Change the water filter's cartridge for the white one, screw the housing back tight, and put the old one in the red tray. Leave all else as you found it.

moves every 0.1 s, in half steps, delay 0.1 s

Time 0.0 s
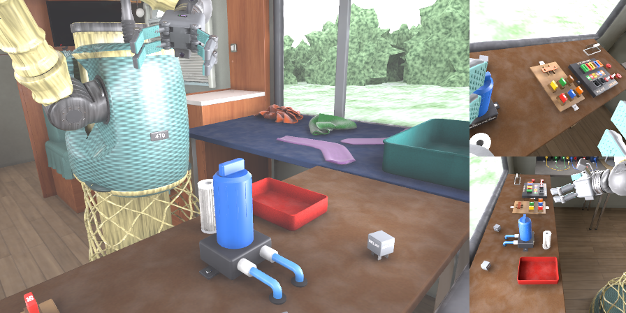C517 R465504401489547412401487505112e366429420

hold
R503502497503502497500
R509508489507506489500
R518518473518512477500
R528528457528520465500
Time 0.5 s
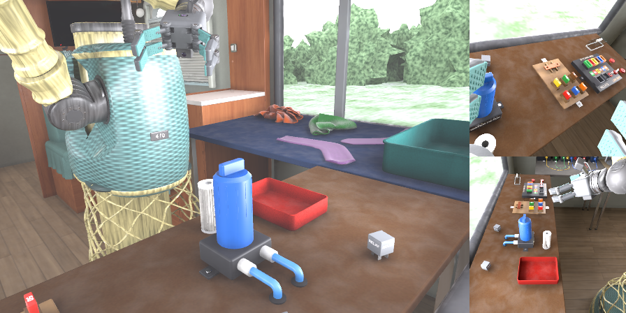C517 R467505399489551415401492508112e366430419

R535538442538530456500
R544546430544540449500
R548550425548548450500
R550550422552554453500
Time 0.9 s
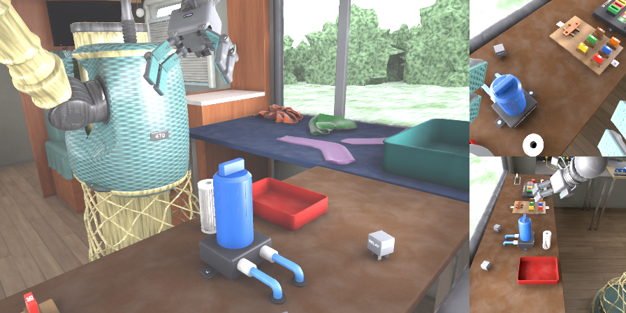C517 R475514387491576436408518534112e364440407

R546544430548552461500e509574438
R540538438542548469500
R531530456533536478500
R520518472521524487500
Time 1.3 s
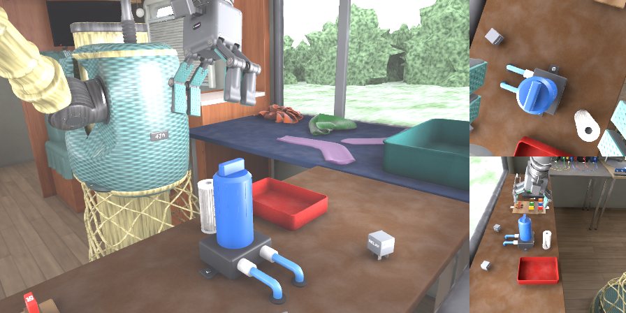C517 R484523372495595469434520572112e367455394

R510508486510514492500
hold
hold
hold
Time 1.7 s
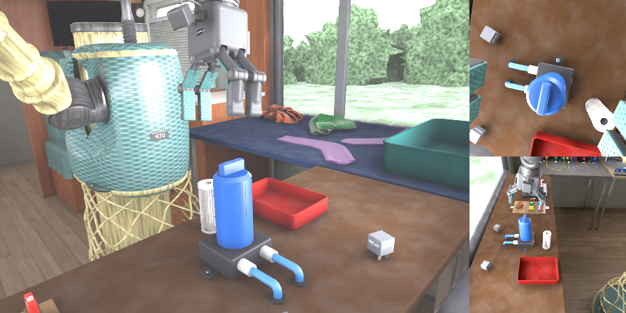C517 R486525369497597476441517579112e369459392

hold
R501502502500500500497
R504510501506504498500
R508524499511510496487
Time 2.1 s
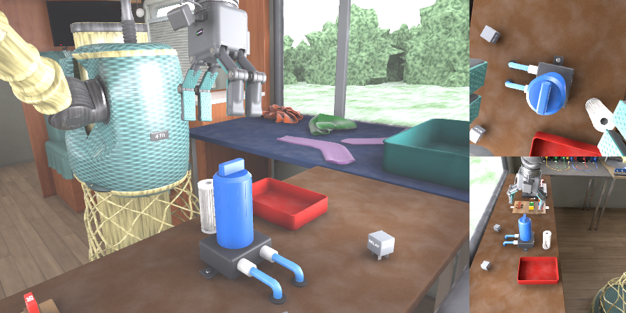C517 R486525370497597477441517579109e368459392

R512546498520516495500
R515564499525520494487
R516574497525520494500
R512580498521518495490
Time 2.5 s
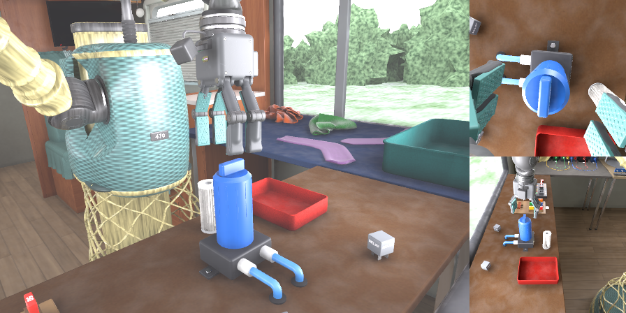C517 R489536369499600492452507588087e371465388

R508572499512510498500e507542477
R503558501504504499497
R501538502
R501524502
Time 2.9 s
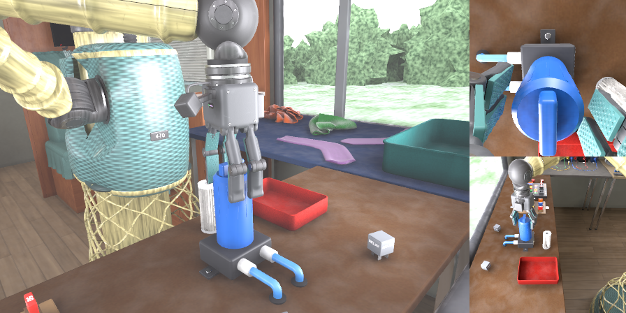C517 R490551369500600500458500591076e373474383

hold
R500502500
hold
hold
R501500502500500500473
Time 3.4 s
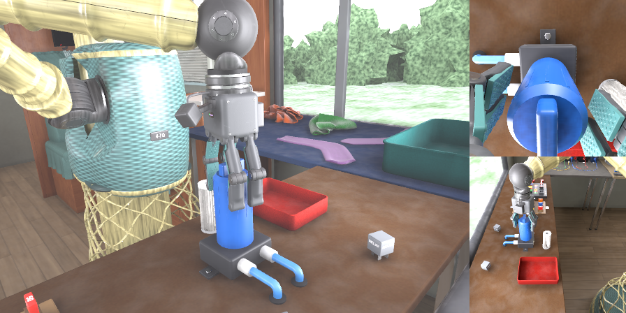C517 R490552369500600500458500591076e373474383

hold
hold
hold
R501500502500498500500
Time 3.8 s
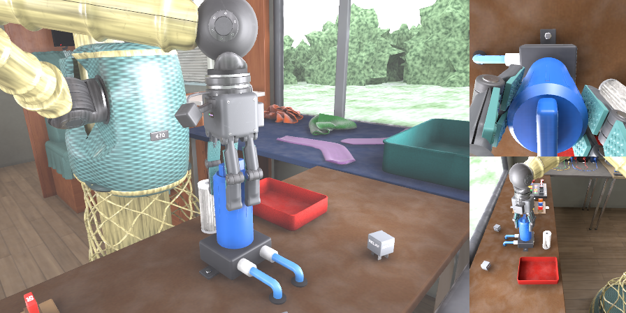C517 R490552369500600499458501591057e373474383

R501500502500484500500
R500500500502464499490
R500498500500432500500
R501498502501404502500
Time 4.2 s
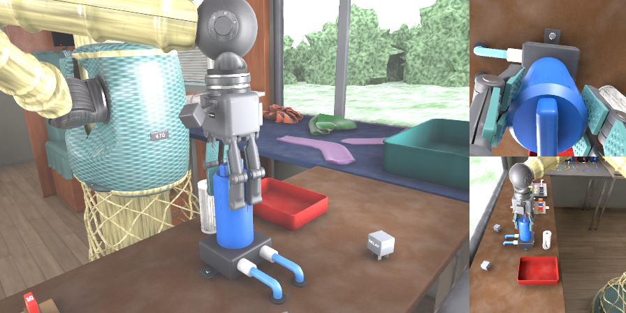C517 R490552369500600500436501577056e372476382

R501498502501394502500e495534485
R501498502501396502500
R500498500501396502500
R500498500501396502500
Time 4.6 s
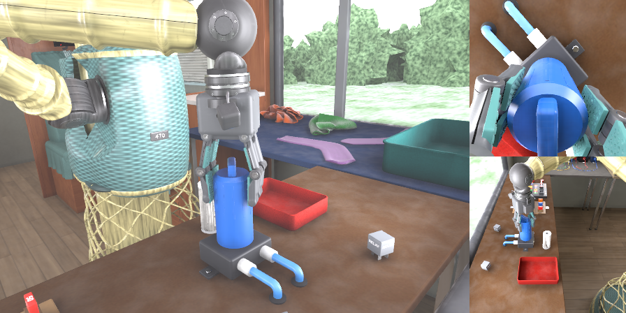C517 R490552369501600500400501509056e371483379

R500498500501396502500
R501498502501396502500e501528489
R503498501501396502500
R503498501501396502500
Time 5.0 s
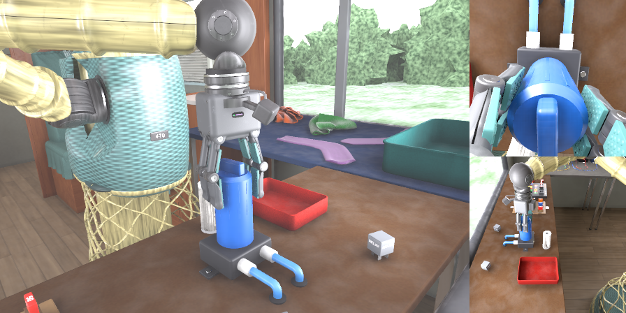C517 R490552369501600500417501444056e370487377

R503498501499398503500
R501498502498396501500
R501498502498396501500e499526492
R501498502498398501500
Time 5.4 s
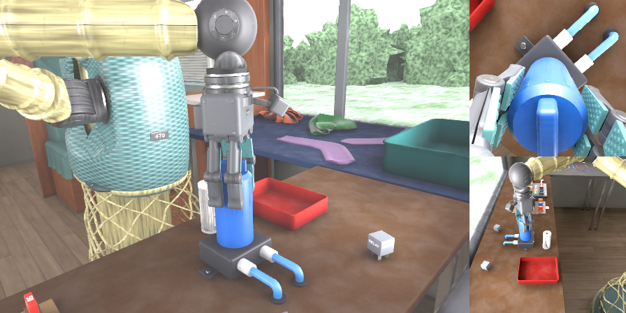C517 R490552369500600501488501401056e370493375

R503498501498396501500
R503498501498396501500
R503498501498396501500
R501498502498396501500
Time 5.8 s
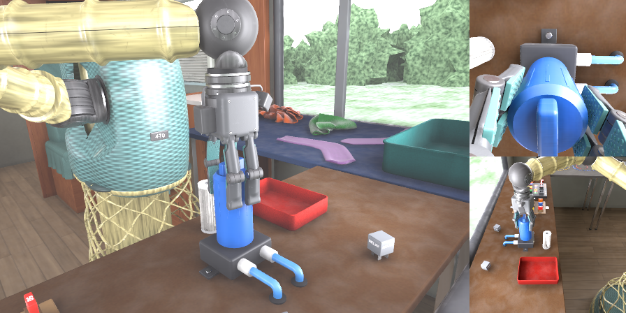C517 R490552369500600501553501415056e371496374

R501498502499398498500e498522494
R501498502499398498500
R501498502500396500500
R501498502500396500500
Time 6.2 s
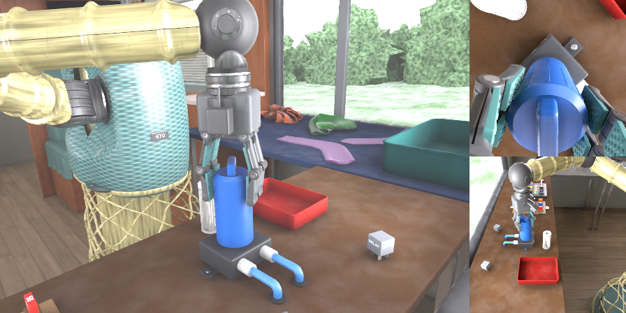C517 R490552369500600500599500486056e371500373

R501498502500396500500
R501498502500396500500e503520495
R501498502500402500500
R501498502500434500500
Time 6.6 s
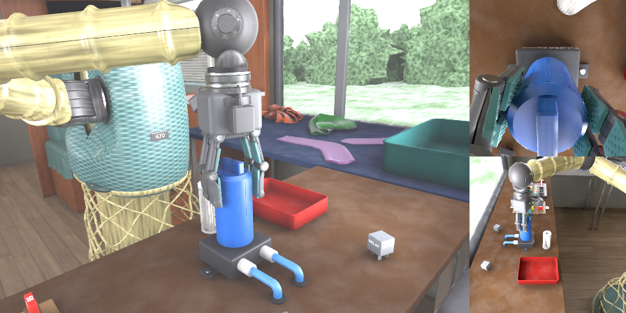C517 R490552369500600500587500550058e371503373

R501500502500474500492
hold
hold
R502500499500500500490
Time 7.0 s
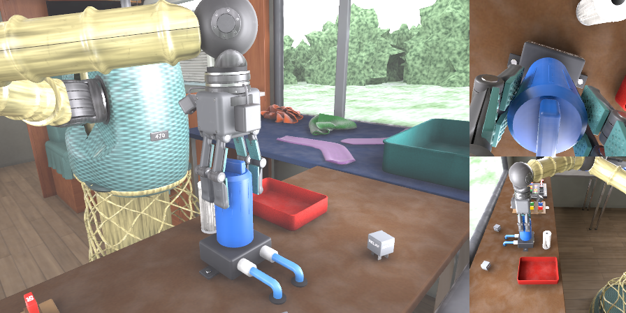C517 R490552369500600500575500567058e371504372

hold
hold
R500500500
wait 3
R502500499500508500512
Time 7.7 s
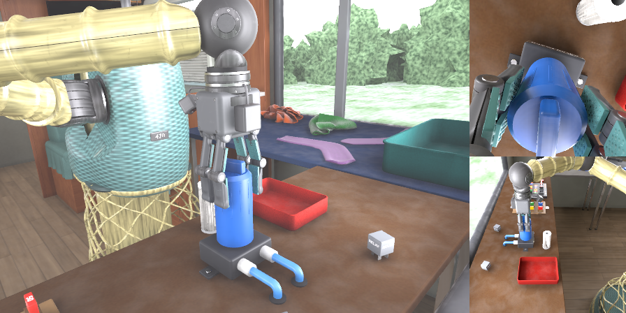C517 R490552369500600500575500567057e371504372

R502500499500522500500
R503500501500556500500
R501500502500588500500
R501498502500602500500
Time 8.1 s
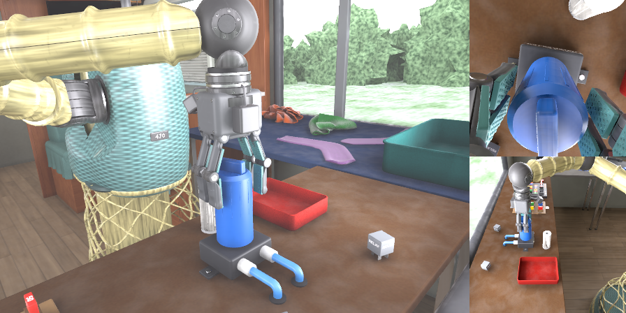C517 R491552369500600500586500550070e371503372

R500500500500604500500e497488503
R500498500499604498500
R500500500500604500500
R501498502500606500500e501486504
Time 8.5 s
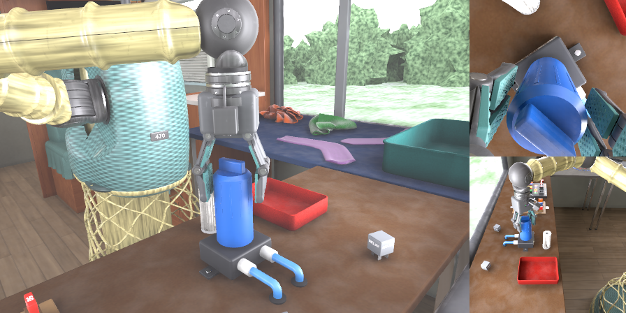C517 R490552369500600500597500476069e371500373

R501500502500606500500
R500500500500604500500
R500498500500604500500
R501498502500604500500
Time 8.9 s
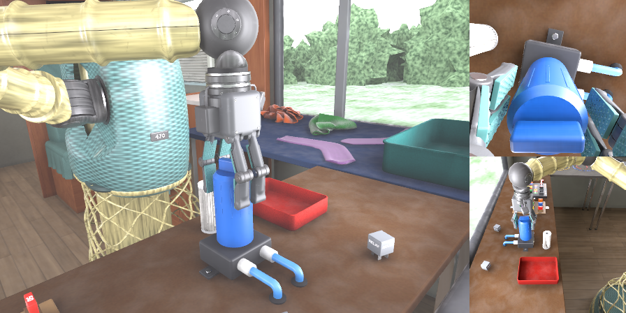C517 R490552369500600500551500414069e371496374

R501498502499606498500e497484505
R500500500499604498500
R500500500500606500500
R501498502500604500500
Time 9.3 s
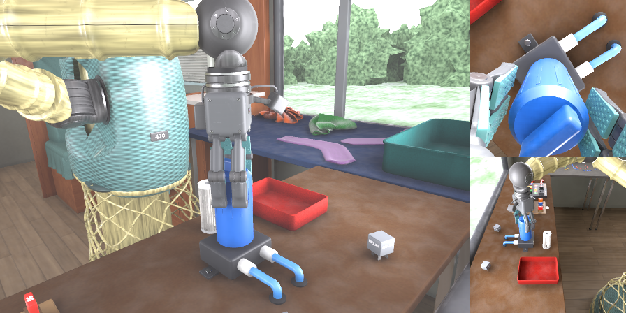C517 R490552369500600500476500403070e370492376

R501498502500606500500e500480506
R498498501500604500500
R499502498500604500500
R502500499500606500500
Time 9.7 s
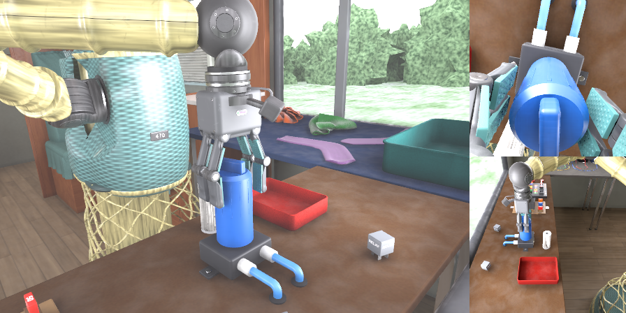C517 R490552369500600500415500448069e371487377

R501498502500606500500e503478509
R501498502500604500500
R500500500500604500500
R501500502500604500500
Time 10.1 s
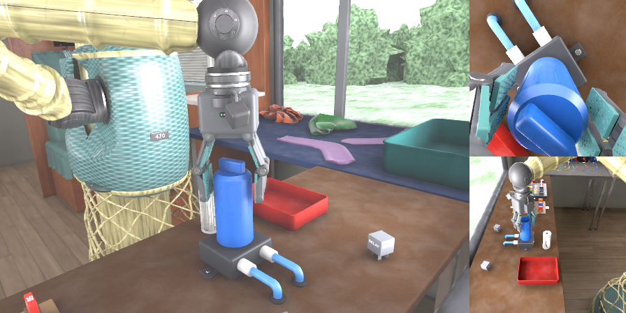C517 R490552369500600500403500524069e371481380

R501498502500604500500e504474511
R500498500500600500483
R500500500500536500500
R501498502498452501500
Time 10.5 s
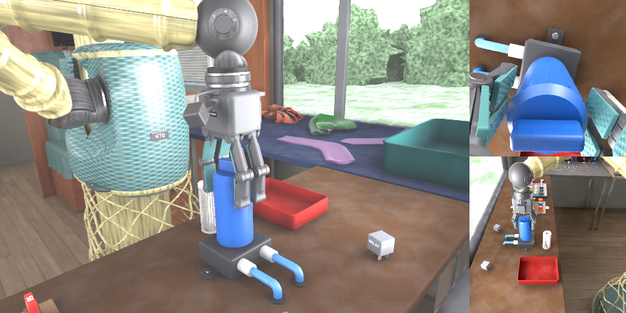C517 R490552369500600501447500585068e372475382

R500500500500406500500e493530485
R500500500500396500500
R500500500500396500494
R501500502500394500500
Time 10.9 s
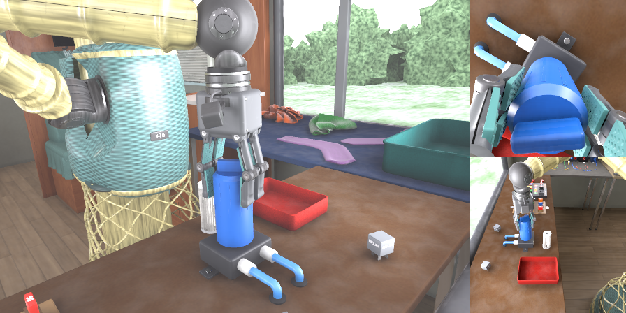C517 R490552369500600500408500538056e372480380

R501500502500396500500e496532487
R500500500500396500500
R500500500500396500500
R500500500500398500500
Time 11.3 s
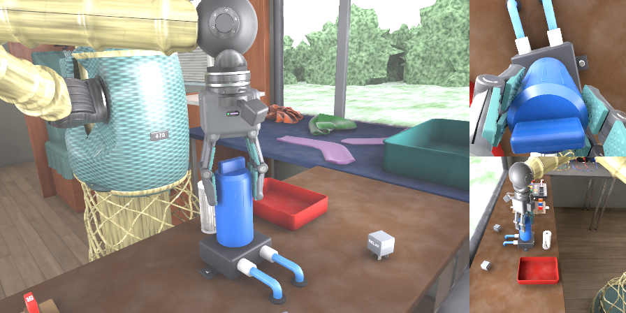C517 R490551369500600500404500472056e371485378

R500500500500396500500
R501500502500398500500e501526491
R501498502501396502500
R501498502500396500500
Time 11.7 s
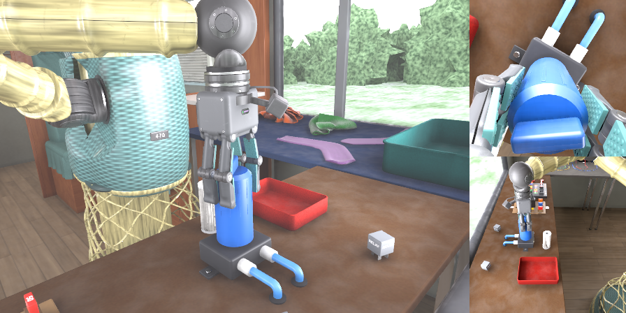C517 R490551369500600500459500409056e370491376

R501498502500396500500
R501498502500396500500e502524493
R501498502498396501500
R501498502500396500500
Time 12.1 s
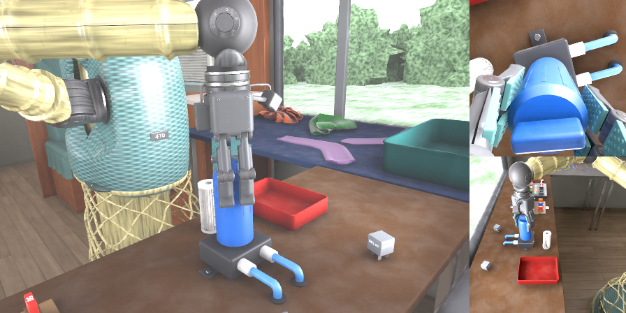C517 R490551369500600500525500403056e370494375

R501498502500398500500
R501498502500396500500e500520494
R501498502500396500500
R501498502500398500500
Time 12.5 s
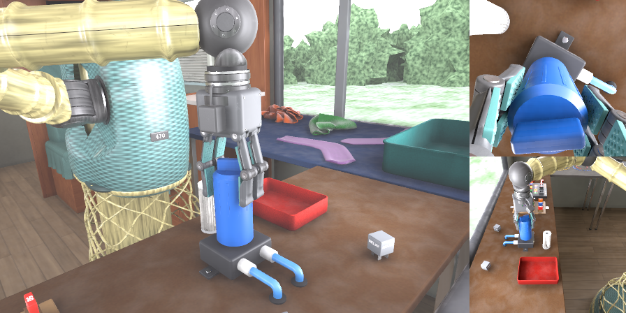C517 R490551369500600500586500448056e370498374

R501498502500398500500
R501498502500396500500e501520496
R501498502500396500500
R501498502500400500500
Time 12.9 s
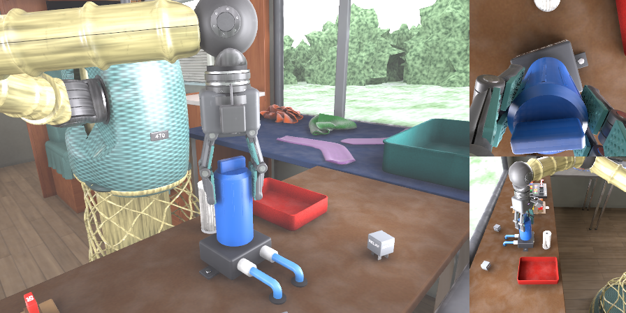C517 R490551369500600500595500532056e371503373

R501498502500432500500
R501500502500470500500
hold
hold
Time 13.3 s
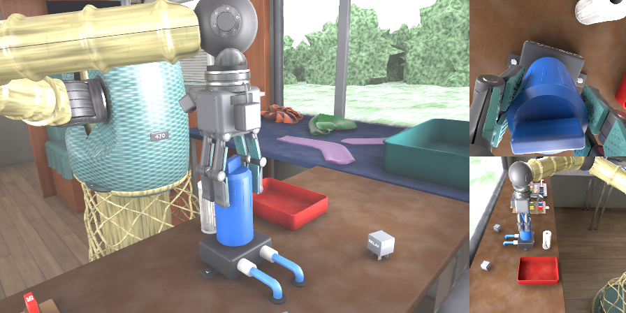C517 R490551369500600500575500566056e371504372

R501500502500508500513
R501500502500522500500
R500498500500556500500e498496501
R500498500500588500500
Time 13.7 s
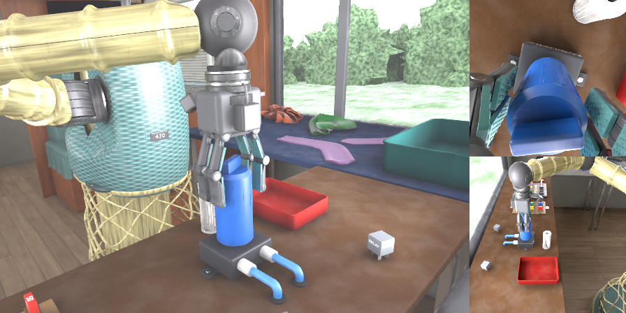C517 R490551369500600500582500557069e371503372

R500500500500602500500
R500500500500604500500
R500498500500606500500e501486504
R501498502500606500500
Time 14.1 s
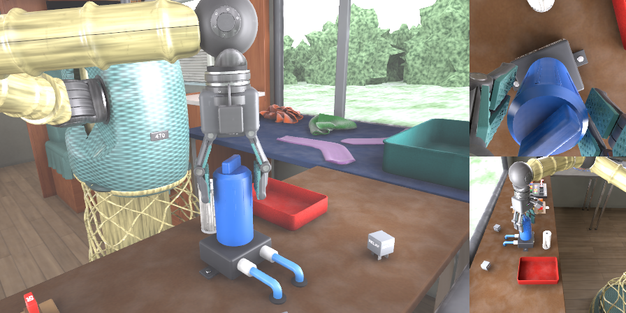C517 R490551369500600500600500495070e371500373

R501500502500604500500
R500498500500604500500e499484504
R500498500500604500500
R500500500500606500500
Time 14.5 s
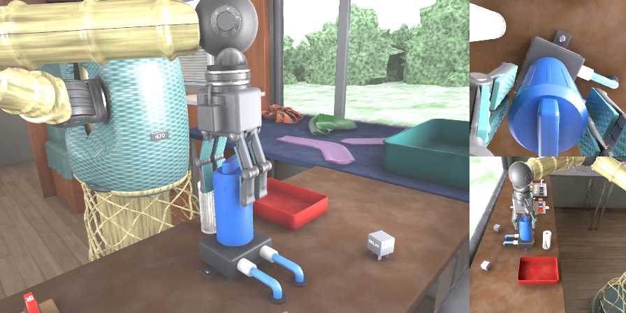C517 R490551369500600500560500420070e371496374

R501500502500604500500
R501498502499604498500e499484504
R501500502499606498500
R500500500500604500500
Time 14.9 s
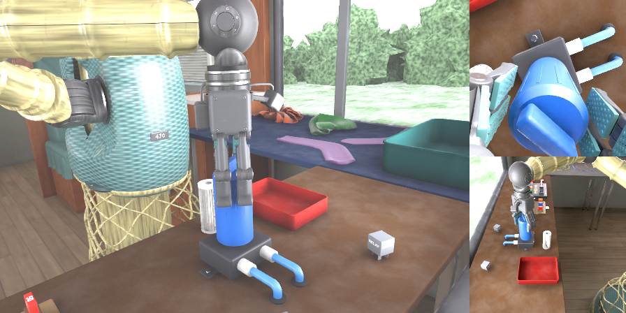C517 R490551369500600500486500401070e370492376

R500498500500604500500
R503498501500604500500e502484506
R500498500500606500500
R498502501500606500500
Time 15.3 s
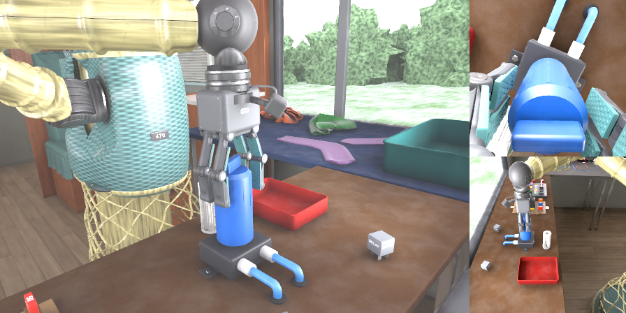C517 R491551369500600500426500432070e371488377

R500500500500604500500
R501498502500604500500
R501498502500606500500e503476509
R501498502500604500500
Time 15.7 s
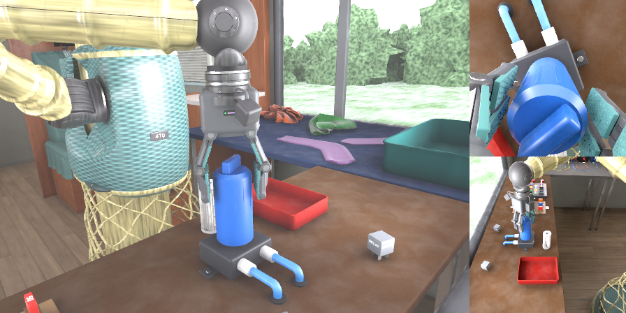C517 R490551369500600500400500504070e371482379

R500500500500606500500
R500498500500604500500
R500498500500598500483e504474513
R500498500500536500500
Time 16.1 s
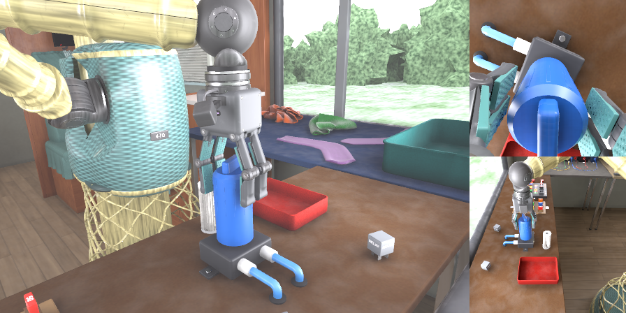C517 R490551369500600500439500579069e372475382

R503500501498454501500
R501500502500408500500
R501500502500396500500e492534484
R501500502500394500492
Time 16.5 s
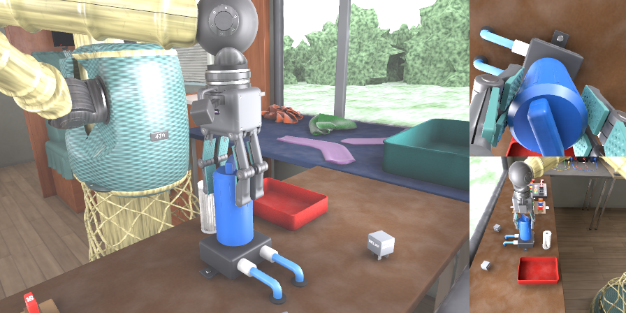C517 R490551369500600500423500563058e372477381

R501500502500396500500
R501500502500398500500
R501500502500396500500
R501500502500396500500e498532488
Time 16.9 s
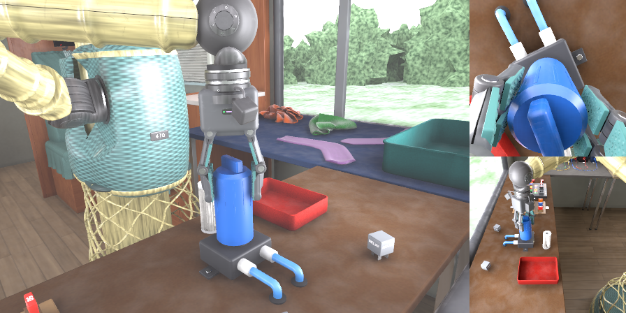C517 R490551369500600500402500481058e371484378

R501500502501398502500
R501500502501398502500
R501500502501396502500
R501500502500396500500
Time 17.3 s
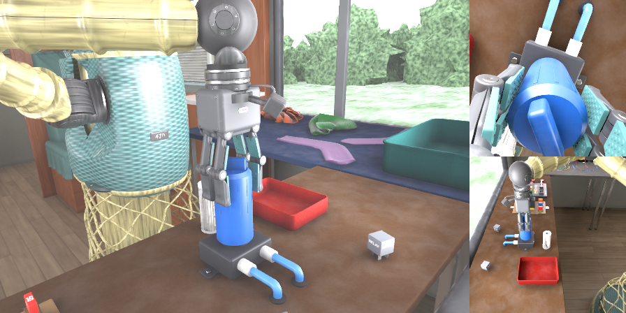C517 R490551369500600500435500424058e370489377

R501500502500398500500e499524492
R500500500500398500500
R500500500500396500500
R501500502498396501500
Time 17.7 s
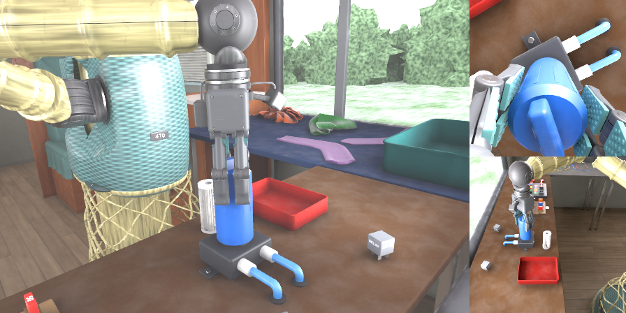C517 R490551369500600500506500400058e370493375

R500500500498398501500e500522494
R500500500498398501500
R500500500500396500500
R500500500500396500500
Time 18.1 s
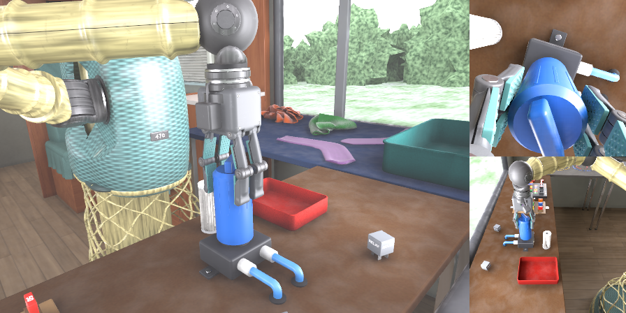C517 R490550369500600500574500433058e371497374

R500500500500396500500e503520495
R500500500500396500500
R500500500500398500500
R500500500500398500500
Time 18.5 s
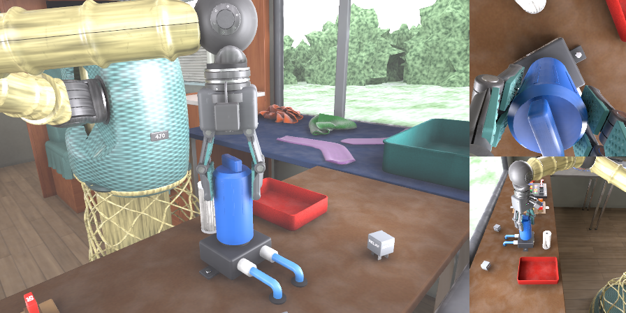C517 R490550369500600500599500513058e371502373

R500500500500400500500e501518496
R500500500498430501500
R500500500498472501500
hold
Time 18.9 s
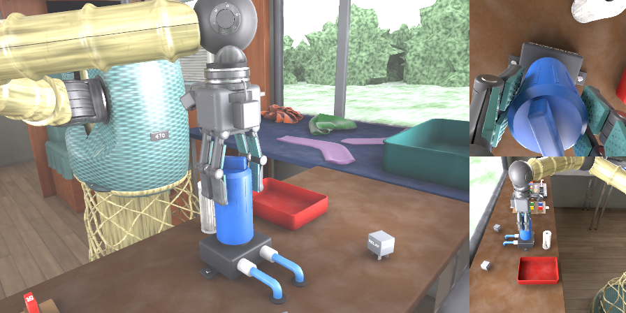C517 R490550369500600500576500565058e371504372

hold
R500500500500508500511
R500500500500522500500
R501500502500554500500
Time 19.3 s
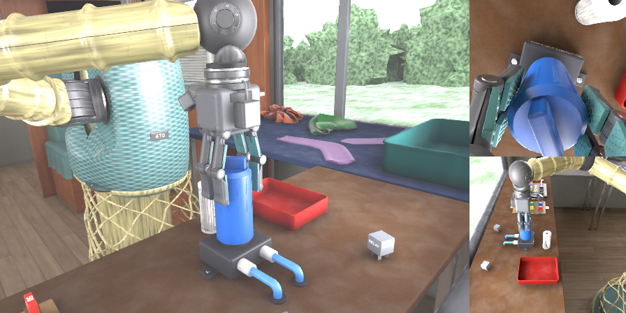C517 R490550369500600500577499563068e371504372

R503500501500584500500
R503498501500598500500e503488503
R500500500500600500500
R500500500500604500500
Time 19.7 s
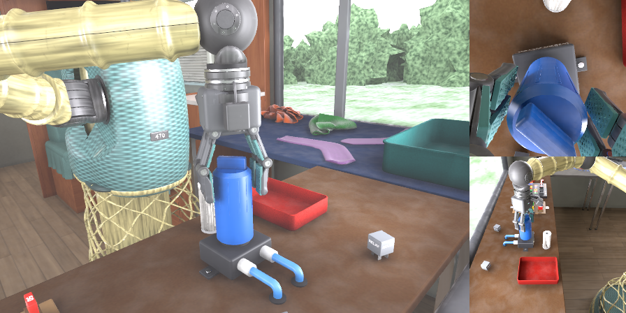C517 R490550369500600500599500517069e371501373

R501498502500606500500
R501498502500606500500e501486504
R500498500500606500500
R500500500500606500500
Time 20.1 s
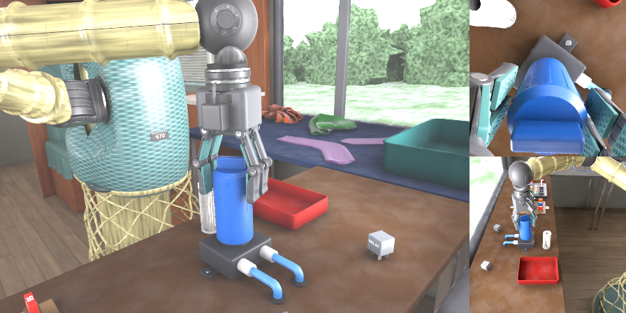C517 R490550369500600500582500442069e371498374

R501500502500606500500
R501498502500608500500e499484504
R500498500500606500500
R500502500500606500500
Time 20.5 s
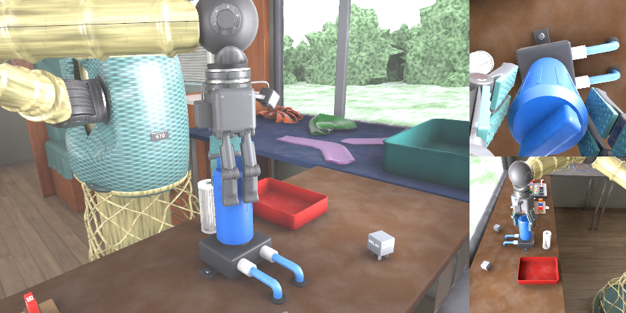C517 R490550369500600500506500400069e371493375

R501500502499606498500
R501498502499604498500e498480507
R500498500500608500500
R500500500500608500500
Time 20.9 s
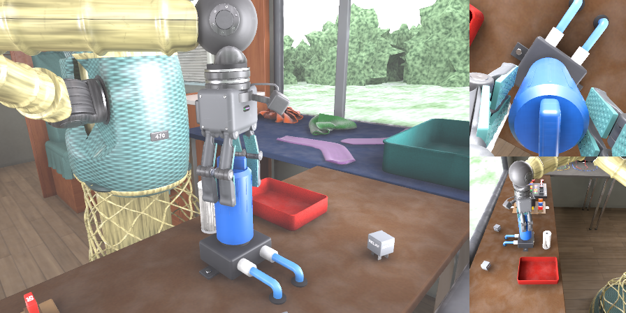C517 R490550369500600500442500419069e370489376

R501498502500606500500e501478508
R501498502500606500500
R500500500500606500500
R500500500500606500500
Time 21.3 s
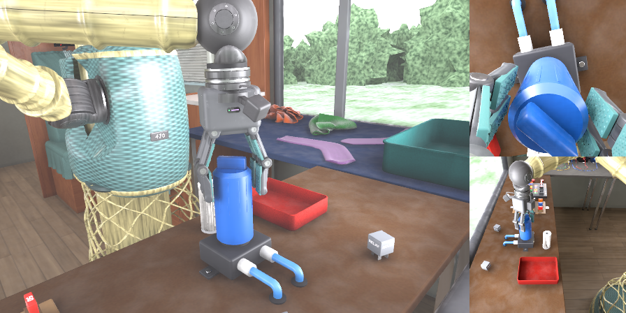C517 R490550369500600500401500486069e371484378

R501498502500606500500e503476509
R501498502500604500481
R500498500500542500500
R500498500500456500500
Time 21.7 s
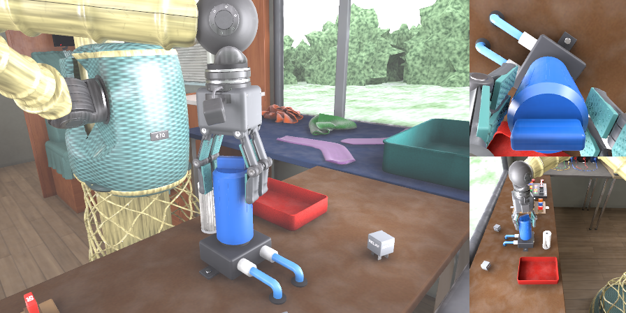C517 R490550369500600500420500560068e372478381

R500496500500406500500
R500496500500394500500e496532487
R500494500500390500500
R500494500500390500490
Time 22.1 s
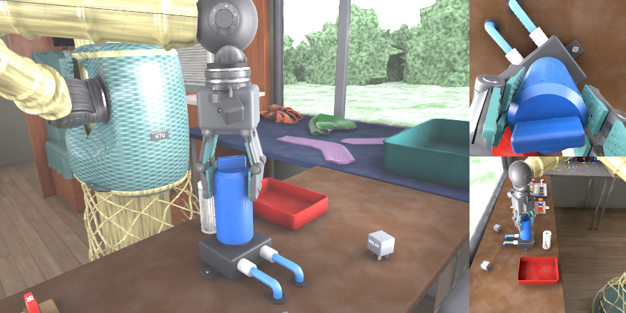C517 R490550369500600500401500514056e371482379

R500492500500394500500
R500492500500396500500
R500490500500398500500e499522492
R500490500500398500500e501524491
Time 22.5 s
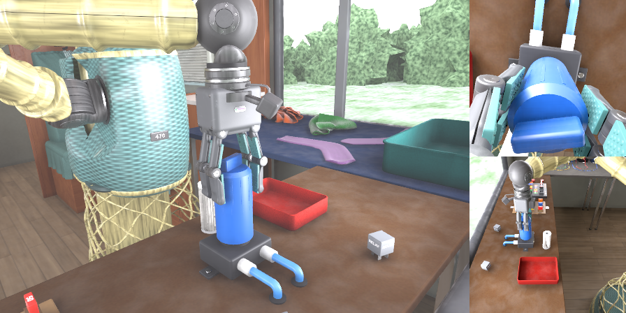C517 R490550369500600500421500438056e371487377

R500490500500398500500e499522492
R501490502500398500500e500520494
R501490502500398500500e500520494
R503490501500398500500
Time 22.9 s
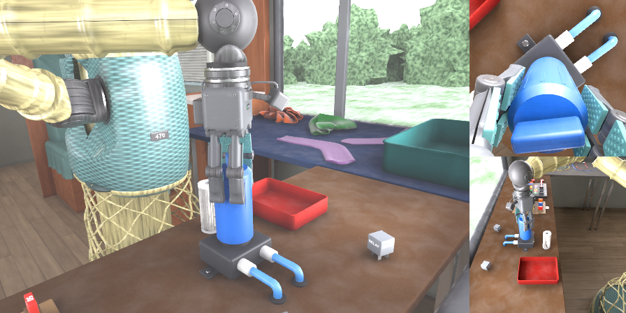C517 R490550369500600500495500400056e370494375

R501490502500398500500
R501490502500398500500
R501490502500398500500
R501490502500396500500e503518495
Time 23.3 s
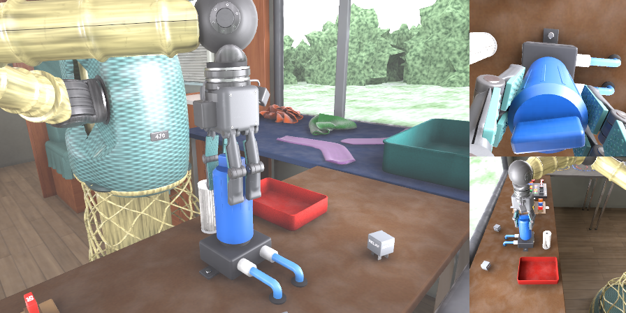C517 R490550369500600500558500418056e370496374

R501490502500398500500e503520495
R501490502500398500500e501516496
R501490502500396500500e503512497
R501490502500396500500e501512497
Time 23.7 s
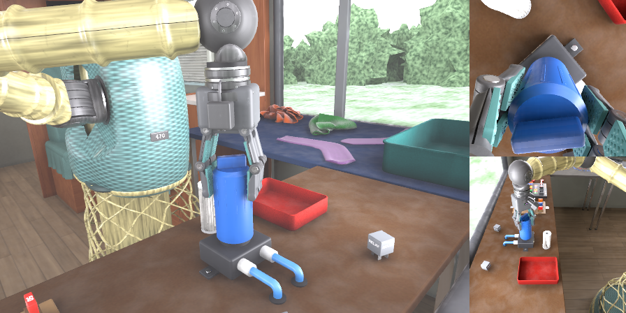C517 R490550369500600500598500481056e371500373

R501490502500404500500e501512497
R501490502500436500500
R501492502500474500500
hold
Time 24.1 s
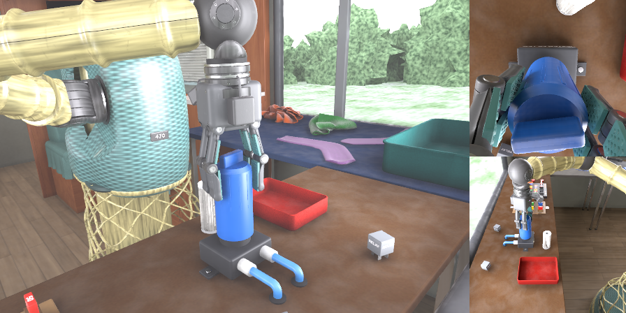C517 R490548369500600500589500545056e371503373

hold
hold
hold
hold
R499500503
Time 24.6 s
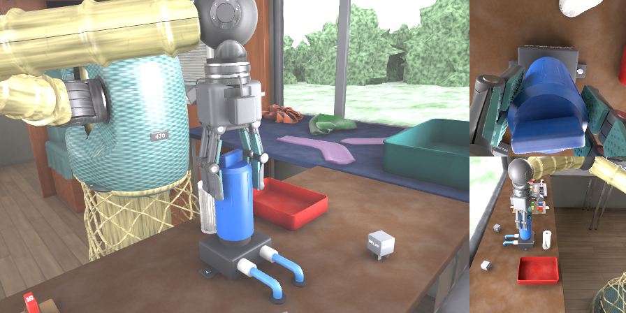C517 R490549369500600500588500547056e371503373

hold
R501498502
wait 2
R500486500
R500470500500502500500
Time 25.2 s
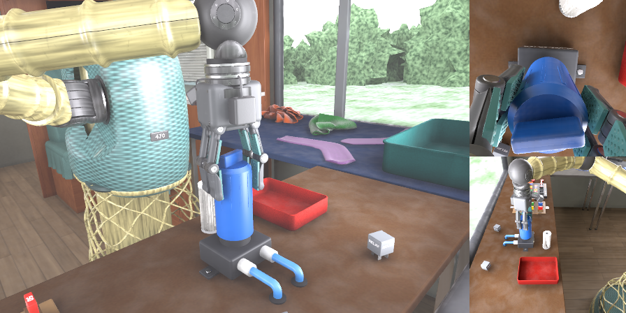C517 R490549369500600500588500547056e371503373

R501444502498510501500
R501422502498522501500
R501400504500538500500
R498392501500554500500
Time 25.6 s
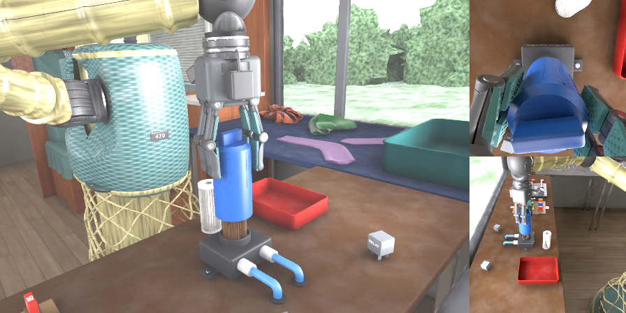C517 R490538369500600500592500539056e372497374

R489406493500562500500e501456515
R477432482500568500500
R459470465500570500500
R443502452500570500500
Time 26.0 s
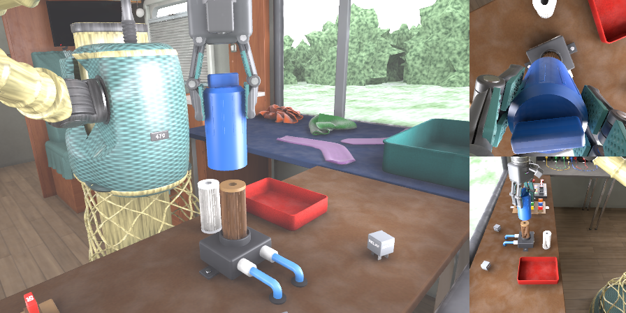C517 R488519367500600500600500496056e371487377

R431528441500570500500
R428542436500570500500
R433554445500570500500
R445566455500570500500e446532495
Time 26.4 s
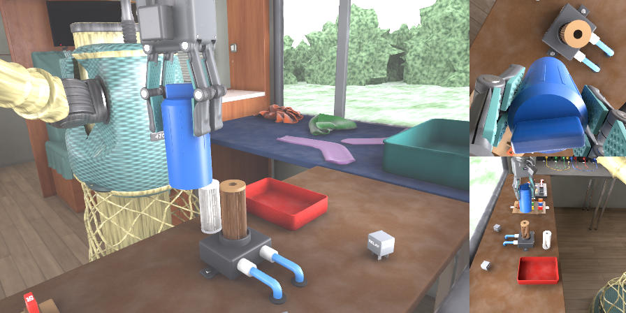C517 R474523355500600500584500446056e359488377

R464580470498568501500
R482596483500568500500
R494600494500564500500
R498596501500556500500
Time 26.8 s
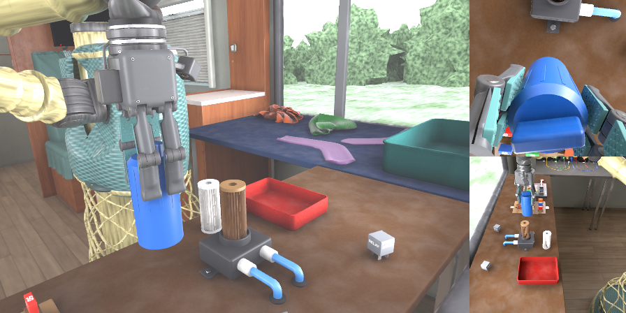C517 R466543347500600500541500409056e349497375

R501582502500540500500
R500564500499526498500e494530494
R500540500499512498500
R500520500
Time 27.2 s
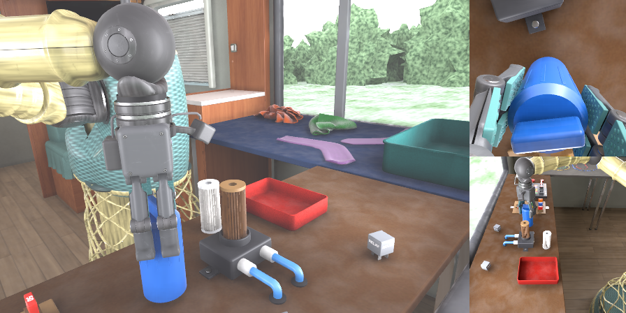C517 R466559348500600500516500401056e349501374

R501506502
hold
R501504502500500500500
hold
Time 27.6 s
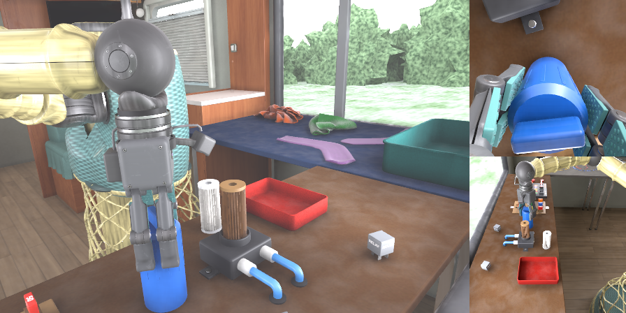C517 R465561347500600500514500401056e348502374

R500500500
hold
hold
hold
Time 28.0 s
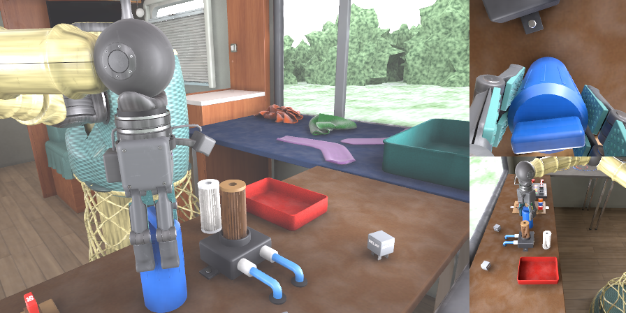C517 R465561347500600500514500401056e348502374

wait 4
R500498500500500500529
hold
R501500502
hold
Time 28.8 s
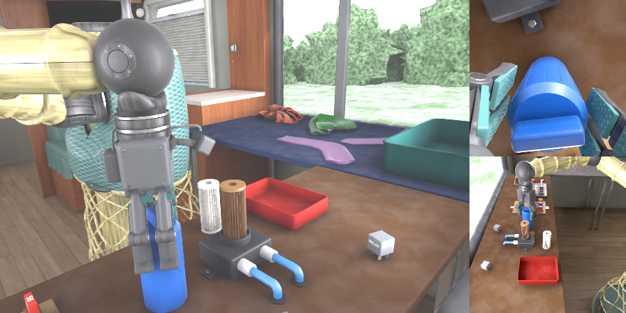C517 R465561347500600500514500401086e348502374

hold
R500494500
R501484502
R503466503
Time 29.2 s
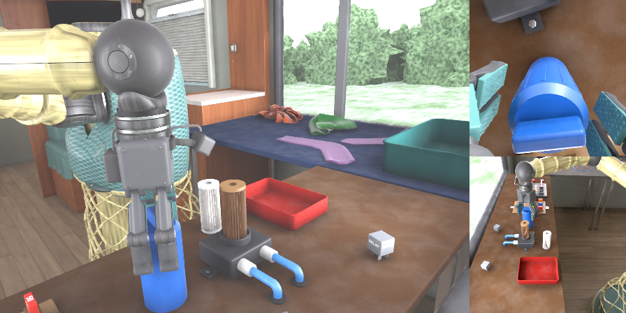C517 R465561347500600500514500401085e348502374

R503446503
R508432512498504494500
R518430523496506487500
R533444542492510477500
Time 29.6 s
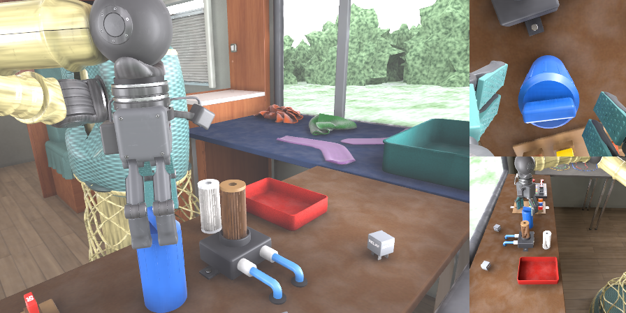C517 R467549349503600499512499401085e347497376

R547464558491516467500
R557480569492520458500e463514504
R560492572492520452497e463524502
R557508561493520449500e458532501
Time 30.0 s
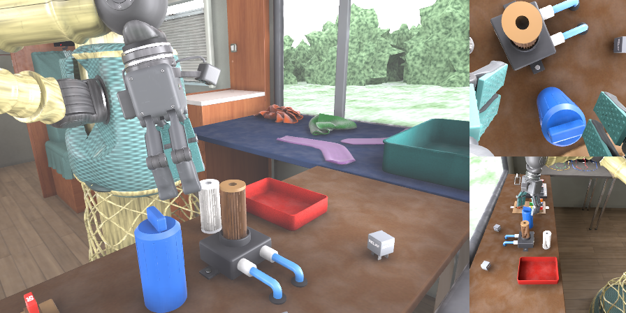C517 R477542362528596491499491400085e341498377

R551522546495518447490
R544540525497518446500
R536554507498518446495
R529556499500514451500
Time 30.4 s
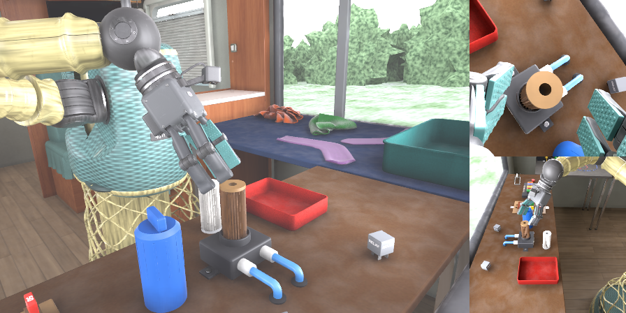C517 R487547370559579481481491402072e332507377

R522552497500512456500
R518540496501508466500
R510528499501504477500
R506514500500502487500
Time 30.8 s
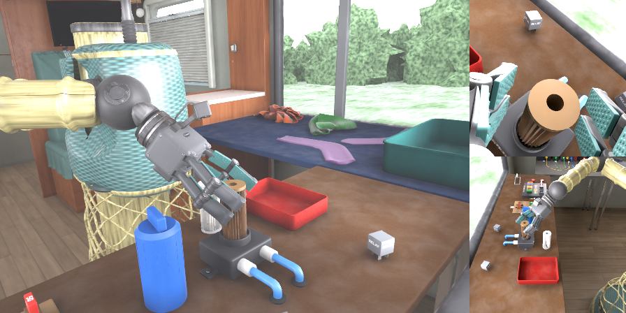C517 R492557369577560477472499404070e327518377

R503506501500500494497
hold
R500502500500500500500
hold
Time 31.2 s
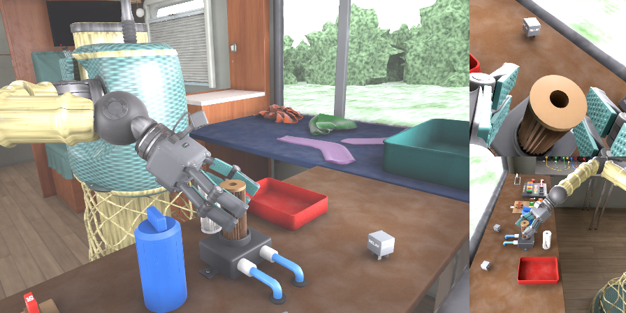C517 R492558369579556476471500404067e327519377

R500500500
hold
hold
R501500502500500500463
hold
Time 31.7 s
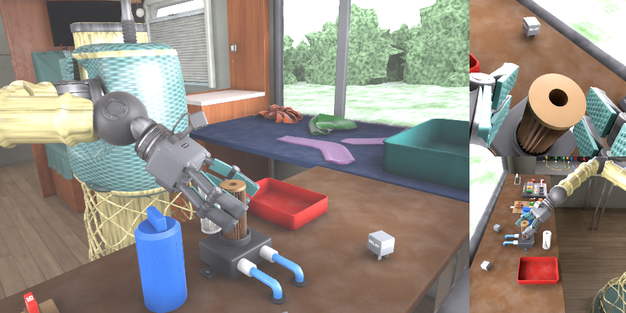C517 R492558369579557476471500404067e327519377

hold
hold
hold
R503496501
R503492501
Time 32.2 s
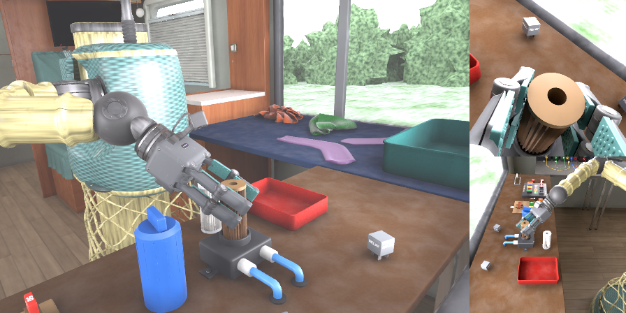C517 R492558369579557476471500404038e327519377

R501480502
R501462504e503492501
R506448513
R515448526499502498500
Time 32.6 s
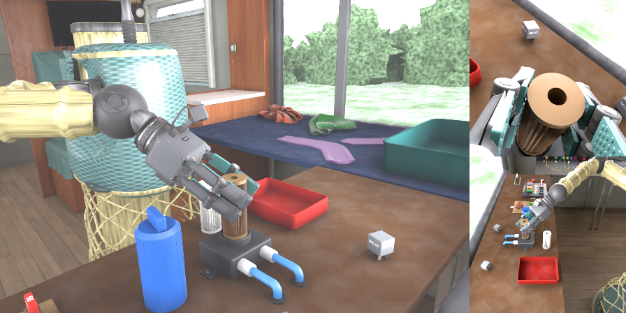C517 R493553369579557476471500404038e328517377

R529464547
R541488564501504502500
R550504578
R555512587500504500500e578502480
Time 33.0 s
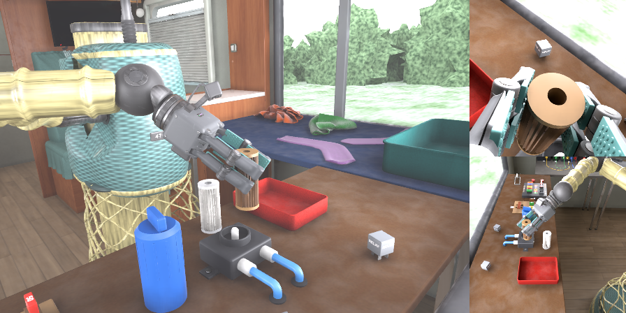C517 R500549382578557474469500405038e338514374

R558516590499504498500e588508481
R557518588499504498500e594508483
R552516584500504500500e593504488
R547514575500504500500
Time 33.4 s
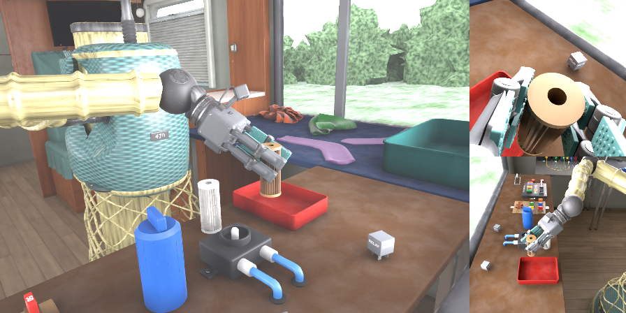C517 R511552399578557472466500406038e352515371

R536512557
R523508537500502500500
R510502518
hold
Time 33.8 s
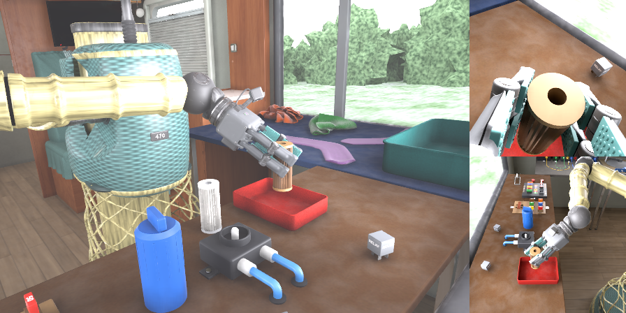C517 R517554410577557470464500407038e367515370

hold
R500500500
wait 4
R500506500
R500514500
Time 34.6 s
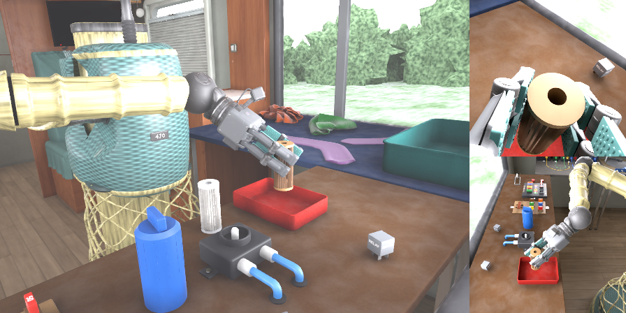C517 R518554410577557470464500407038e368515370

R500526500
R501536502
R501542502
R500542500
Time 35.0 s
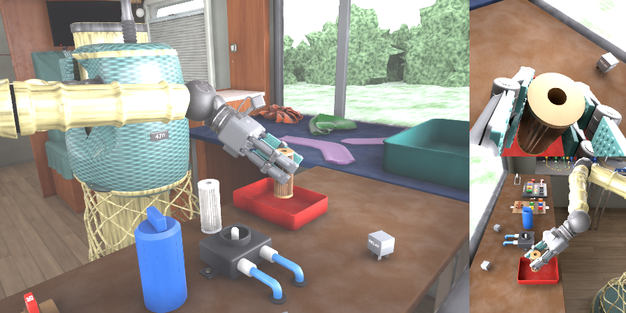C517 R518559410577557470464500407038e368518370

R500532500
R500520500
hold
R501502502
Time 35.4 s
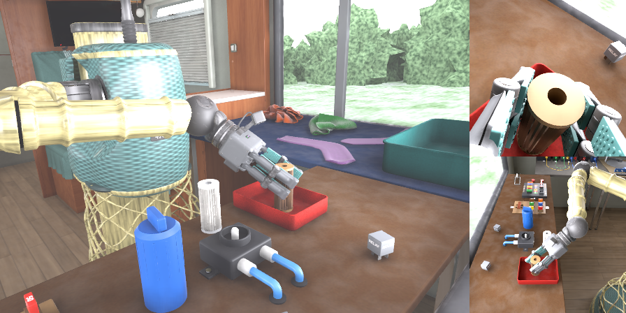C517 R518566410577557470464500407038e368522369

hold
hold
R500500500
hold
hold
hold
R500500500500500500529
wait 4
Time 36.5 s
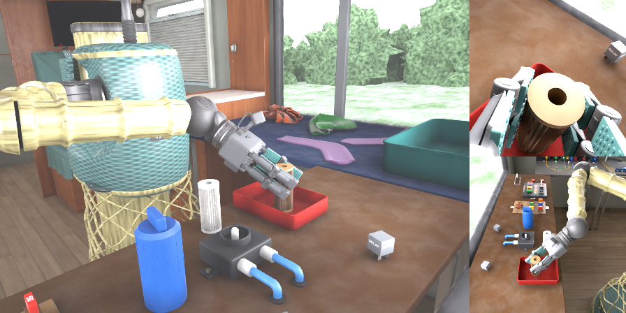C517 R517566410577557471464500407038e368522369

hold
hold
hold
R499496503
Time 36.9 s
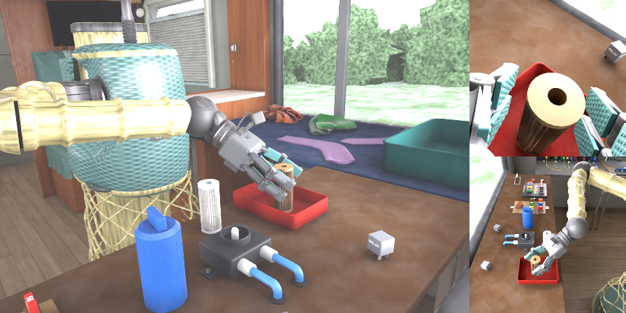C517 R517566410577557471464500407068e368522369

R493492504
R484482508
R468464511500502500500
R454452507501502502506
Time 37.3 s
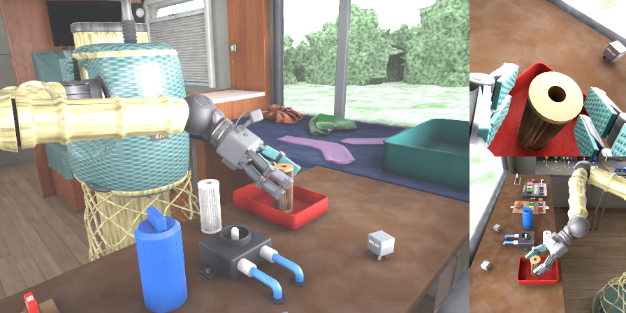C517 R516565411577557470464500407068e367521370

R438446498501502502500
R429446484501502502515
R423450471
R421456461501502502509e395490521
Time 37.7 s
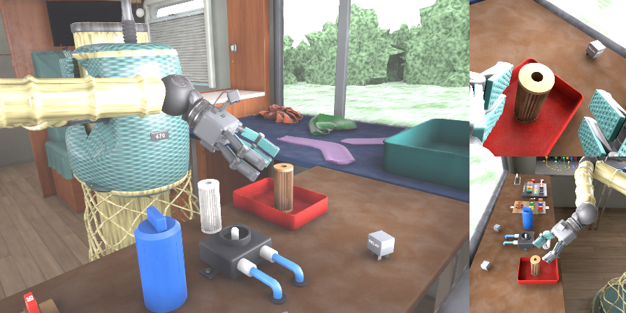C517 R501552409576557469462500407083e348513372

R417458454
R422462457500502500507
R432464462498504501500
R447472469
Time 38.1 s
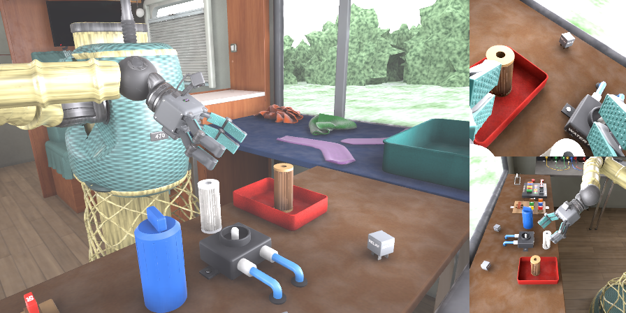C517 R486544401576557469461500408098e330512376

R465482478
R481490487
hold
R500498500501500502503
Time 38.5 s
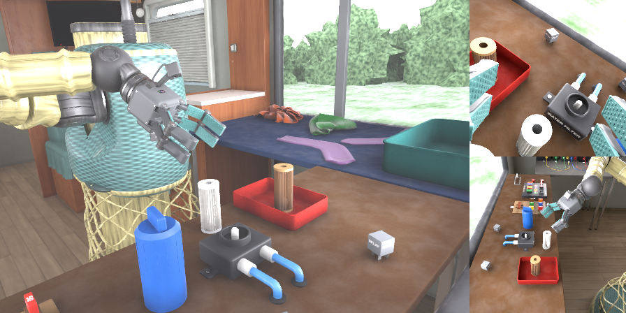C517 R477540396575558467460500408098e319512380

hold
R500500500
hold
hold
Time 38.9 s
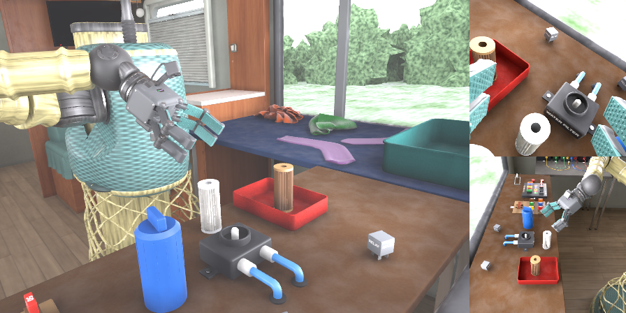C517 R477540395575558468460500408101e319511381

R496512501500500500495
R491526503500500500485
R491546503
R494562502500500500490e495534497
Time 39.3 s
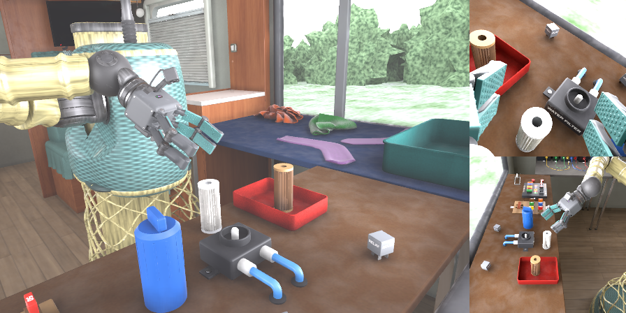C517 R476544396575558467460500408086e318513381

R504572499e504542492
R513576496499500498493
R521568493
R521558493500500500500
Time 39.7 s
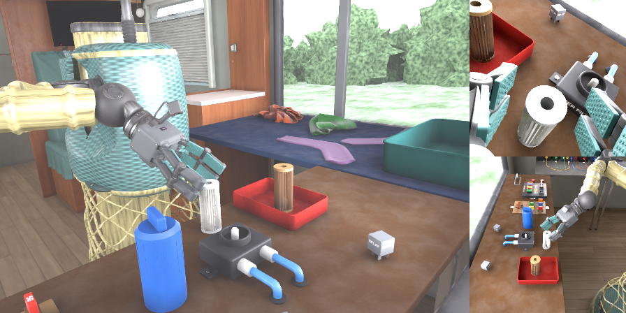C517 R477559395575558467460500408070e319520379

R515542493
R509526497
R506510498
R503504501500500500497
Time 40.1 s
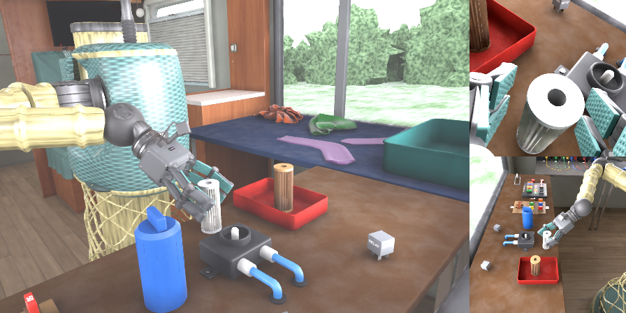C517 R480567394575558467460500408070e323525378

hold
hold
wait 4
R500498500
hold
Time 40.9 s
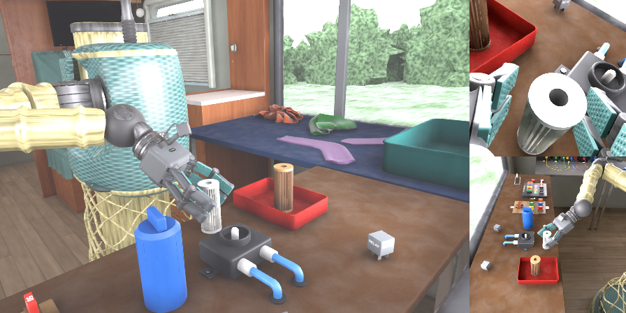C517 R480567394575558467460500408067e323525378

hold
hold
R500500500500500500463
hold
hold
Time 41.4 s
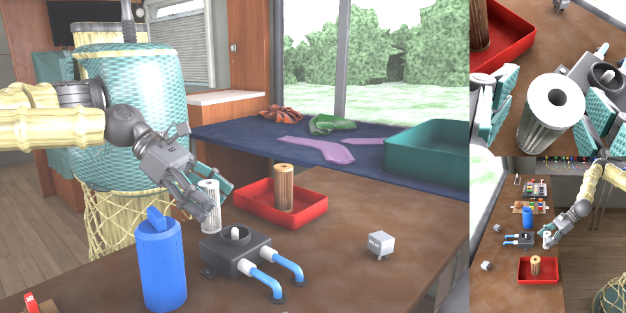C517 R480567394575558467460500408049e322525378

hold
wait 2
R503494497
R504482492500502500500
R509462484500506500500
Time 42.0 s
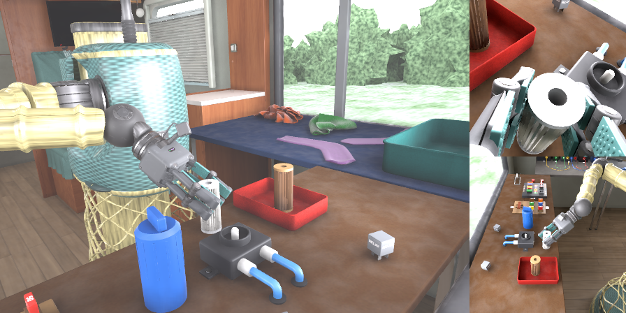C517 R480567393575558467460500408038e322524378

R514442472501508502500
R521434455501510502500
R529440435500512500500e525474494
R534458425500512500500e528486490
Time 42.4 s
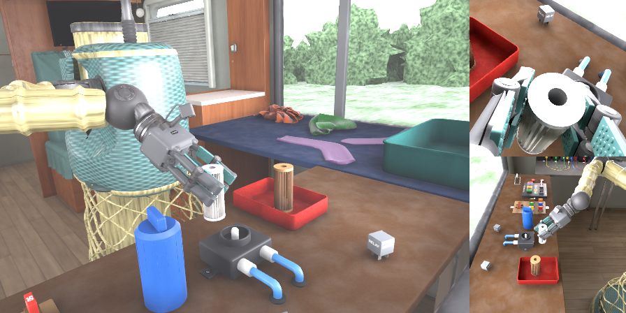C517 R483556387573558464455500410038e325518377

R534478421500512500500
R530490433497510499500
R521498455497506499500
R511500475
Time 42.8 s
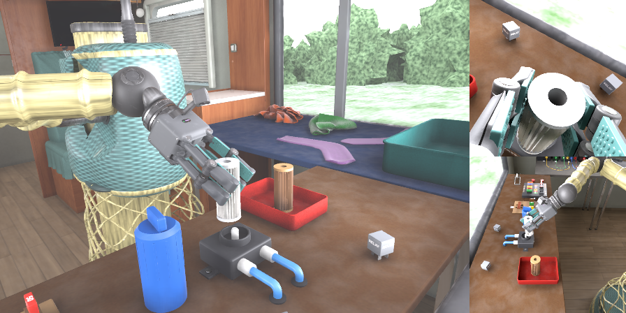C517 R491551370569558458448500415038e333516375

R503500490
R502500499
hold
hold
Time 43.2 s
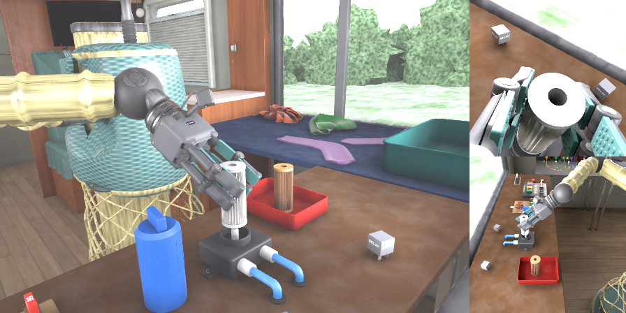C517 R492551368569558457447500415038e333516375

R499504503
R499510503499500498500
R501518502
R501522502
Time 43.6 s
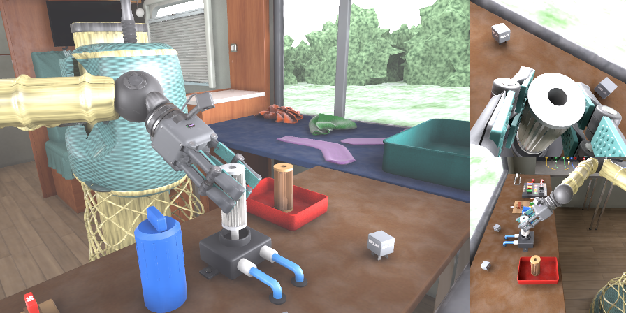C517 R492553368570557457447500415038e333517375

R501522504
R501522502
R500528500
R500532500500500500500
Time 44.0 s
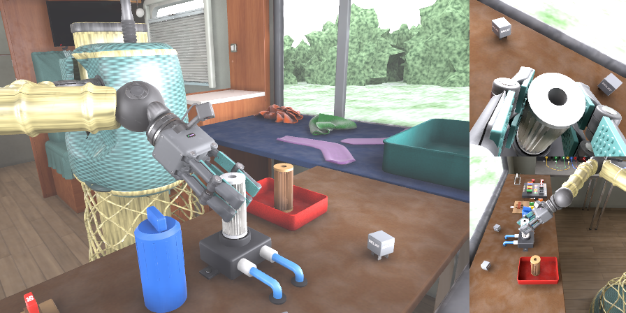C517 R492557368570557457447500415038e333519375

R502530499
R502522499
R502518499
hold
hold
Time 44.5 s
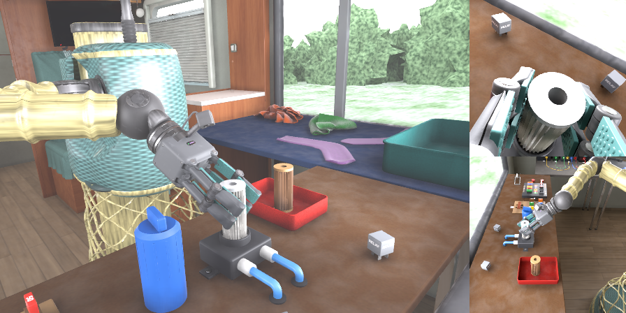C517 R492559368570556456447500415038e333520375

R502506499
R502498499
R502496499
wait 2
R500496500500500500530
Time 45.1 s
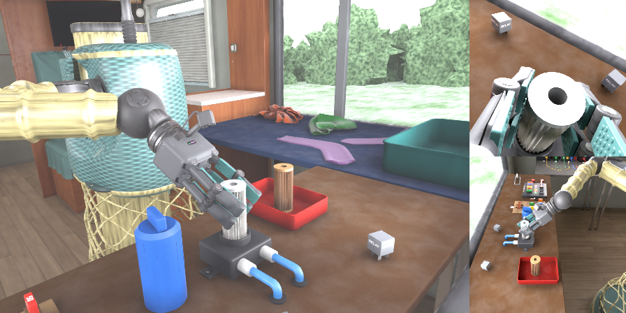C517 R492559368570557457447500415038e333519375

hold
hold
R501500502
R497496503499498504500e500502500
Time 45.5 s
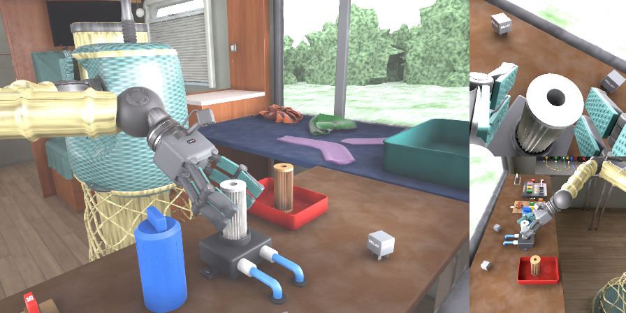C517 R492558368570557457447500415068e333519375

R490486508498496513500
R479474511499488528500
R467460513498478545500
R454452503500470555508
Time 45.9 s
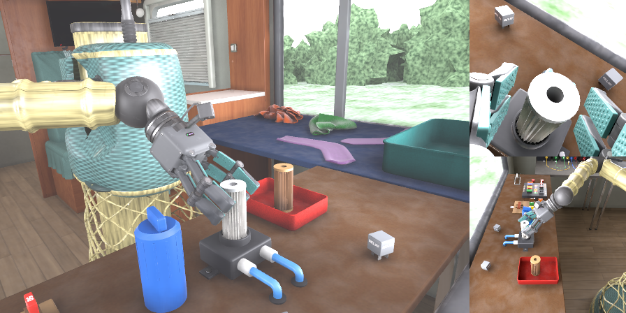C517 R489555369565564459451494413069e333515375

R449456486503464560500e512436511
R449460469508460561520e523452505
R448466446511454564500e536458500
R447470431515452563510e549464496
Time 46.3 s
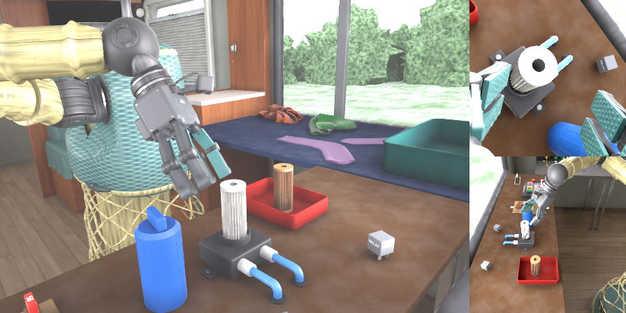C517 R479546366543587474481480404087e335502377

R451474430519454555500e555472494
R455476435519456549503e559478493
R466482448517466537500
R478488467510478524500
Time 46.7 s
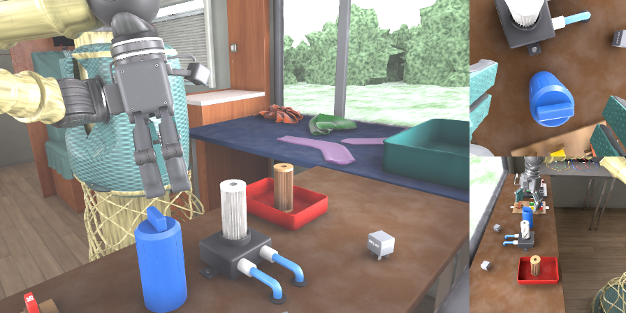C517 R468540352511599494521492403100e345496377

R489494485504490513500
R496498495
hold
hold
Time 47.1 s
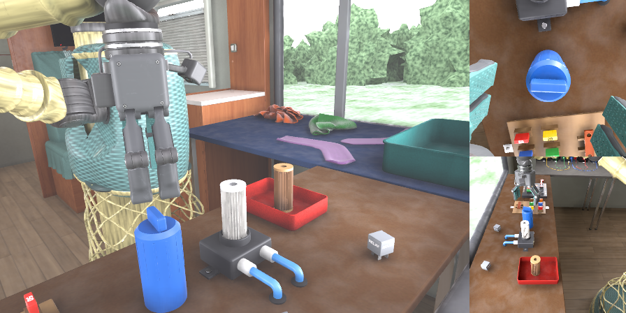C517 R465539347500600500531500405100e350494376

R501506502500494500497
R501516502500484500492
R500532500500472500500
R500546500500460500492
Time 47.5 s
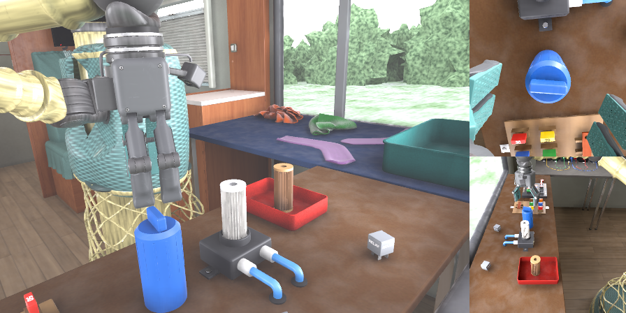C517 R465540347500600500536500407092e349495376

R502560499500450500500
R502566499500444500494
R501562502500446500500
R501550502500456500500
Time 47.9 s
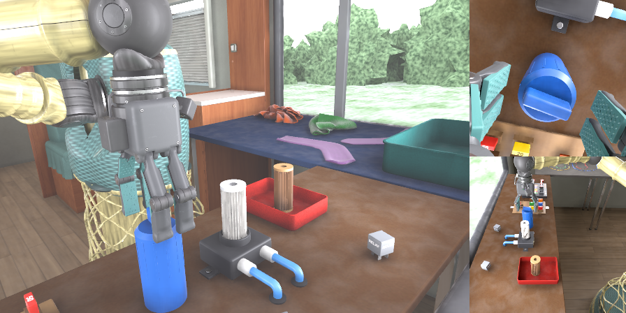C517 R466553347500600500567500425078e349501374

R501536502500468500500
R500522500500480500500
R500510500
R501502502500498500500
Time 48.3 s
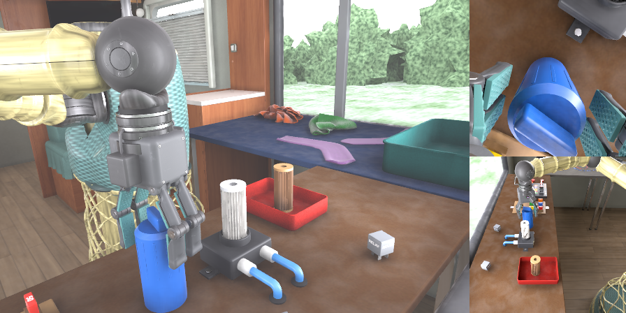C517 R466561347500600500584500445078e348505374

hold
hold
R500500500500500500472
hold
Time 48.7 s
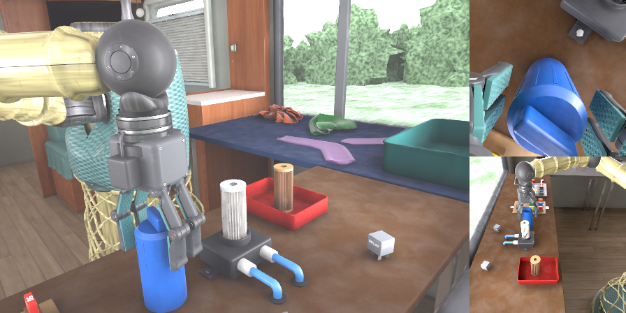C517 R466561348500600500584500446078e349505374

hold
hold
R501496502
R503488503498494501500
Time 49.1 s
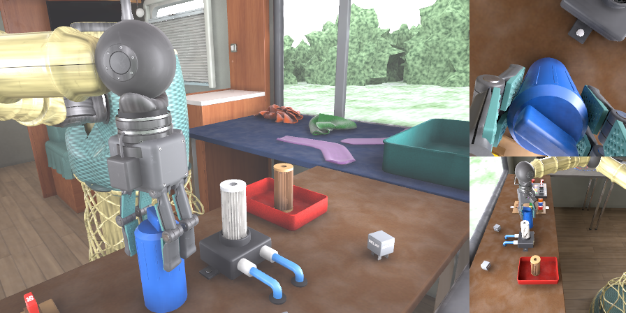C517 R466561347500600500584500446056e349505374

R509474508498484501500e504498501
R515450514500468500490
R521428518500456500500
R525408523500444500500
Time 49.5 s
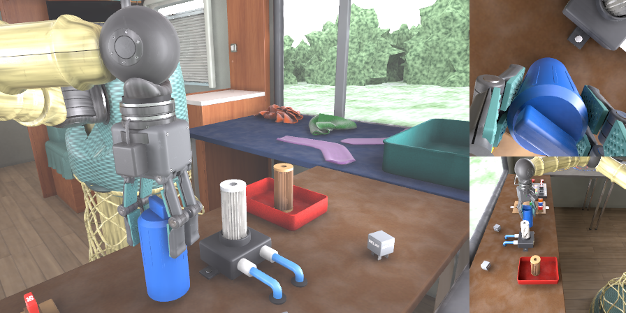C517 R468554349500600500592500461056e351502374

R530398528500436500500
R533398529500434500500
R535406528500436500500
R544426538500434500500e549476502
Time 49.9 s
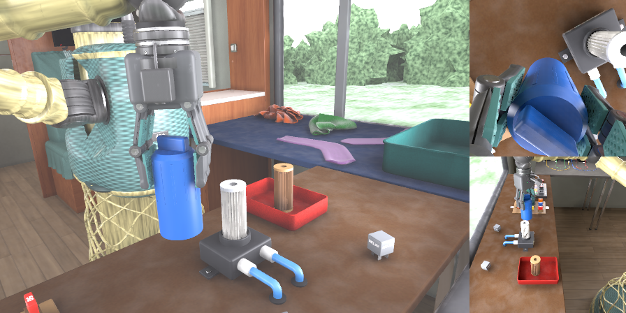C517 R473536354500600500600500501056e356496375

R553448545498434501500e555486500
R559480550498440501500
R557498550500450500500
R545504540500464500500
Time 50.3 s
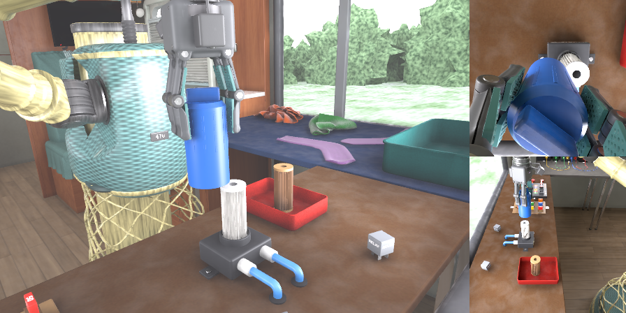C517 R484524363500600500589500546056e367492376

R527504525500476500500
R512502511
hold
hold
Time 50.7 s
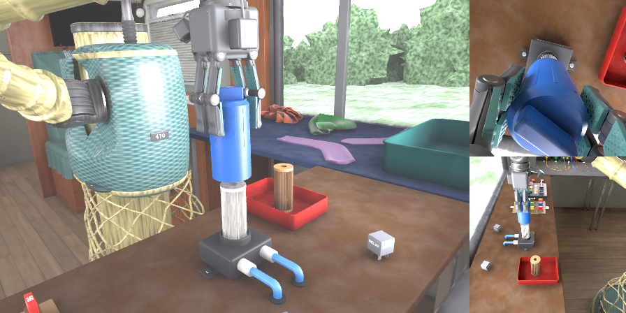C517 R490525369500600500578500563056e373492376

hold
R499506503
R499516503
R501534502
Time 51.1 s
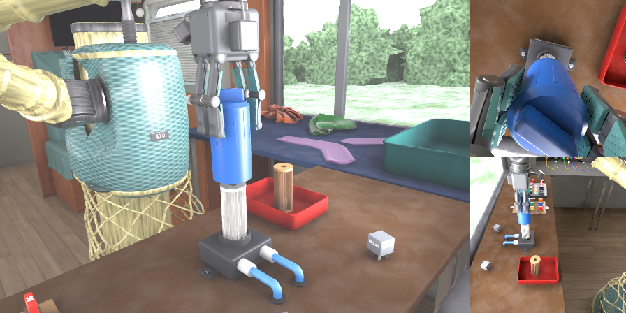C517 R490526369500600500578500563056e373492376

R500550500
R500562500
R498564501
R501562502
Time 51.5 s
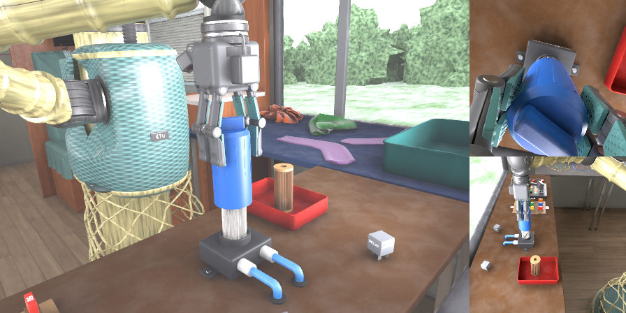C517 R490538369500600500578500563056e372496374

R501556502
R501544502e497528492
R500530500e498522494
R500518500
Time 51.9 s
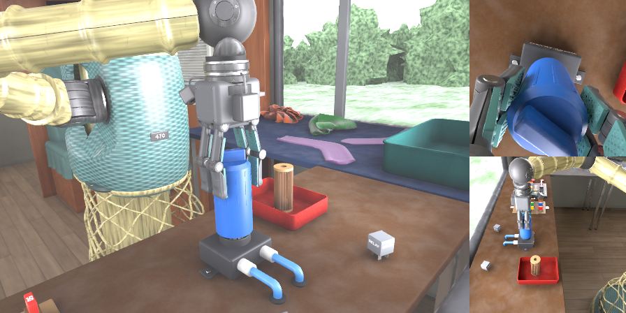C517 R490550369500600500578500562056e371503373

R501508502
R499504503
hold
hold
R499504503500514500500
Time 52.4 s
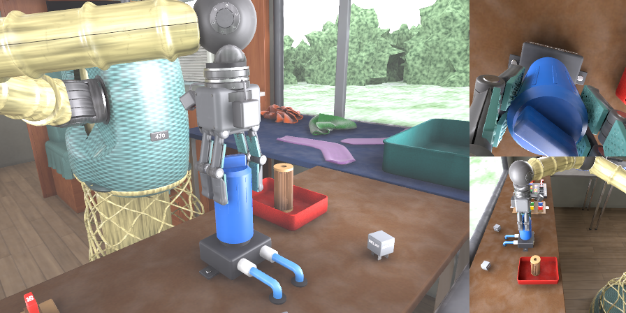C517 R490550369500600500578500562056e371503372

R501506502500534500500
R501506502500564500500
R499506503500590500500
R499506503502602499500
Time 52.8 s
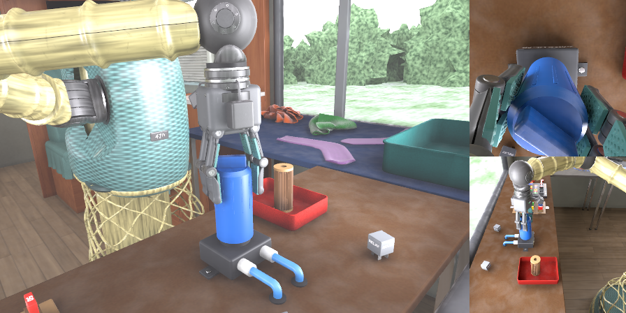C517 R490550369500600500595500533056e371501373

R499506503502606499500e499490503
R499506503502604499500
R499506503502604499500
R499506503499604498500e497488503
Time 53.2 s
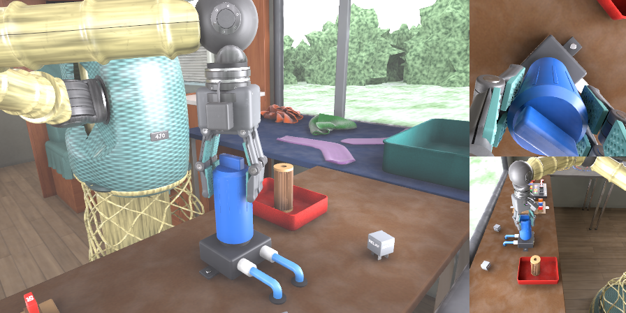C517 R490550369500600500591500458056e371498374

R499506503499606498500
R499506503499606498500
R499506503499604498500
R499506503499606498500
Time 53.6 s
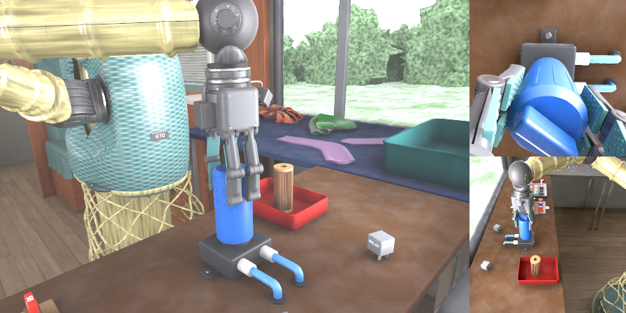C517 R490550369500600500535500406056e371494375

R499506503500606500500e497486505
R499506503500606500500
R499506503500604500500
R499506503500604500500
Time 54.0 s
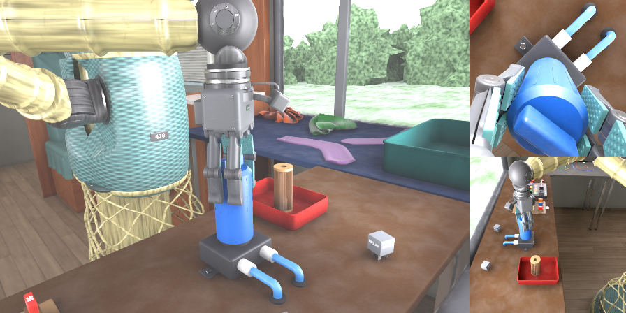C517 R490550369500600500451500413056e371489377

R499506503500604500500e500482506
R499506503500606500500
R499506503500606500500
R499506504500606500500
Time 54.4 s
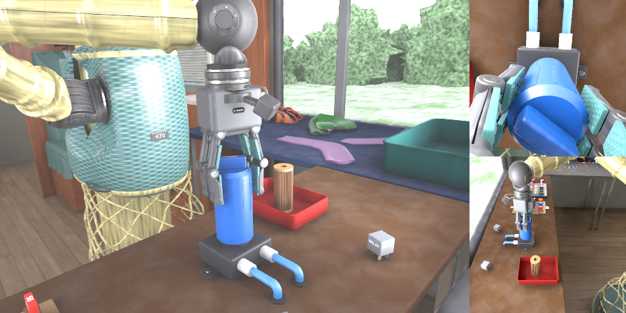C517 R490551369500600500407500462056e371485378

R499506504500606500500e501478508
R499506504500604500500
R499506504500606500500
R499506504500608500500
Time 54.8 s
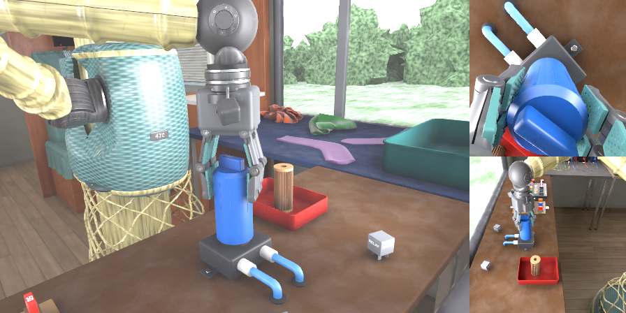C517 R490551369500600500412500547056e372478381

R499506504500610500500e503474514
R499506503500604500500
R499506503500566500500
R499506504500524500500
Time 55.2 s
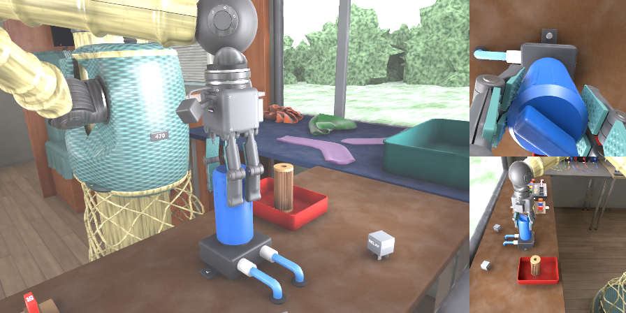C517 R490551369500600500461500592056e373473384

hold
hold
R501498502
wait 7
R501498502500498500513
R501502502500492500500
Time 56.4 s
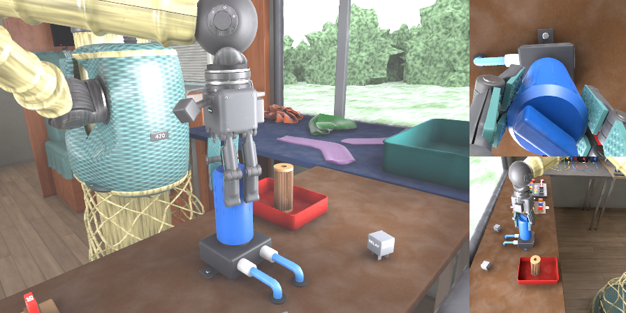C517 R490551369500600500462500593056e373472384

R499506503500480500500
R500506500500446500500
R500502500500414500500
R500498500500400500500
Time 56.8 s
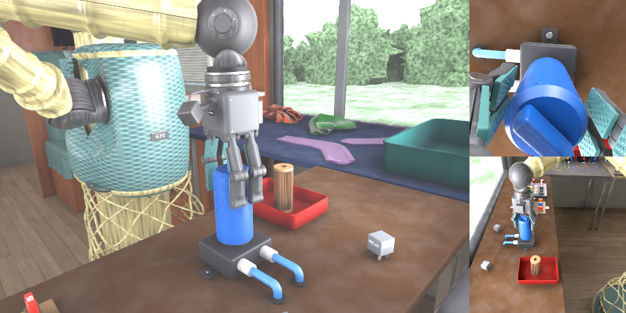C517 R490552369500600500444500583069e373474383

R500498500500396500500e495532485
R503500501500396500500
R502502499500396500500
R500500500500394500500
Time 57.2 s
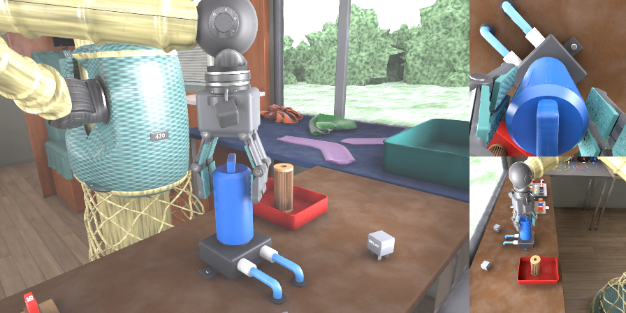C517 R490551369500600500402500522069e372480380

R500498500500394500500e496530489
R501500502500394500500
R501500502500394500500
R500500500500396500500
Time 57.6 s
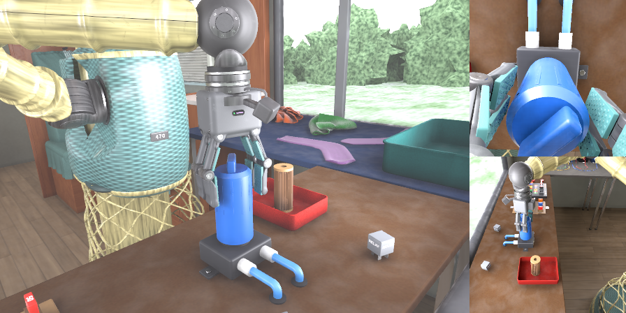C517 R490551369500600500416500446069e371486378

R500498500498396501500
R500502500500396500500e499526490
R501500502500394500500
R500500500500396500500
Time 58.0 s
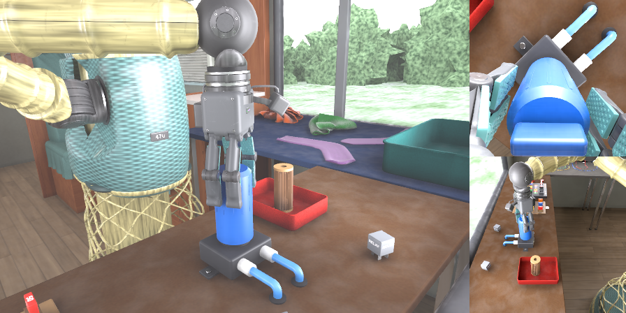C517 R490551369500600500478500402069e370491376

R501500502500396500500
R503498501500396500500e502524493
R500500500498396501500
R500500500498394501500
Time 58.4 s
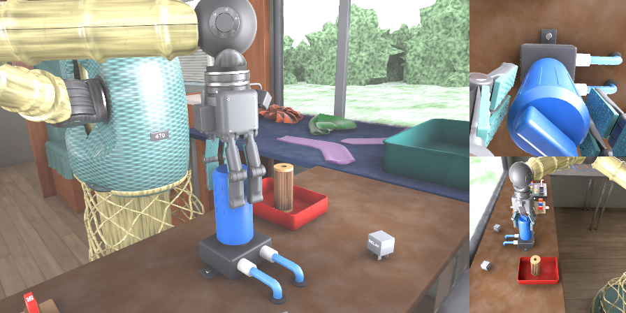C517 R490551369500600500553500415069e370495374

R501500502501396502500
R501500502501396502500e504522494
R500500500500396500500
R500500500500396500500
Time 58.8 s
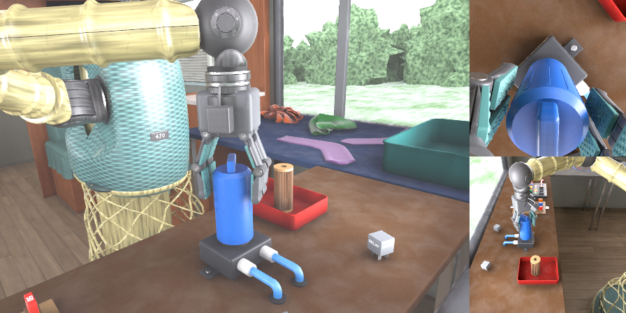C517 R490551369500600500598500478069e371499373

R501500502500394500500
R503500501500400500483
R500498500500464500500e499508498
R500500500498548501500
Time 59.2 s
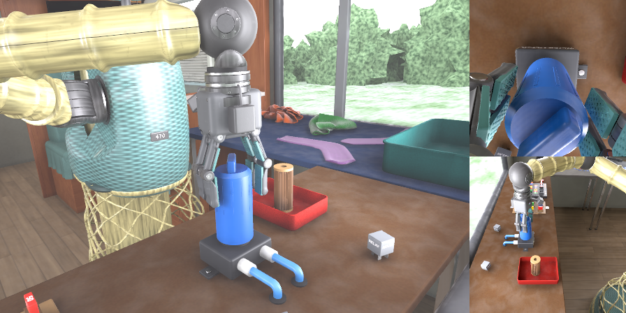C517 R490551369500600500583499555058e371503373

R501500502500592500500
R501500502500602500500
R501500502500604500493e503488503
R501500502500604500500
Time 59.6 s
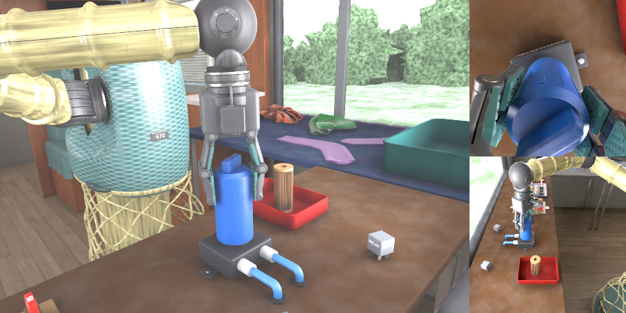C517 R490551369500600500600500503057e370500373

R501500502500604500500
R501500502500604500500
R501500502500602500500e499486504
R501500502500604500500
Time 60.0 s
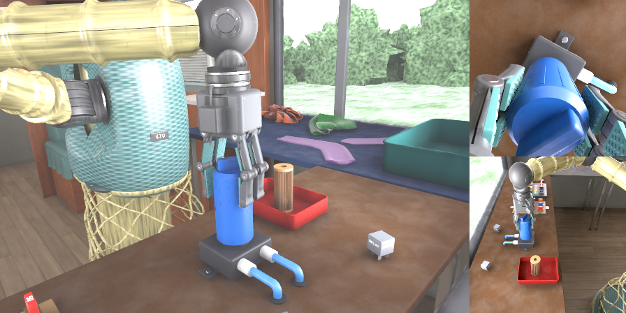C517 R490552369500600500567500426057e371496374

R501500502499604498500
R501500502499602498500
R501500502500602500500
R501500502500602500500e501486504
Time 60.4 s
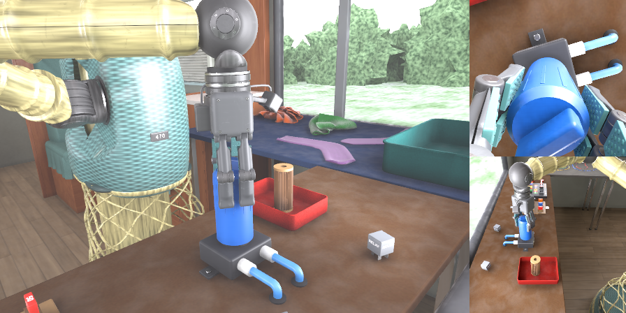C517 R490552369500600500505500400057e370492375

R501500502500604500500
R501500502500604500500
R501500502500604500500
R501502502500602500500
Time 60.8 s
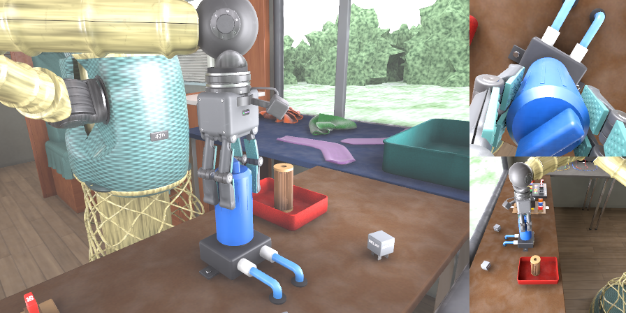C517 R490552369500600500428500431057e371487377

R501500502500604500500e501480508
R501500502500604500500
R501500502499604498500
R501502502499604498500
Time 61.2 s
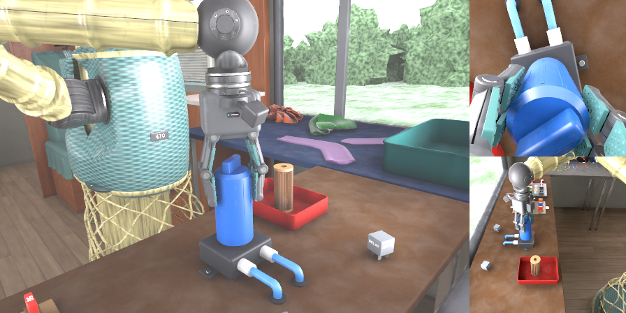C517 R490552369500600500400500501057e371482379

R501502502500604500500e503478509
R501500502500604500500
R501502502500602500500
R501502502500600500500
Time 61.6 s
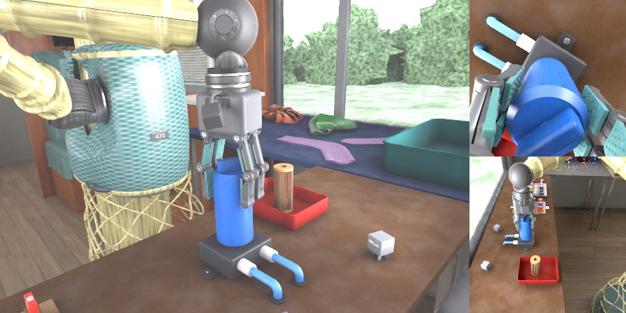C517 R490552369500600500429500570057e372476382

R501500502500570500500
R501500502500530500500
hold
hold
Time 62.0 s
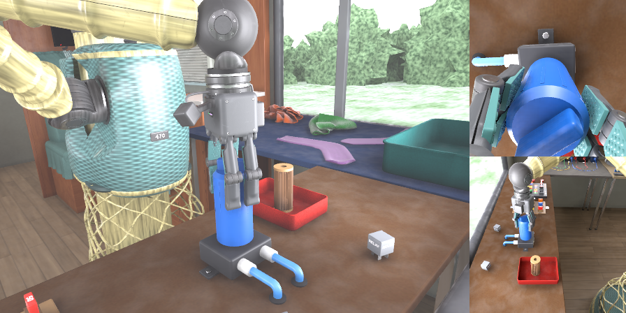C517 R490552369500600500463500593057e373473384

R501500502500490500512
R501500502500476500500
R500500500500444500500e494524487
R500500500500414500500
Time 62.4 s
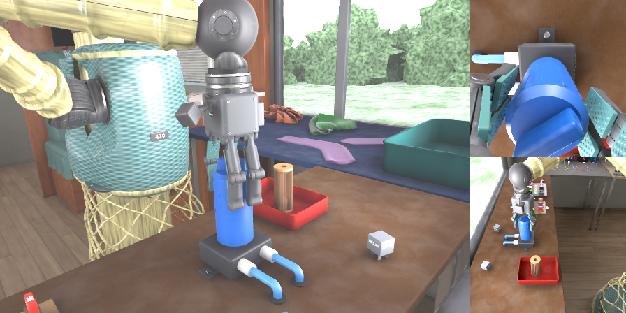C517 R490552369500600500456500590070e373473383

R500500500500398500500
R501500502500394500500
R500498500500396500500
R500500500500396500500e496532487
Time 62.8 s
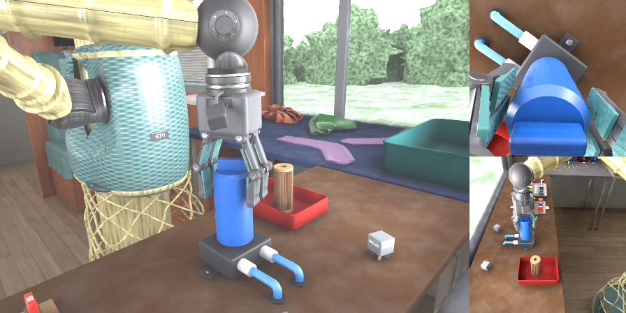C517 R490552369500600500408500540069e372479380

R500500500500396500500
R500502500500394500500
R501498502500396500500
R501500502500396500500
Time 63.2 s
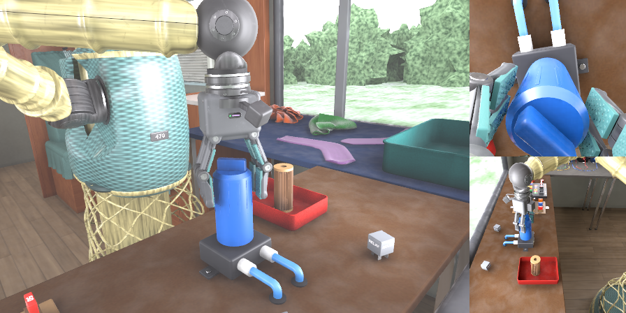C517 R490552369500600500407500463069e371485378

R500500500498394501500e499528490
R500500500500394500500
R500500500500396500500
R502500499500396500500
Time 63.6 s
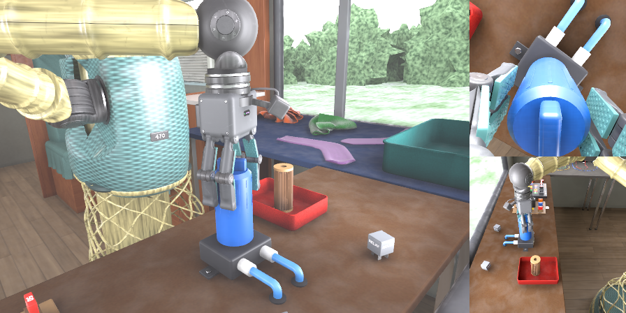C517 R490552369500600500469500405069e370492376

R501500502500394500500
R501500502500396500500e502522493
R500498500498396501500
R500500500498396501500
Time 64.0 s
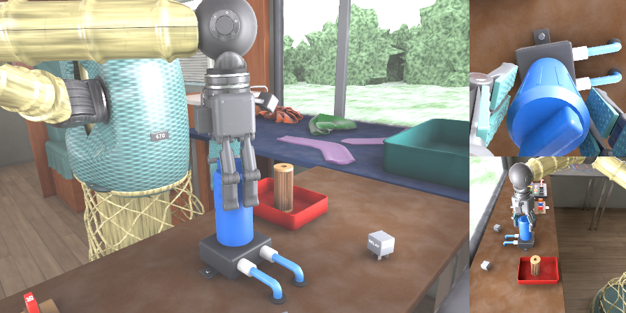C517 R490552369500600500536500407069e370495375

R501500502501394502500e500522494
R501500502501394502500
R502502499500394500500
R500498500500396500500
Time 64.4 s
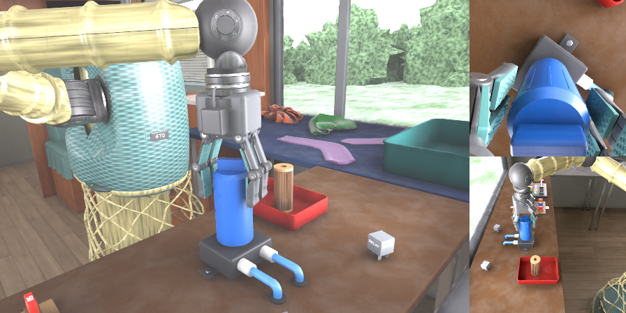C517 R490552369500600500595500469069e370500373

R501498502500396500500
R501500502500396500500e503520495
R500502500498402501483
R500500500498464501500
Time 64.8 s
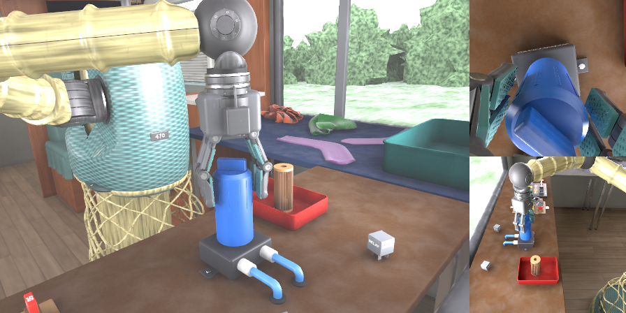C517 R490552369500600500594500535069e370502373

R501500502500546500500
R501498502500592500500e499490503
R501498502500602500500
R501498502502604499494
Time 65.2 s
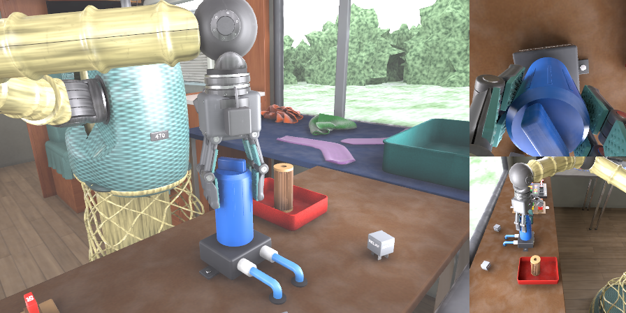C517 R490552369500600500599500512057e371501373

R501498502500604500500
R501498502500602500500
R501498502500602500500e499486504
R501498502500604500500
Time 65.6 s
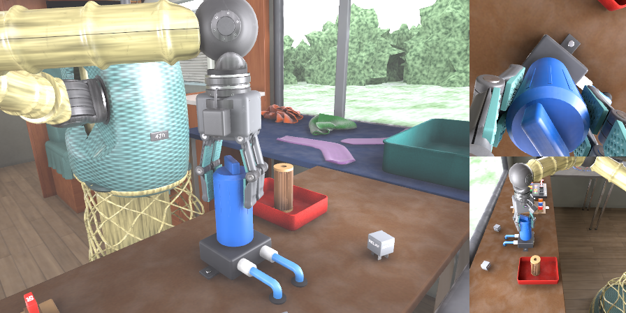C517 R490552369500600500585500448056e370498374

R501498502499604498500
R501498502499602498500
R501498502500602500500e499484504
R501498502500602500500
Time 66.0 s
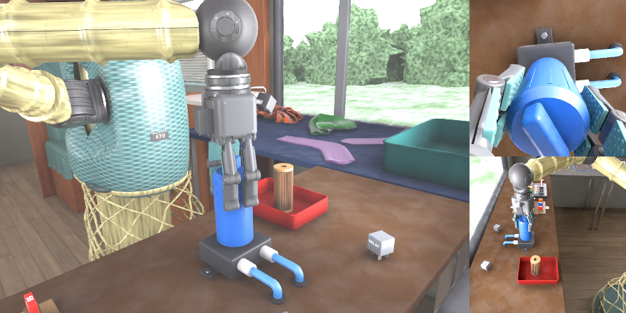C517 R490552369500600500524500403056e370494375

R501500502500604500500
R501500502500604500500
R501500502500604500500e500482506
R501500502500604500500
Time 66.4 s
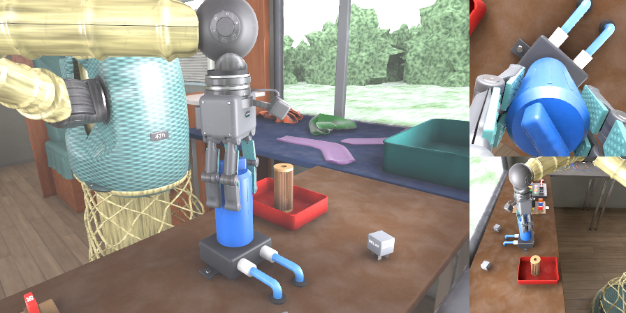C517 R490553369500600500442500418056e371489377

R501500502500604500500
R501500502500602500500
R501500502500602500500e501480508
R501500502500602500500
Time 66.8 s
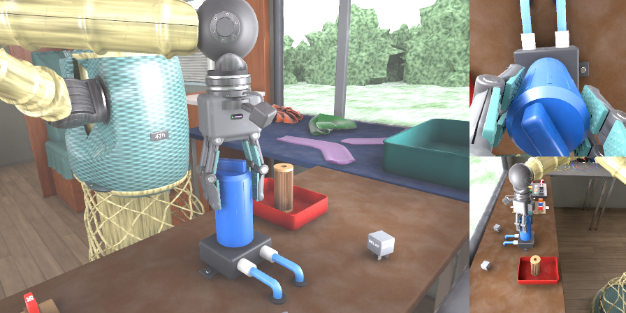C517 R490553369500600500404500473056e371485378

R500500500500604500500
R501500502500604500500
R501500502498604501500e504476511
R501500502498604501500
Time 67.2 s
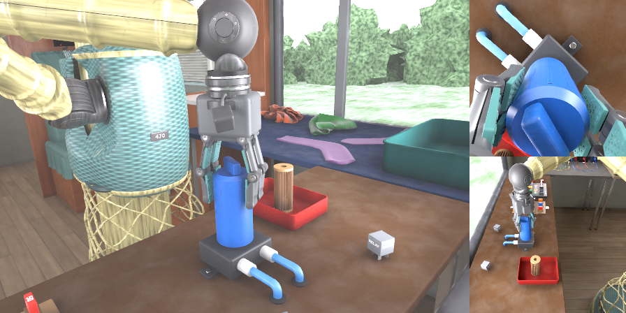C517 R490553369500600501417500555056e372478381

R500500500500600500500
R501500502500568500500
hold
R501498502500506500500
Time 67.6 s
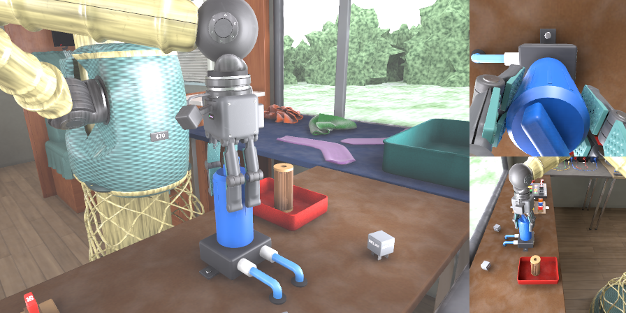C517 R490553369500600500460500592056e373474383

hold
hold
R501498502500490500513
R501498502500478500500
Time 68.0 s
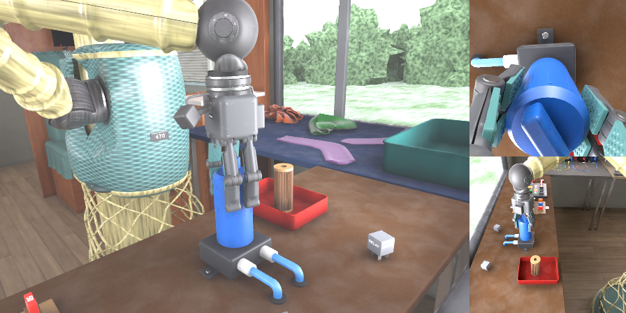C517 R490553369500600500463500593056e373474383

R500500500500446500500
R500500500500412500500e493530485
R500500500500396500500
R500500500500394500500
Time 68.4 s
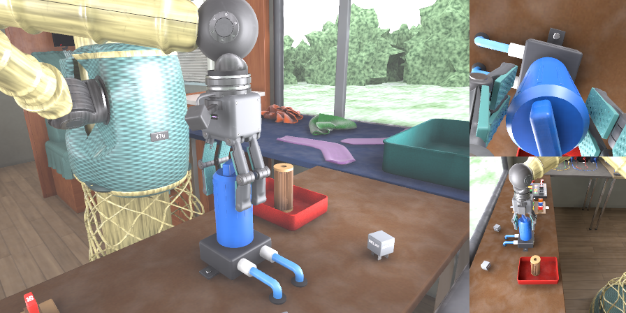C517 R490553369500600500430500571070e372477381

R500500500500394500500
R500500500500394500500
R500500500500394500500e496530487
R501500502500392500500
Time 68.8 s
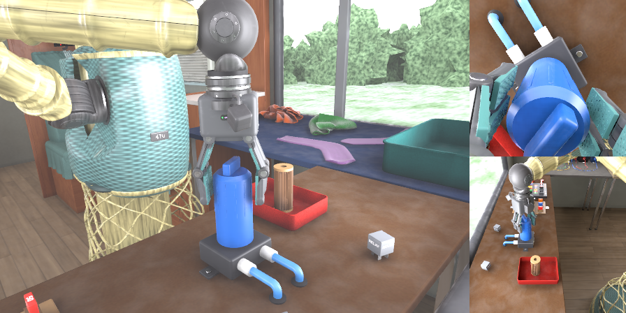C517 R490553369500600500400500491070e371485378

R501500502500392500500
R500500500498394501500
R500498500500394500500e497524492
R501500502500396500500
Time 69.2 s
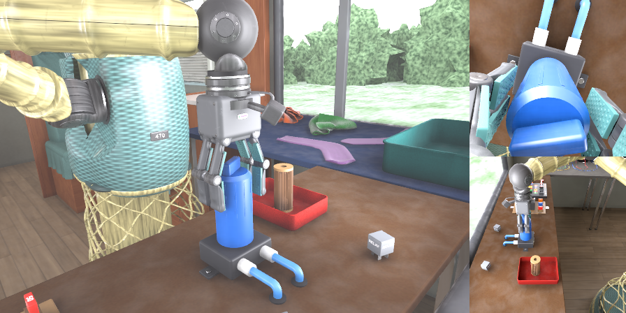C517 R490553369500600500437500422070e371490376

R500500500500394500500
R501500502500392500500e499524492
R501500502500394500500
R500500500498394501500
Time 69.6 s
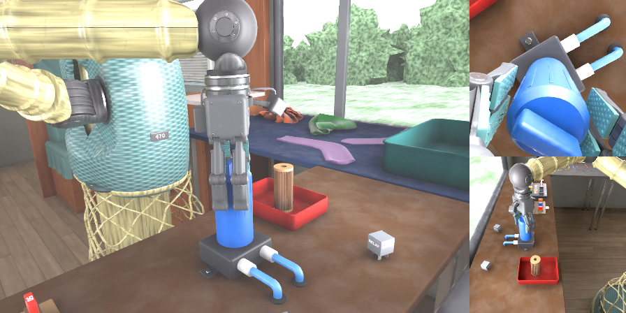C517 R490553369500600500512500401070e370495375

R500500500498394501500e502522493
R501500502501392502500
R500500500501394502500
R503500501500396500500
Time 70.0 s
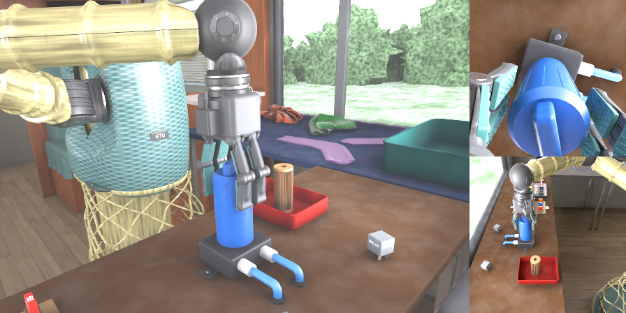C517 R490553369500600500579500439070e370499374

R501498502500398500500
R500500500500400500500e501520496
R500500500500402500480
R500500500500460500500
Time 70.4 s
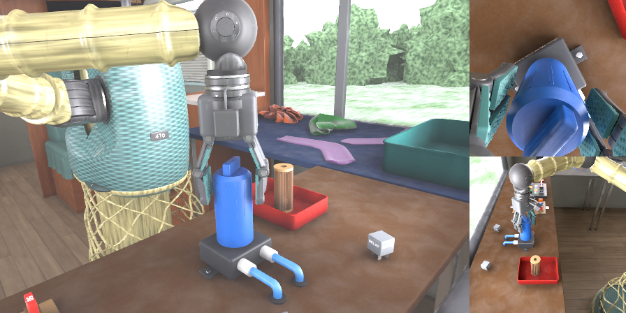C517 R490553369500600500600500501070e370501373

R501498502500542500500
R501498502500592500500e499488503
R501498502500604500500
R501498502500604500500
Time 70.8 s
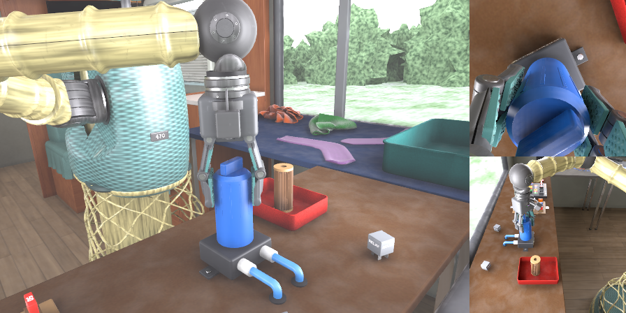C517 R490553369500600500599500488057e370501373

R501498502500604500490
R501498502500604500500e501486504
R501498502500604500500
R501498502500604500500
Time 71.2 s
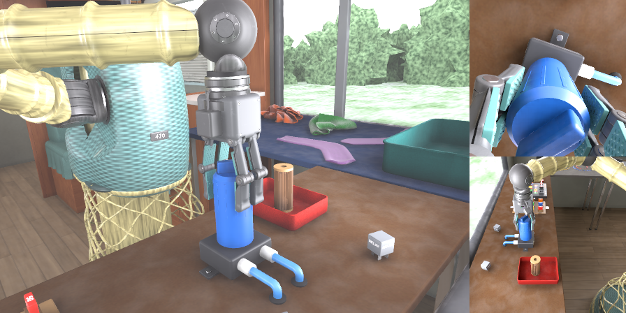C517 R490553369500600500562500422057e370497374

R501498502500604500500
R501498502500604500500e502482506
R501498502500606500500
R501500502500604500500
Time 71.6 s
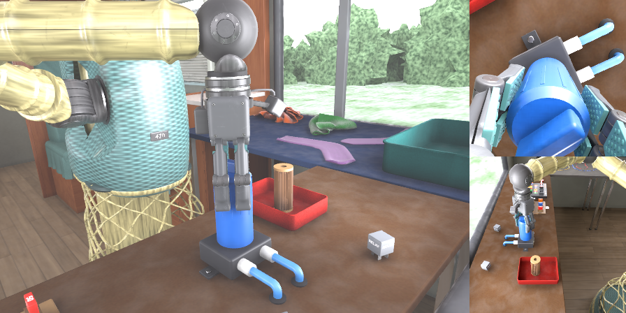C517 R490553369500600500480500402057e371492376

R501500502500604500500
R501500502500606500500e500482506
R501500502499606498500
R501500502499606498500
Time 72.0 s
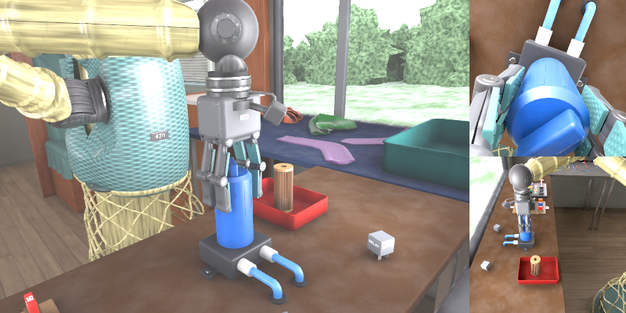C517 R490553369500600500416500445057e371487377

R501500502500604500500
R501500502502604499500
R501500502499602498500e501480508
R501500502499574498500
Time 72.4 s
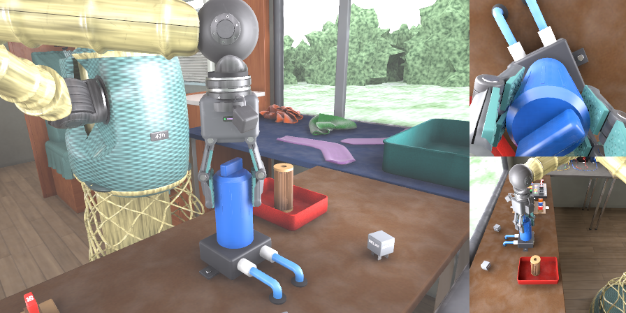C517 R490553369500600500401500510057e372483379

R500498500500534500500
hold
hold
R501498502499518498500
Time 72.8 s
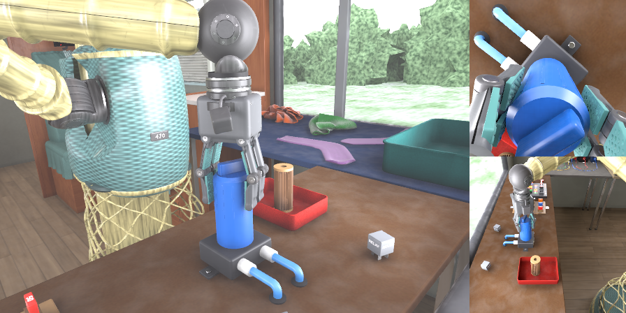C517 R490553369499600500409499542057e372481380

R501500502499536498500
R501500502499538498500
R501498502499532498500
R501500502499526498500
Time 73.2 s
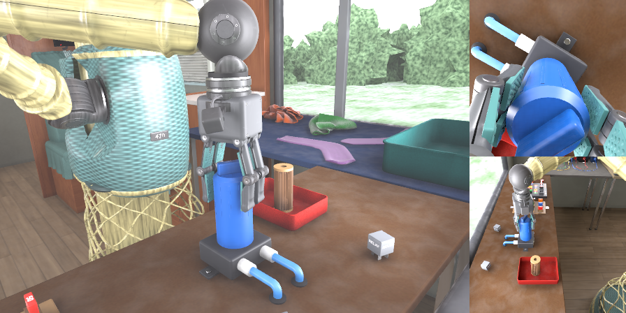C517 R490553369499600500419500558057e372479380

R501500502499518498500
R501500502500510500500
hold
hold
R500498500500506500528
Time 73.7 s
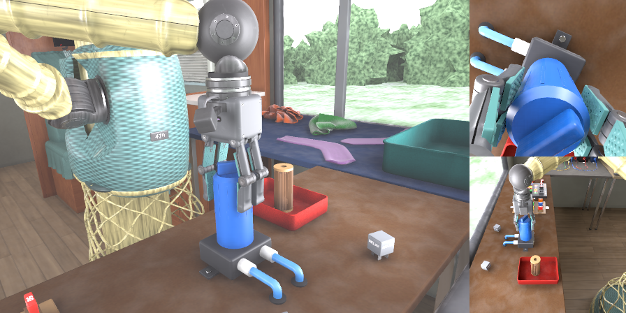C517 R490553369500600500426500567057e372478381

hold
hold
R501500502
hold
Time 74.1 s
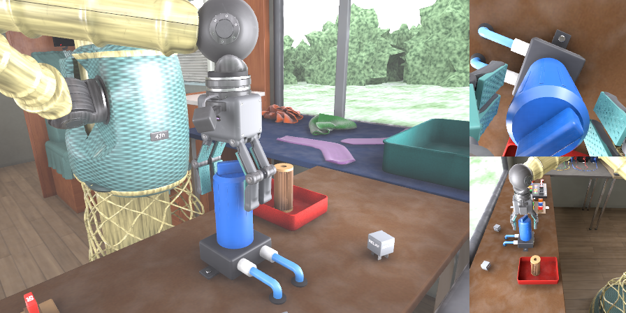C517 R490553369500600500427500568085e372478381

R500488500
R500474500497500499500
R501454502492494501500
R499440504484488501504
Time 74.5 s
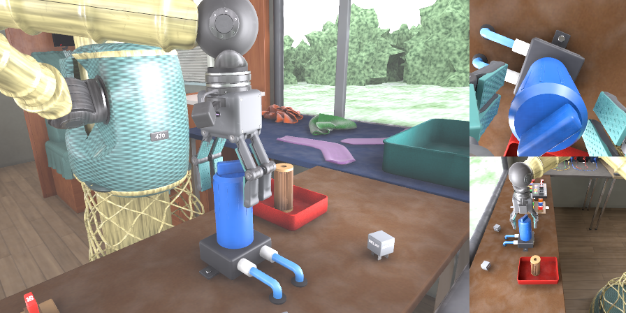C517 R490551369500600500427500569085e372477382

R502434506470478504500e499456523
R500436506456468508504
R500442506446460514500
R501446508439456519504
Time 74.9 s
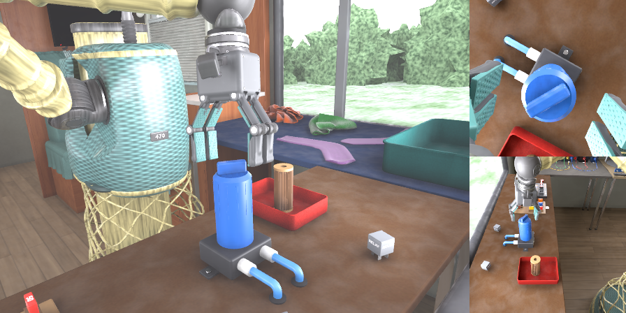C517 R490536370499597474415513551092e372464389

R501448510437458526500
R501450508438462529500
R503454508443468530500
R501460508451474529503
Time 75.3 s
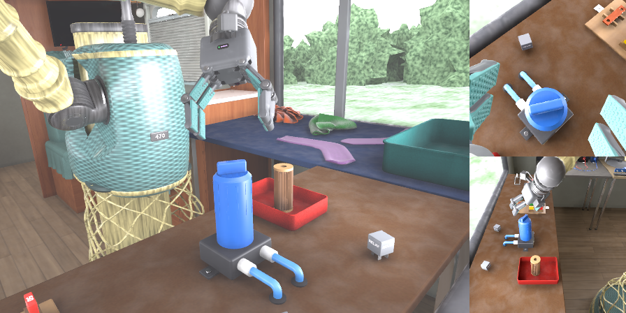C517 R490527371498578438403513521097e375453397

R502472506465482522500
R501482502479490513500
R500492500490496508500
hold
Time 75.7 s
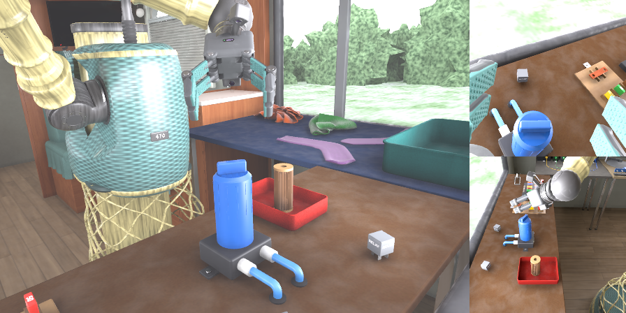C517 R490520372497558418400501504100e380444404

R501500502
hold
hold
hold
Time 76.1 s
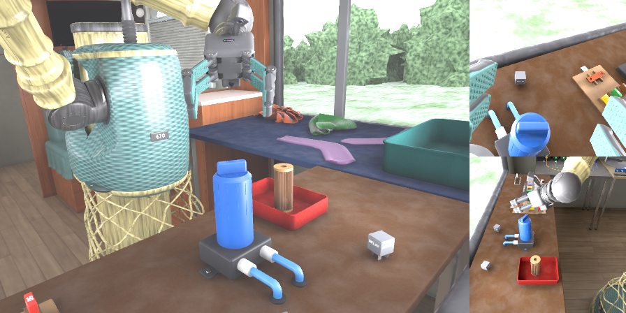C517 R490520372497557418400500504100e381444405

hold
hold
hold
hold
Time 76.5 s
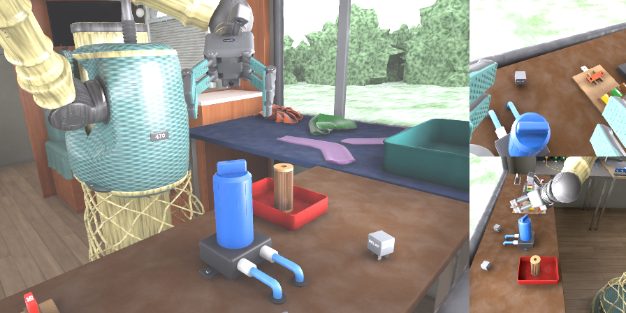C517 R490520372497557418400500504100e381444405

hold
hold
hold
hold
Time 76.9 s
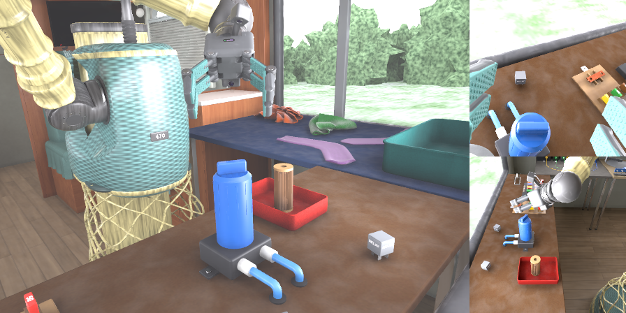C517 R490520372497557418400500504100e381444405

done
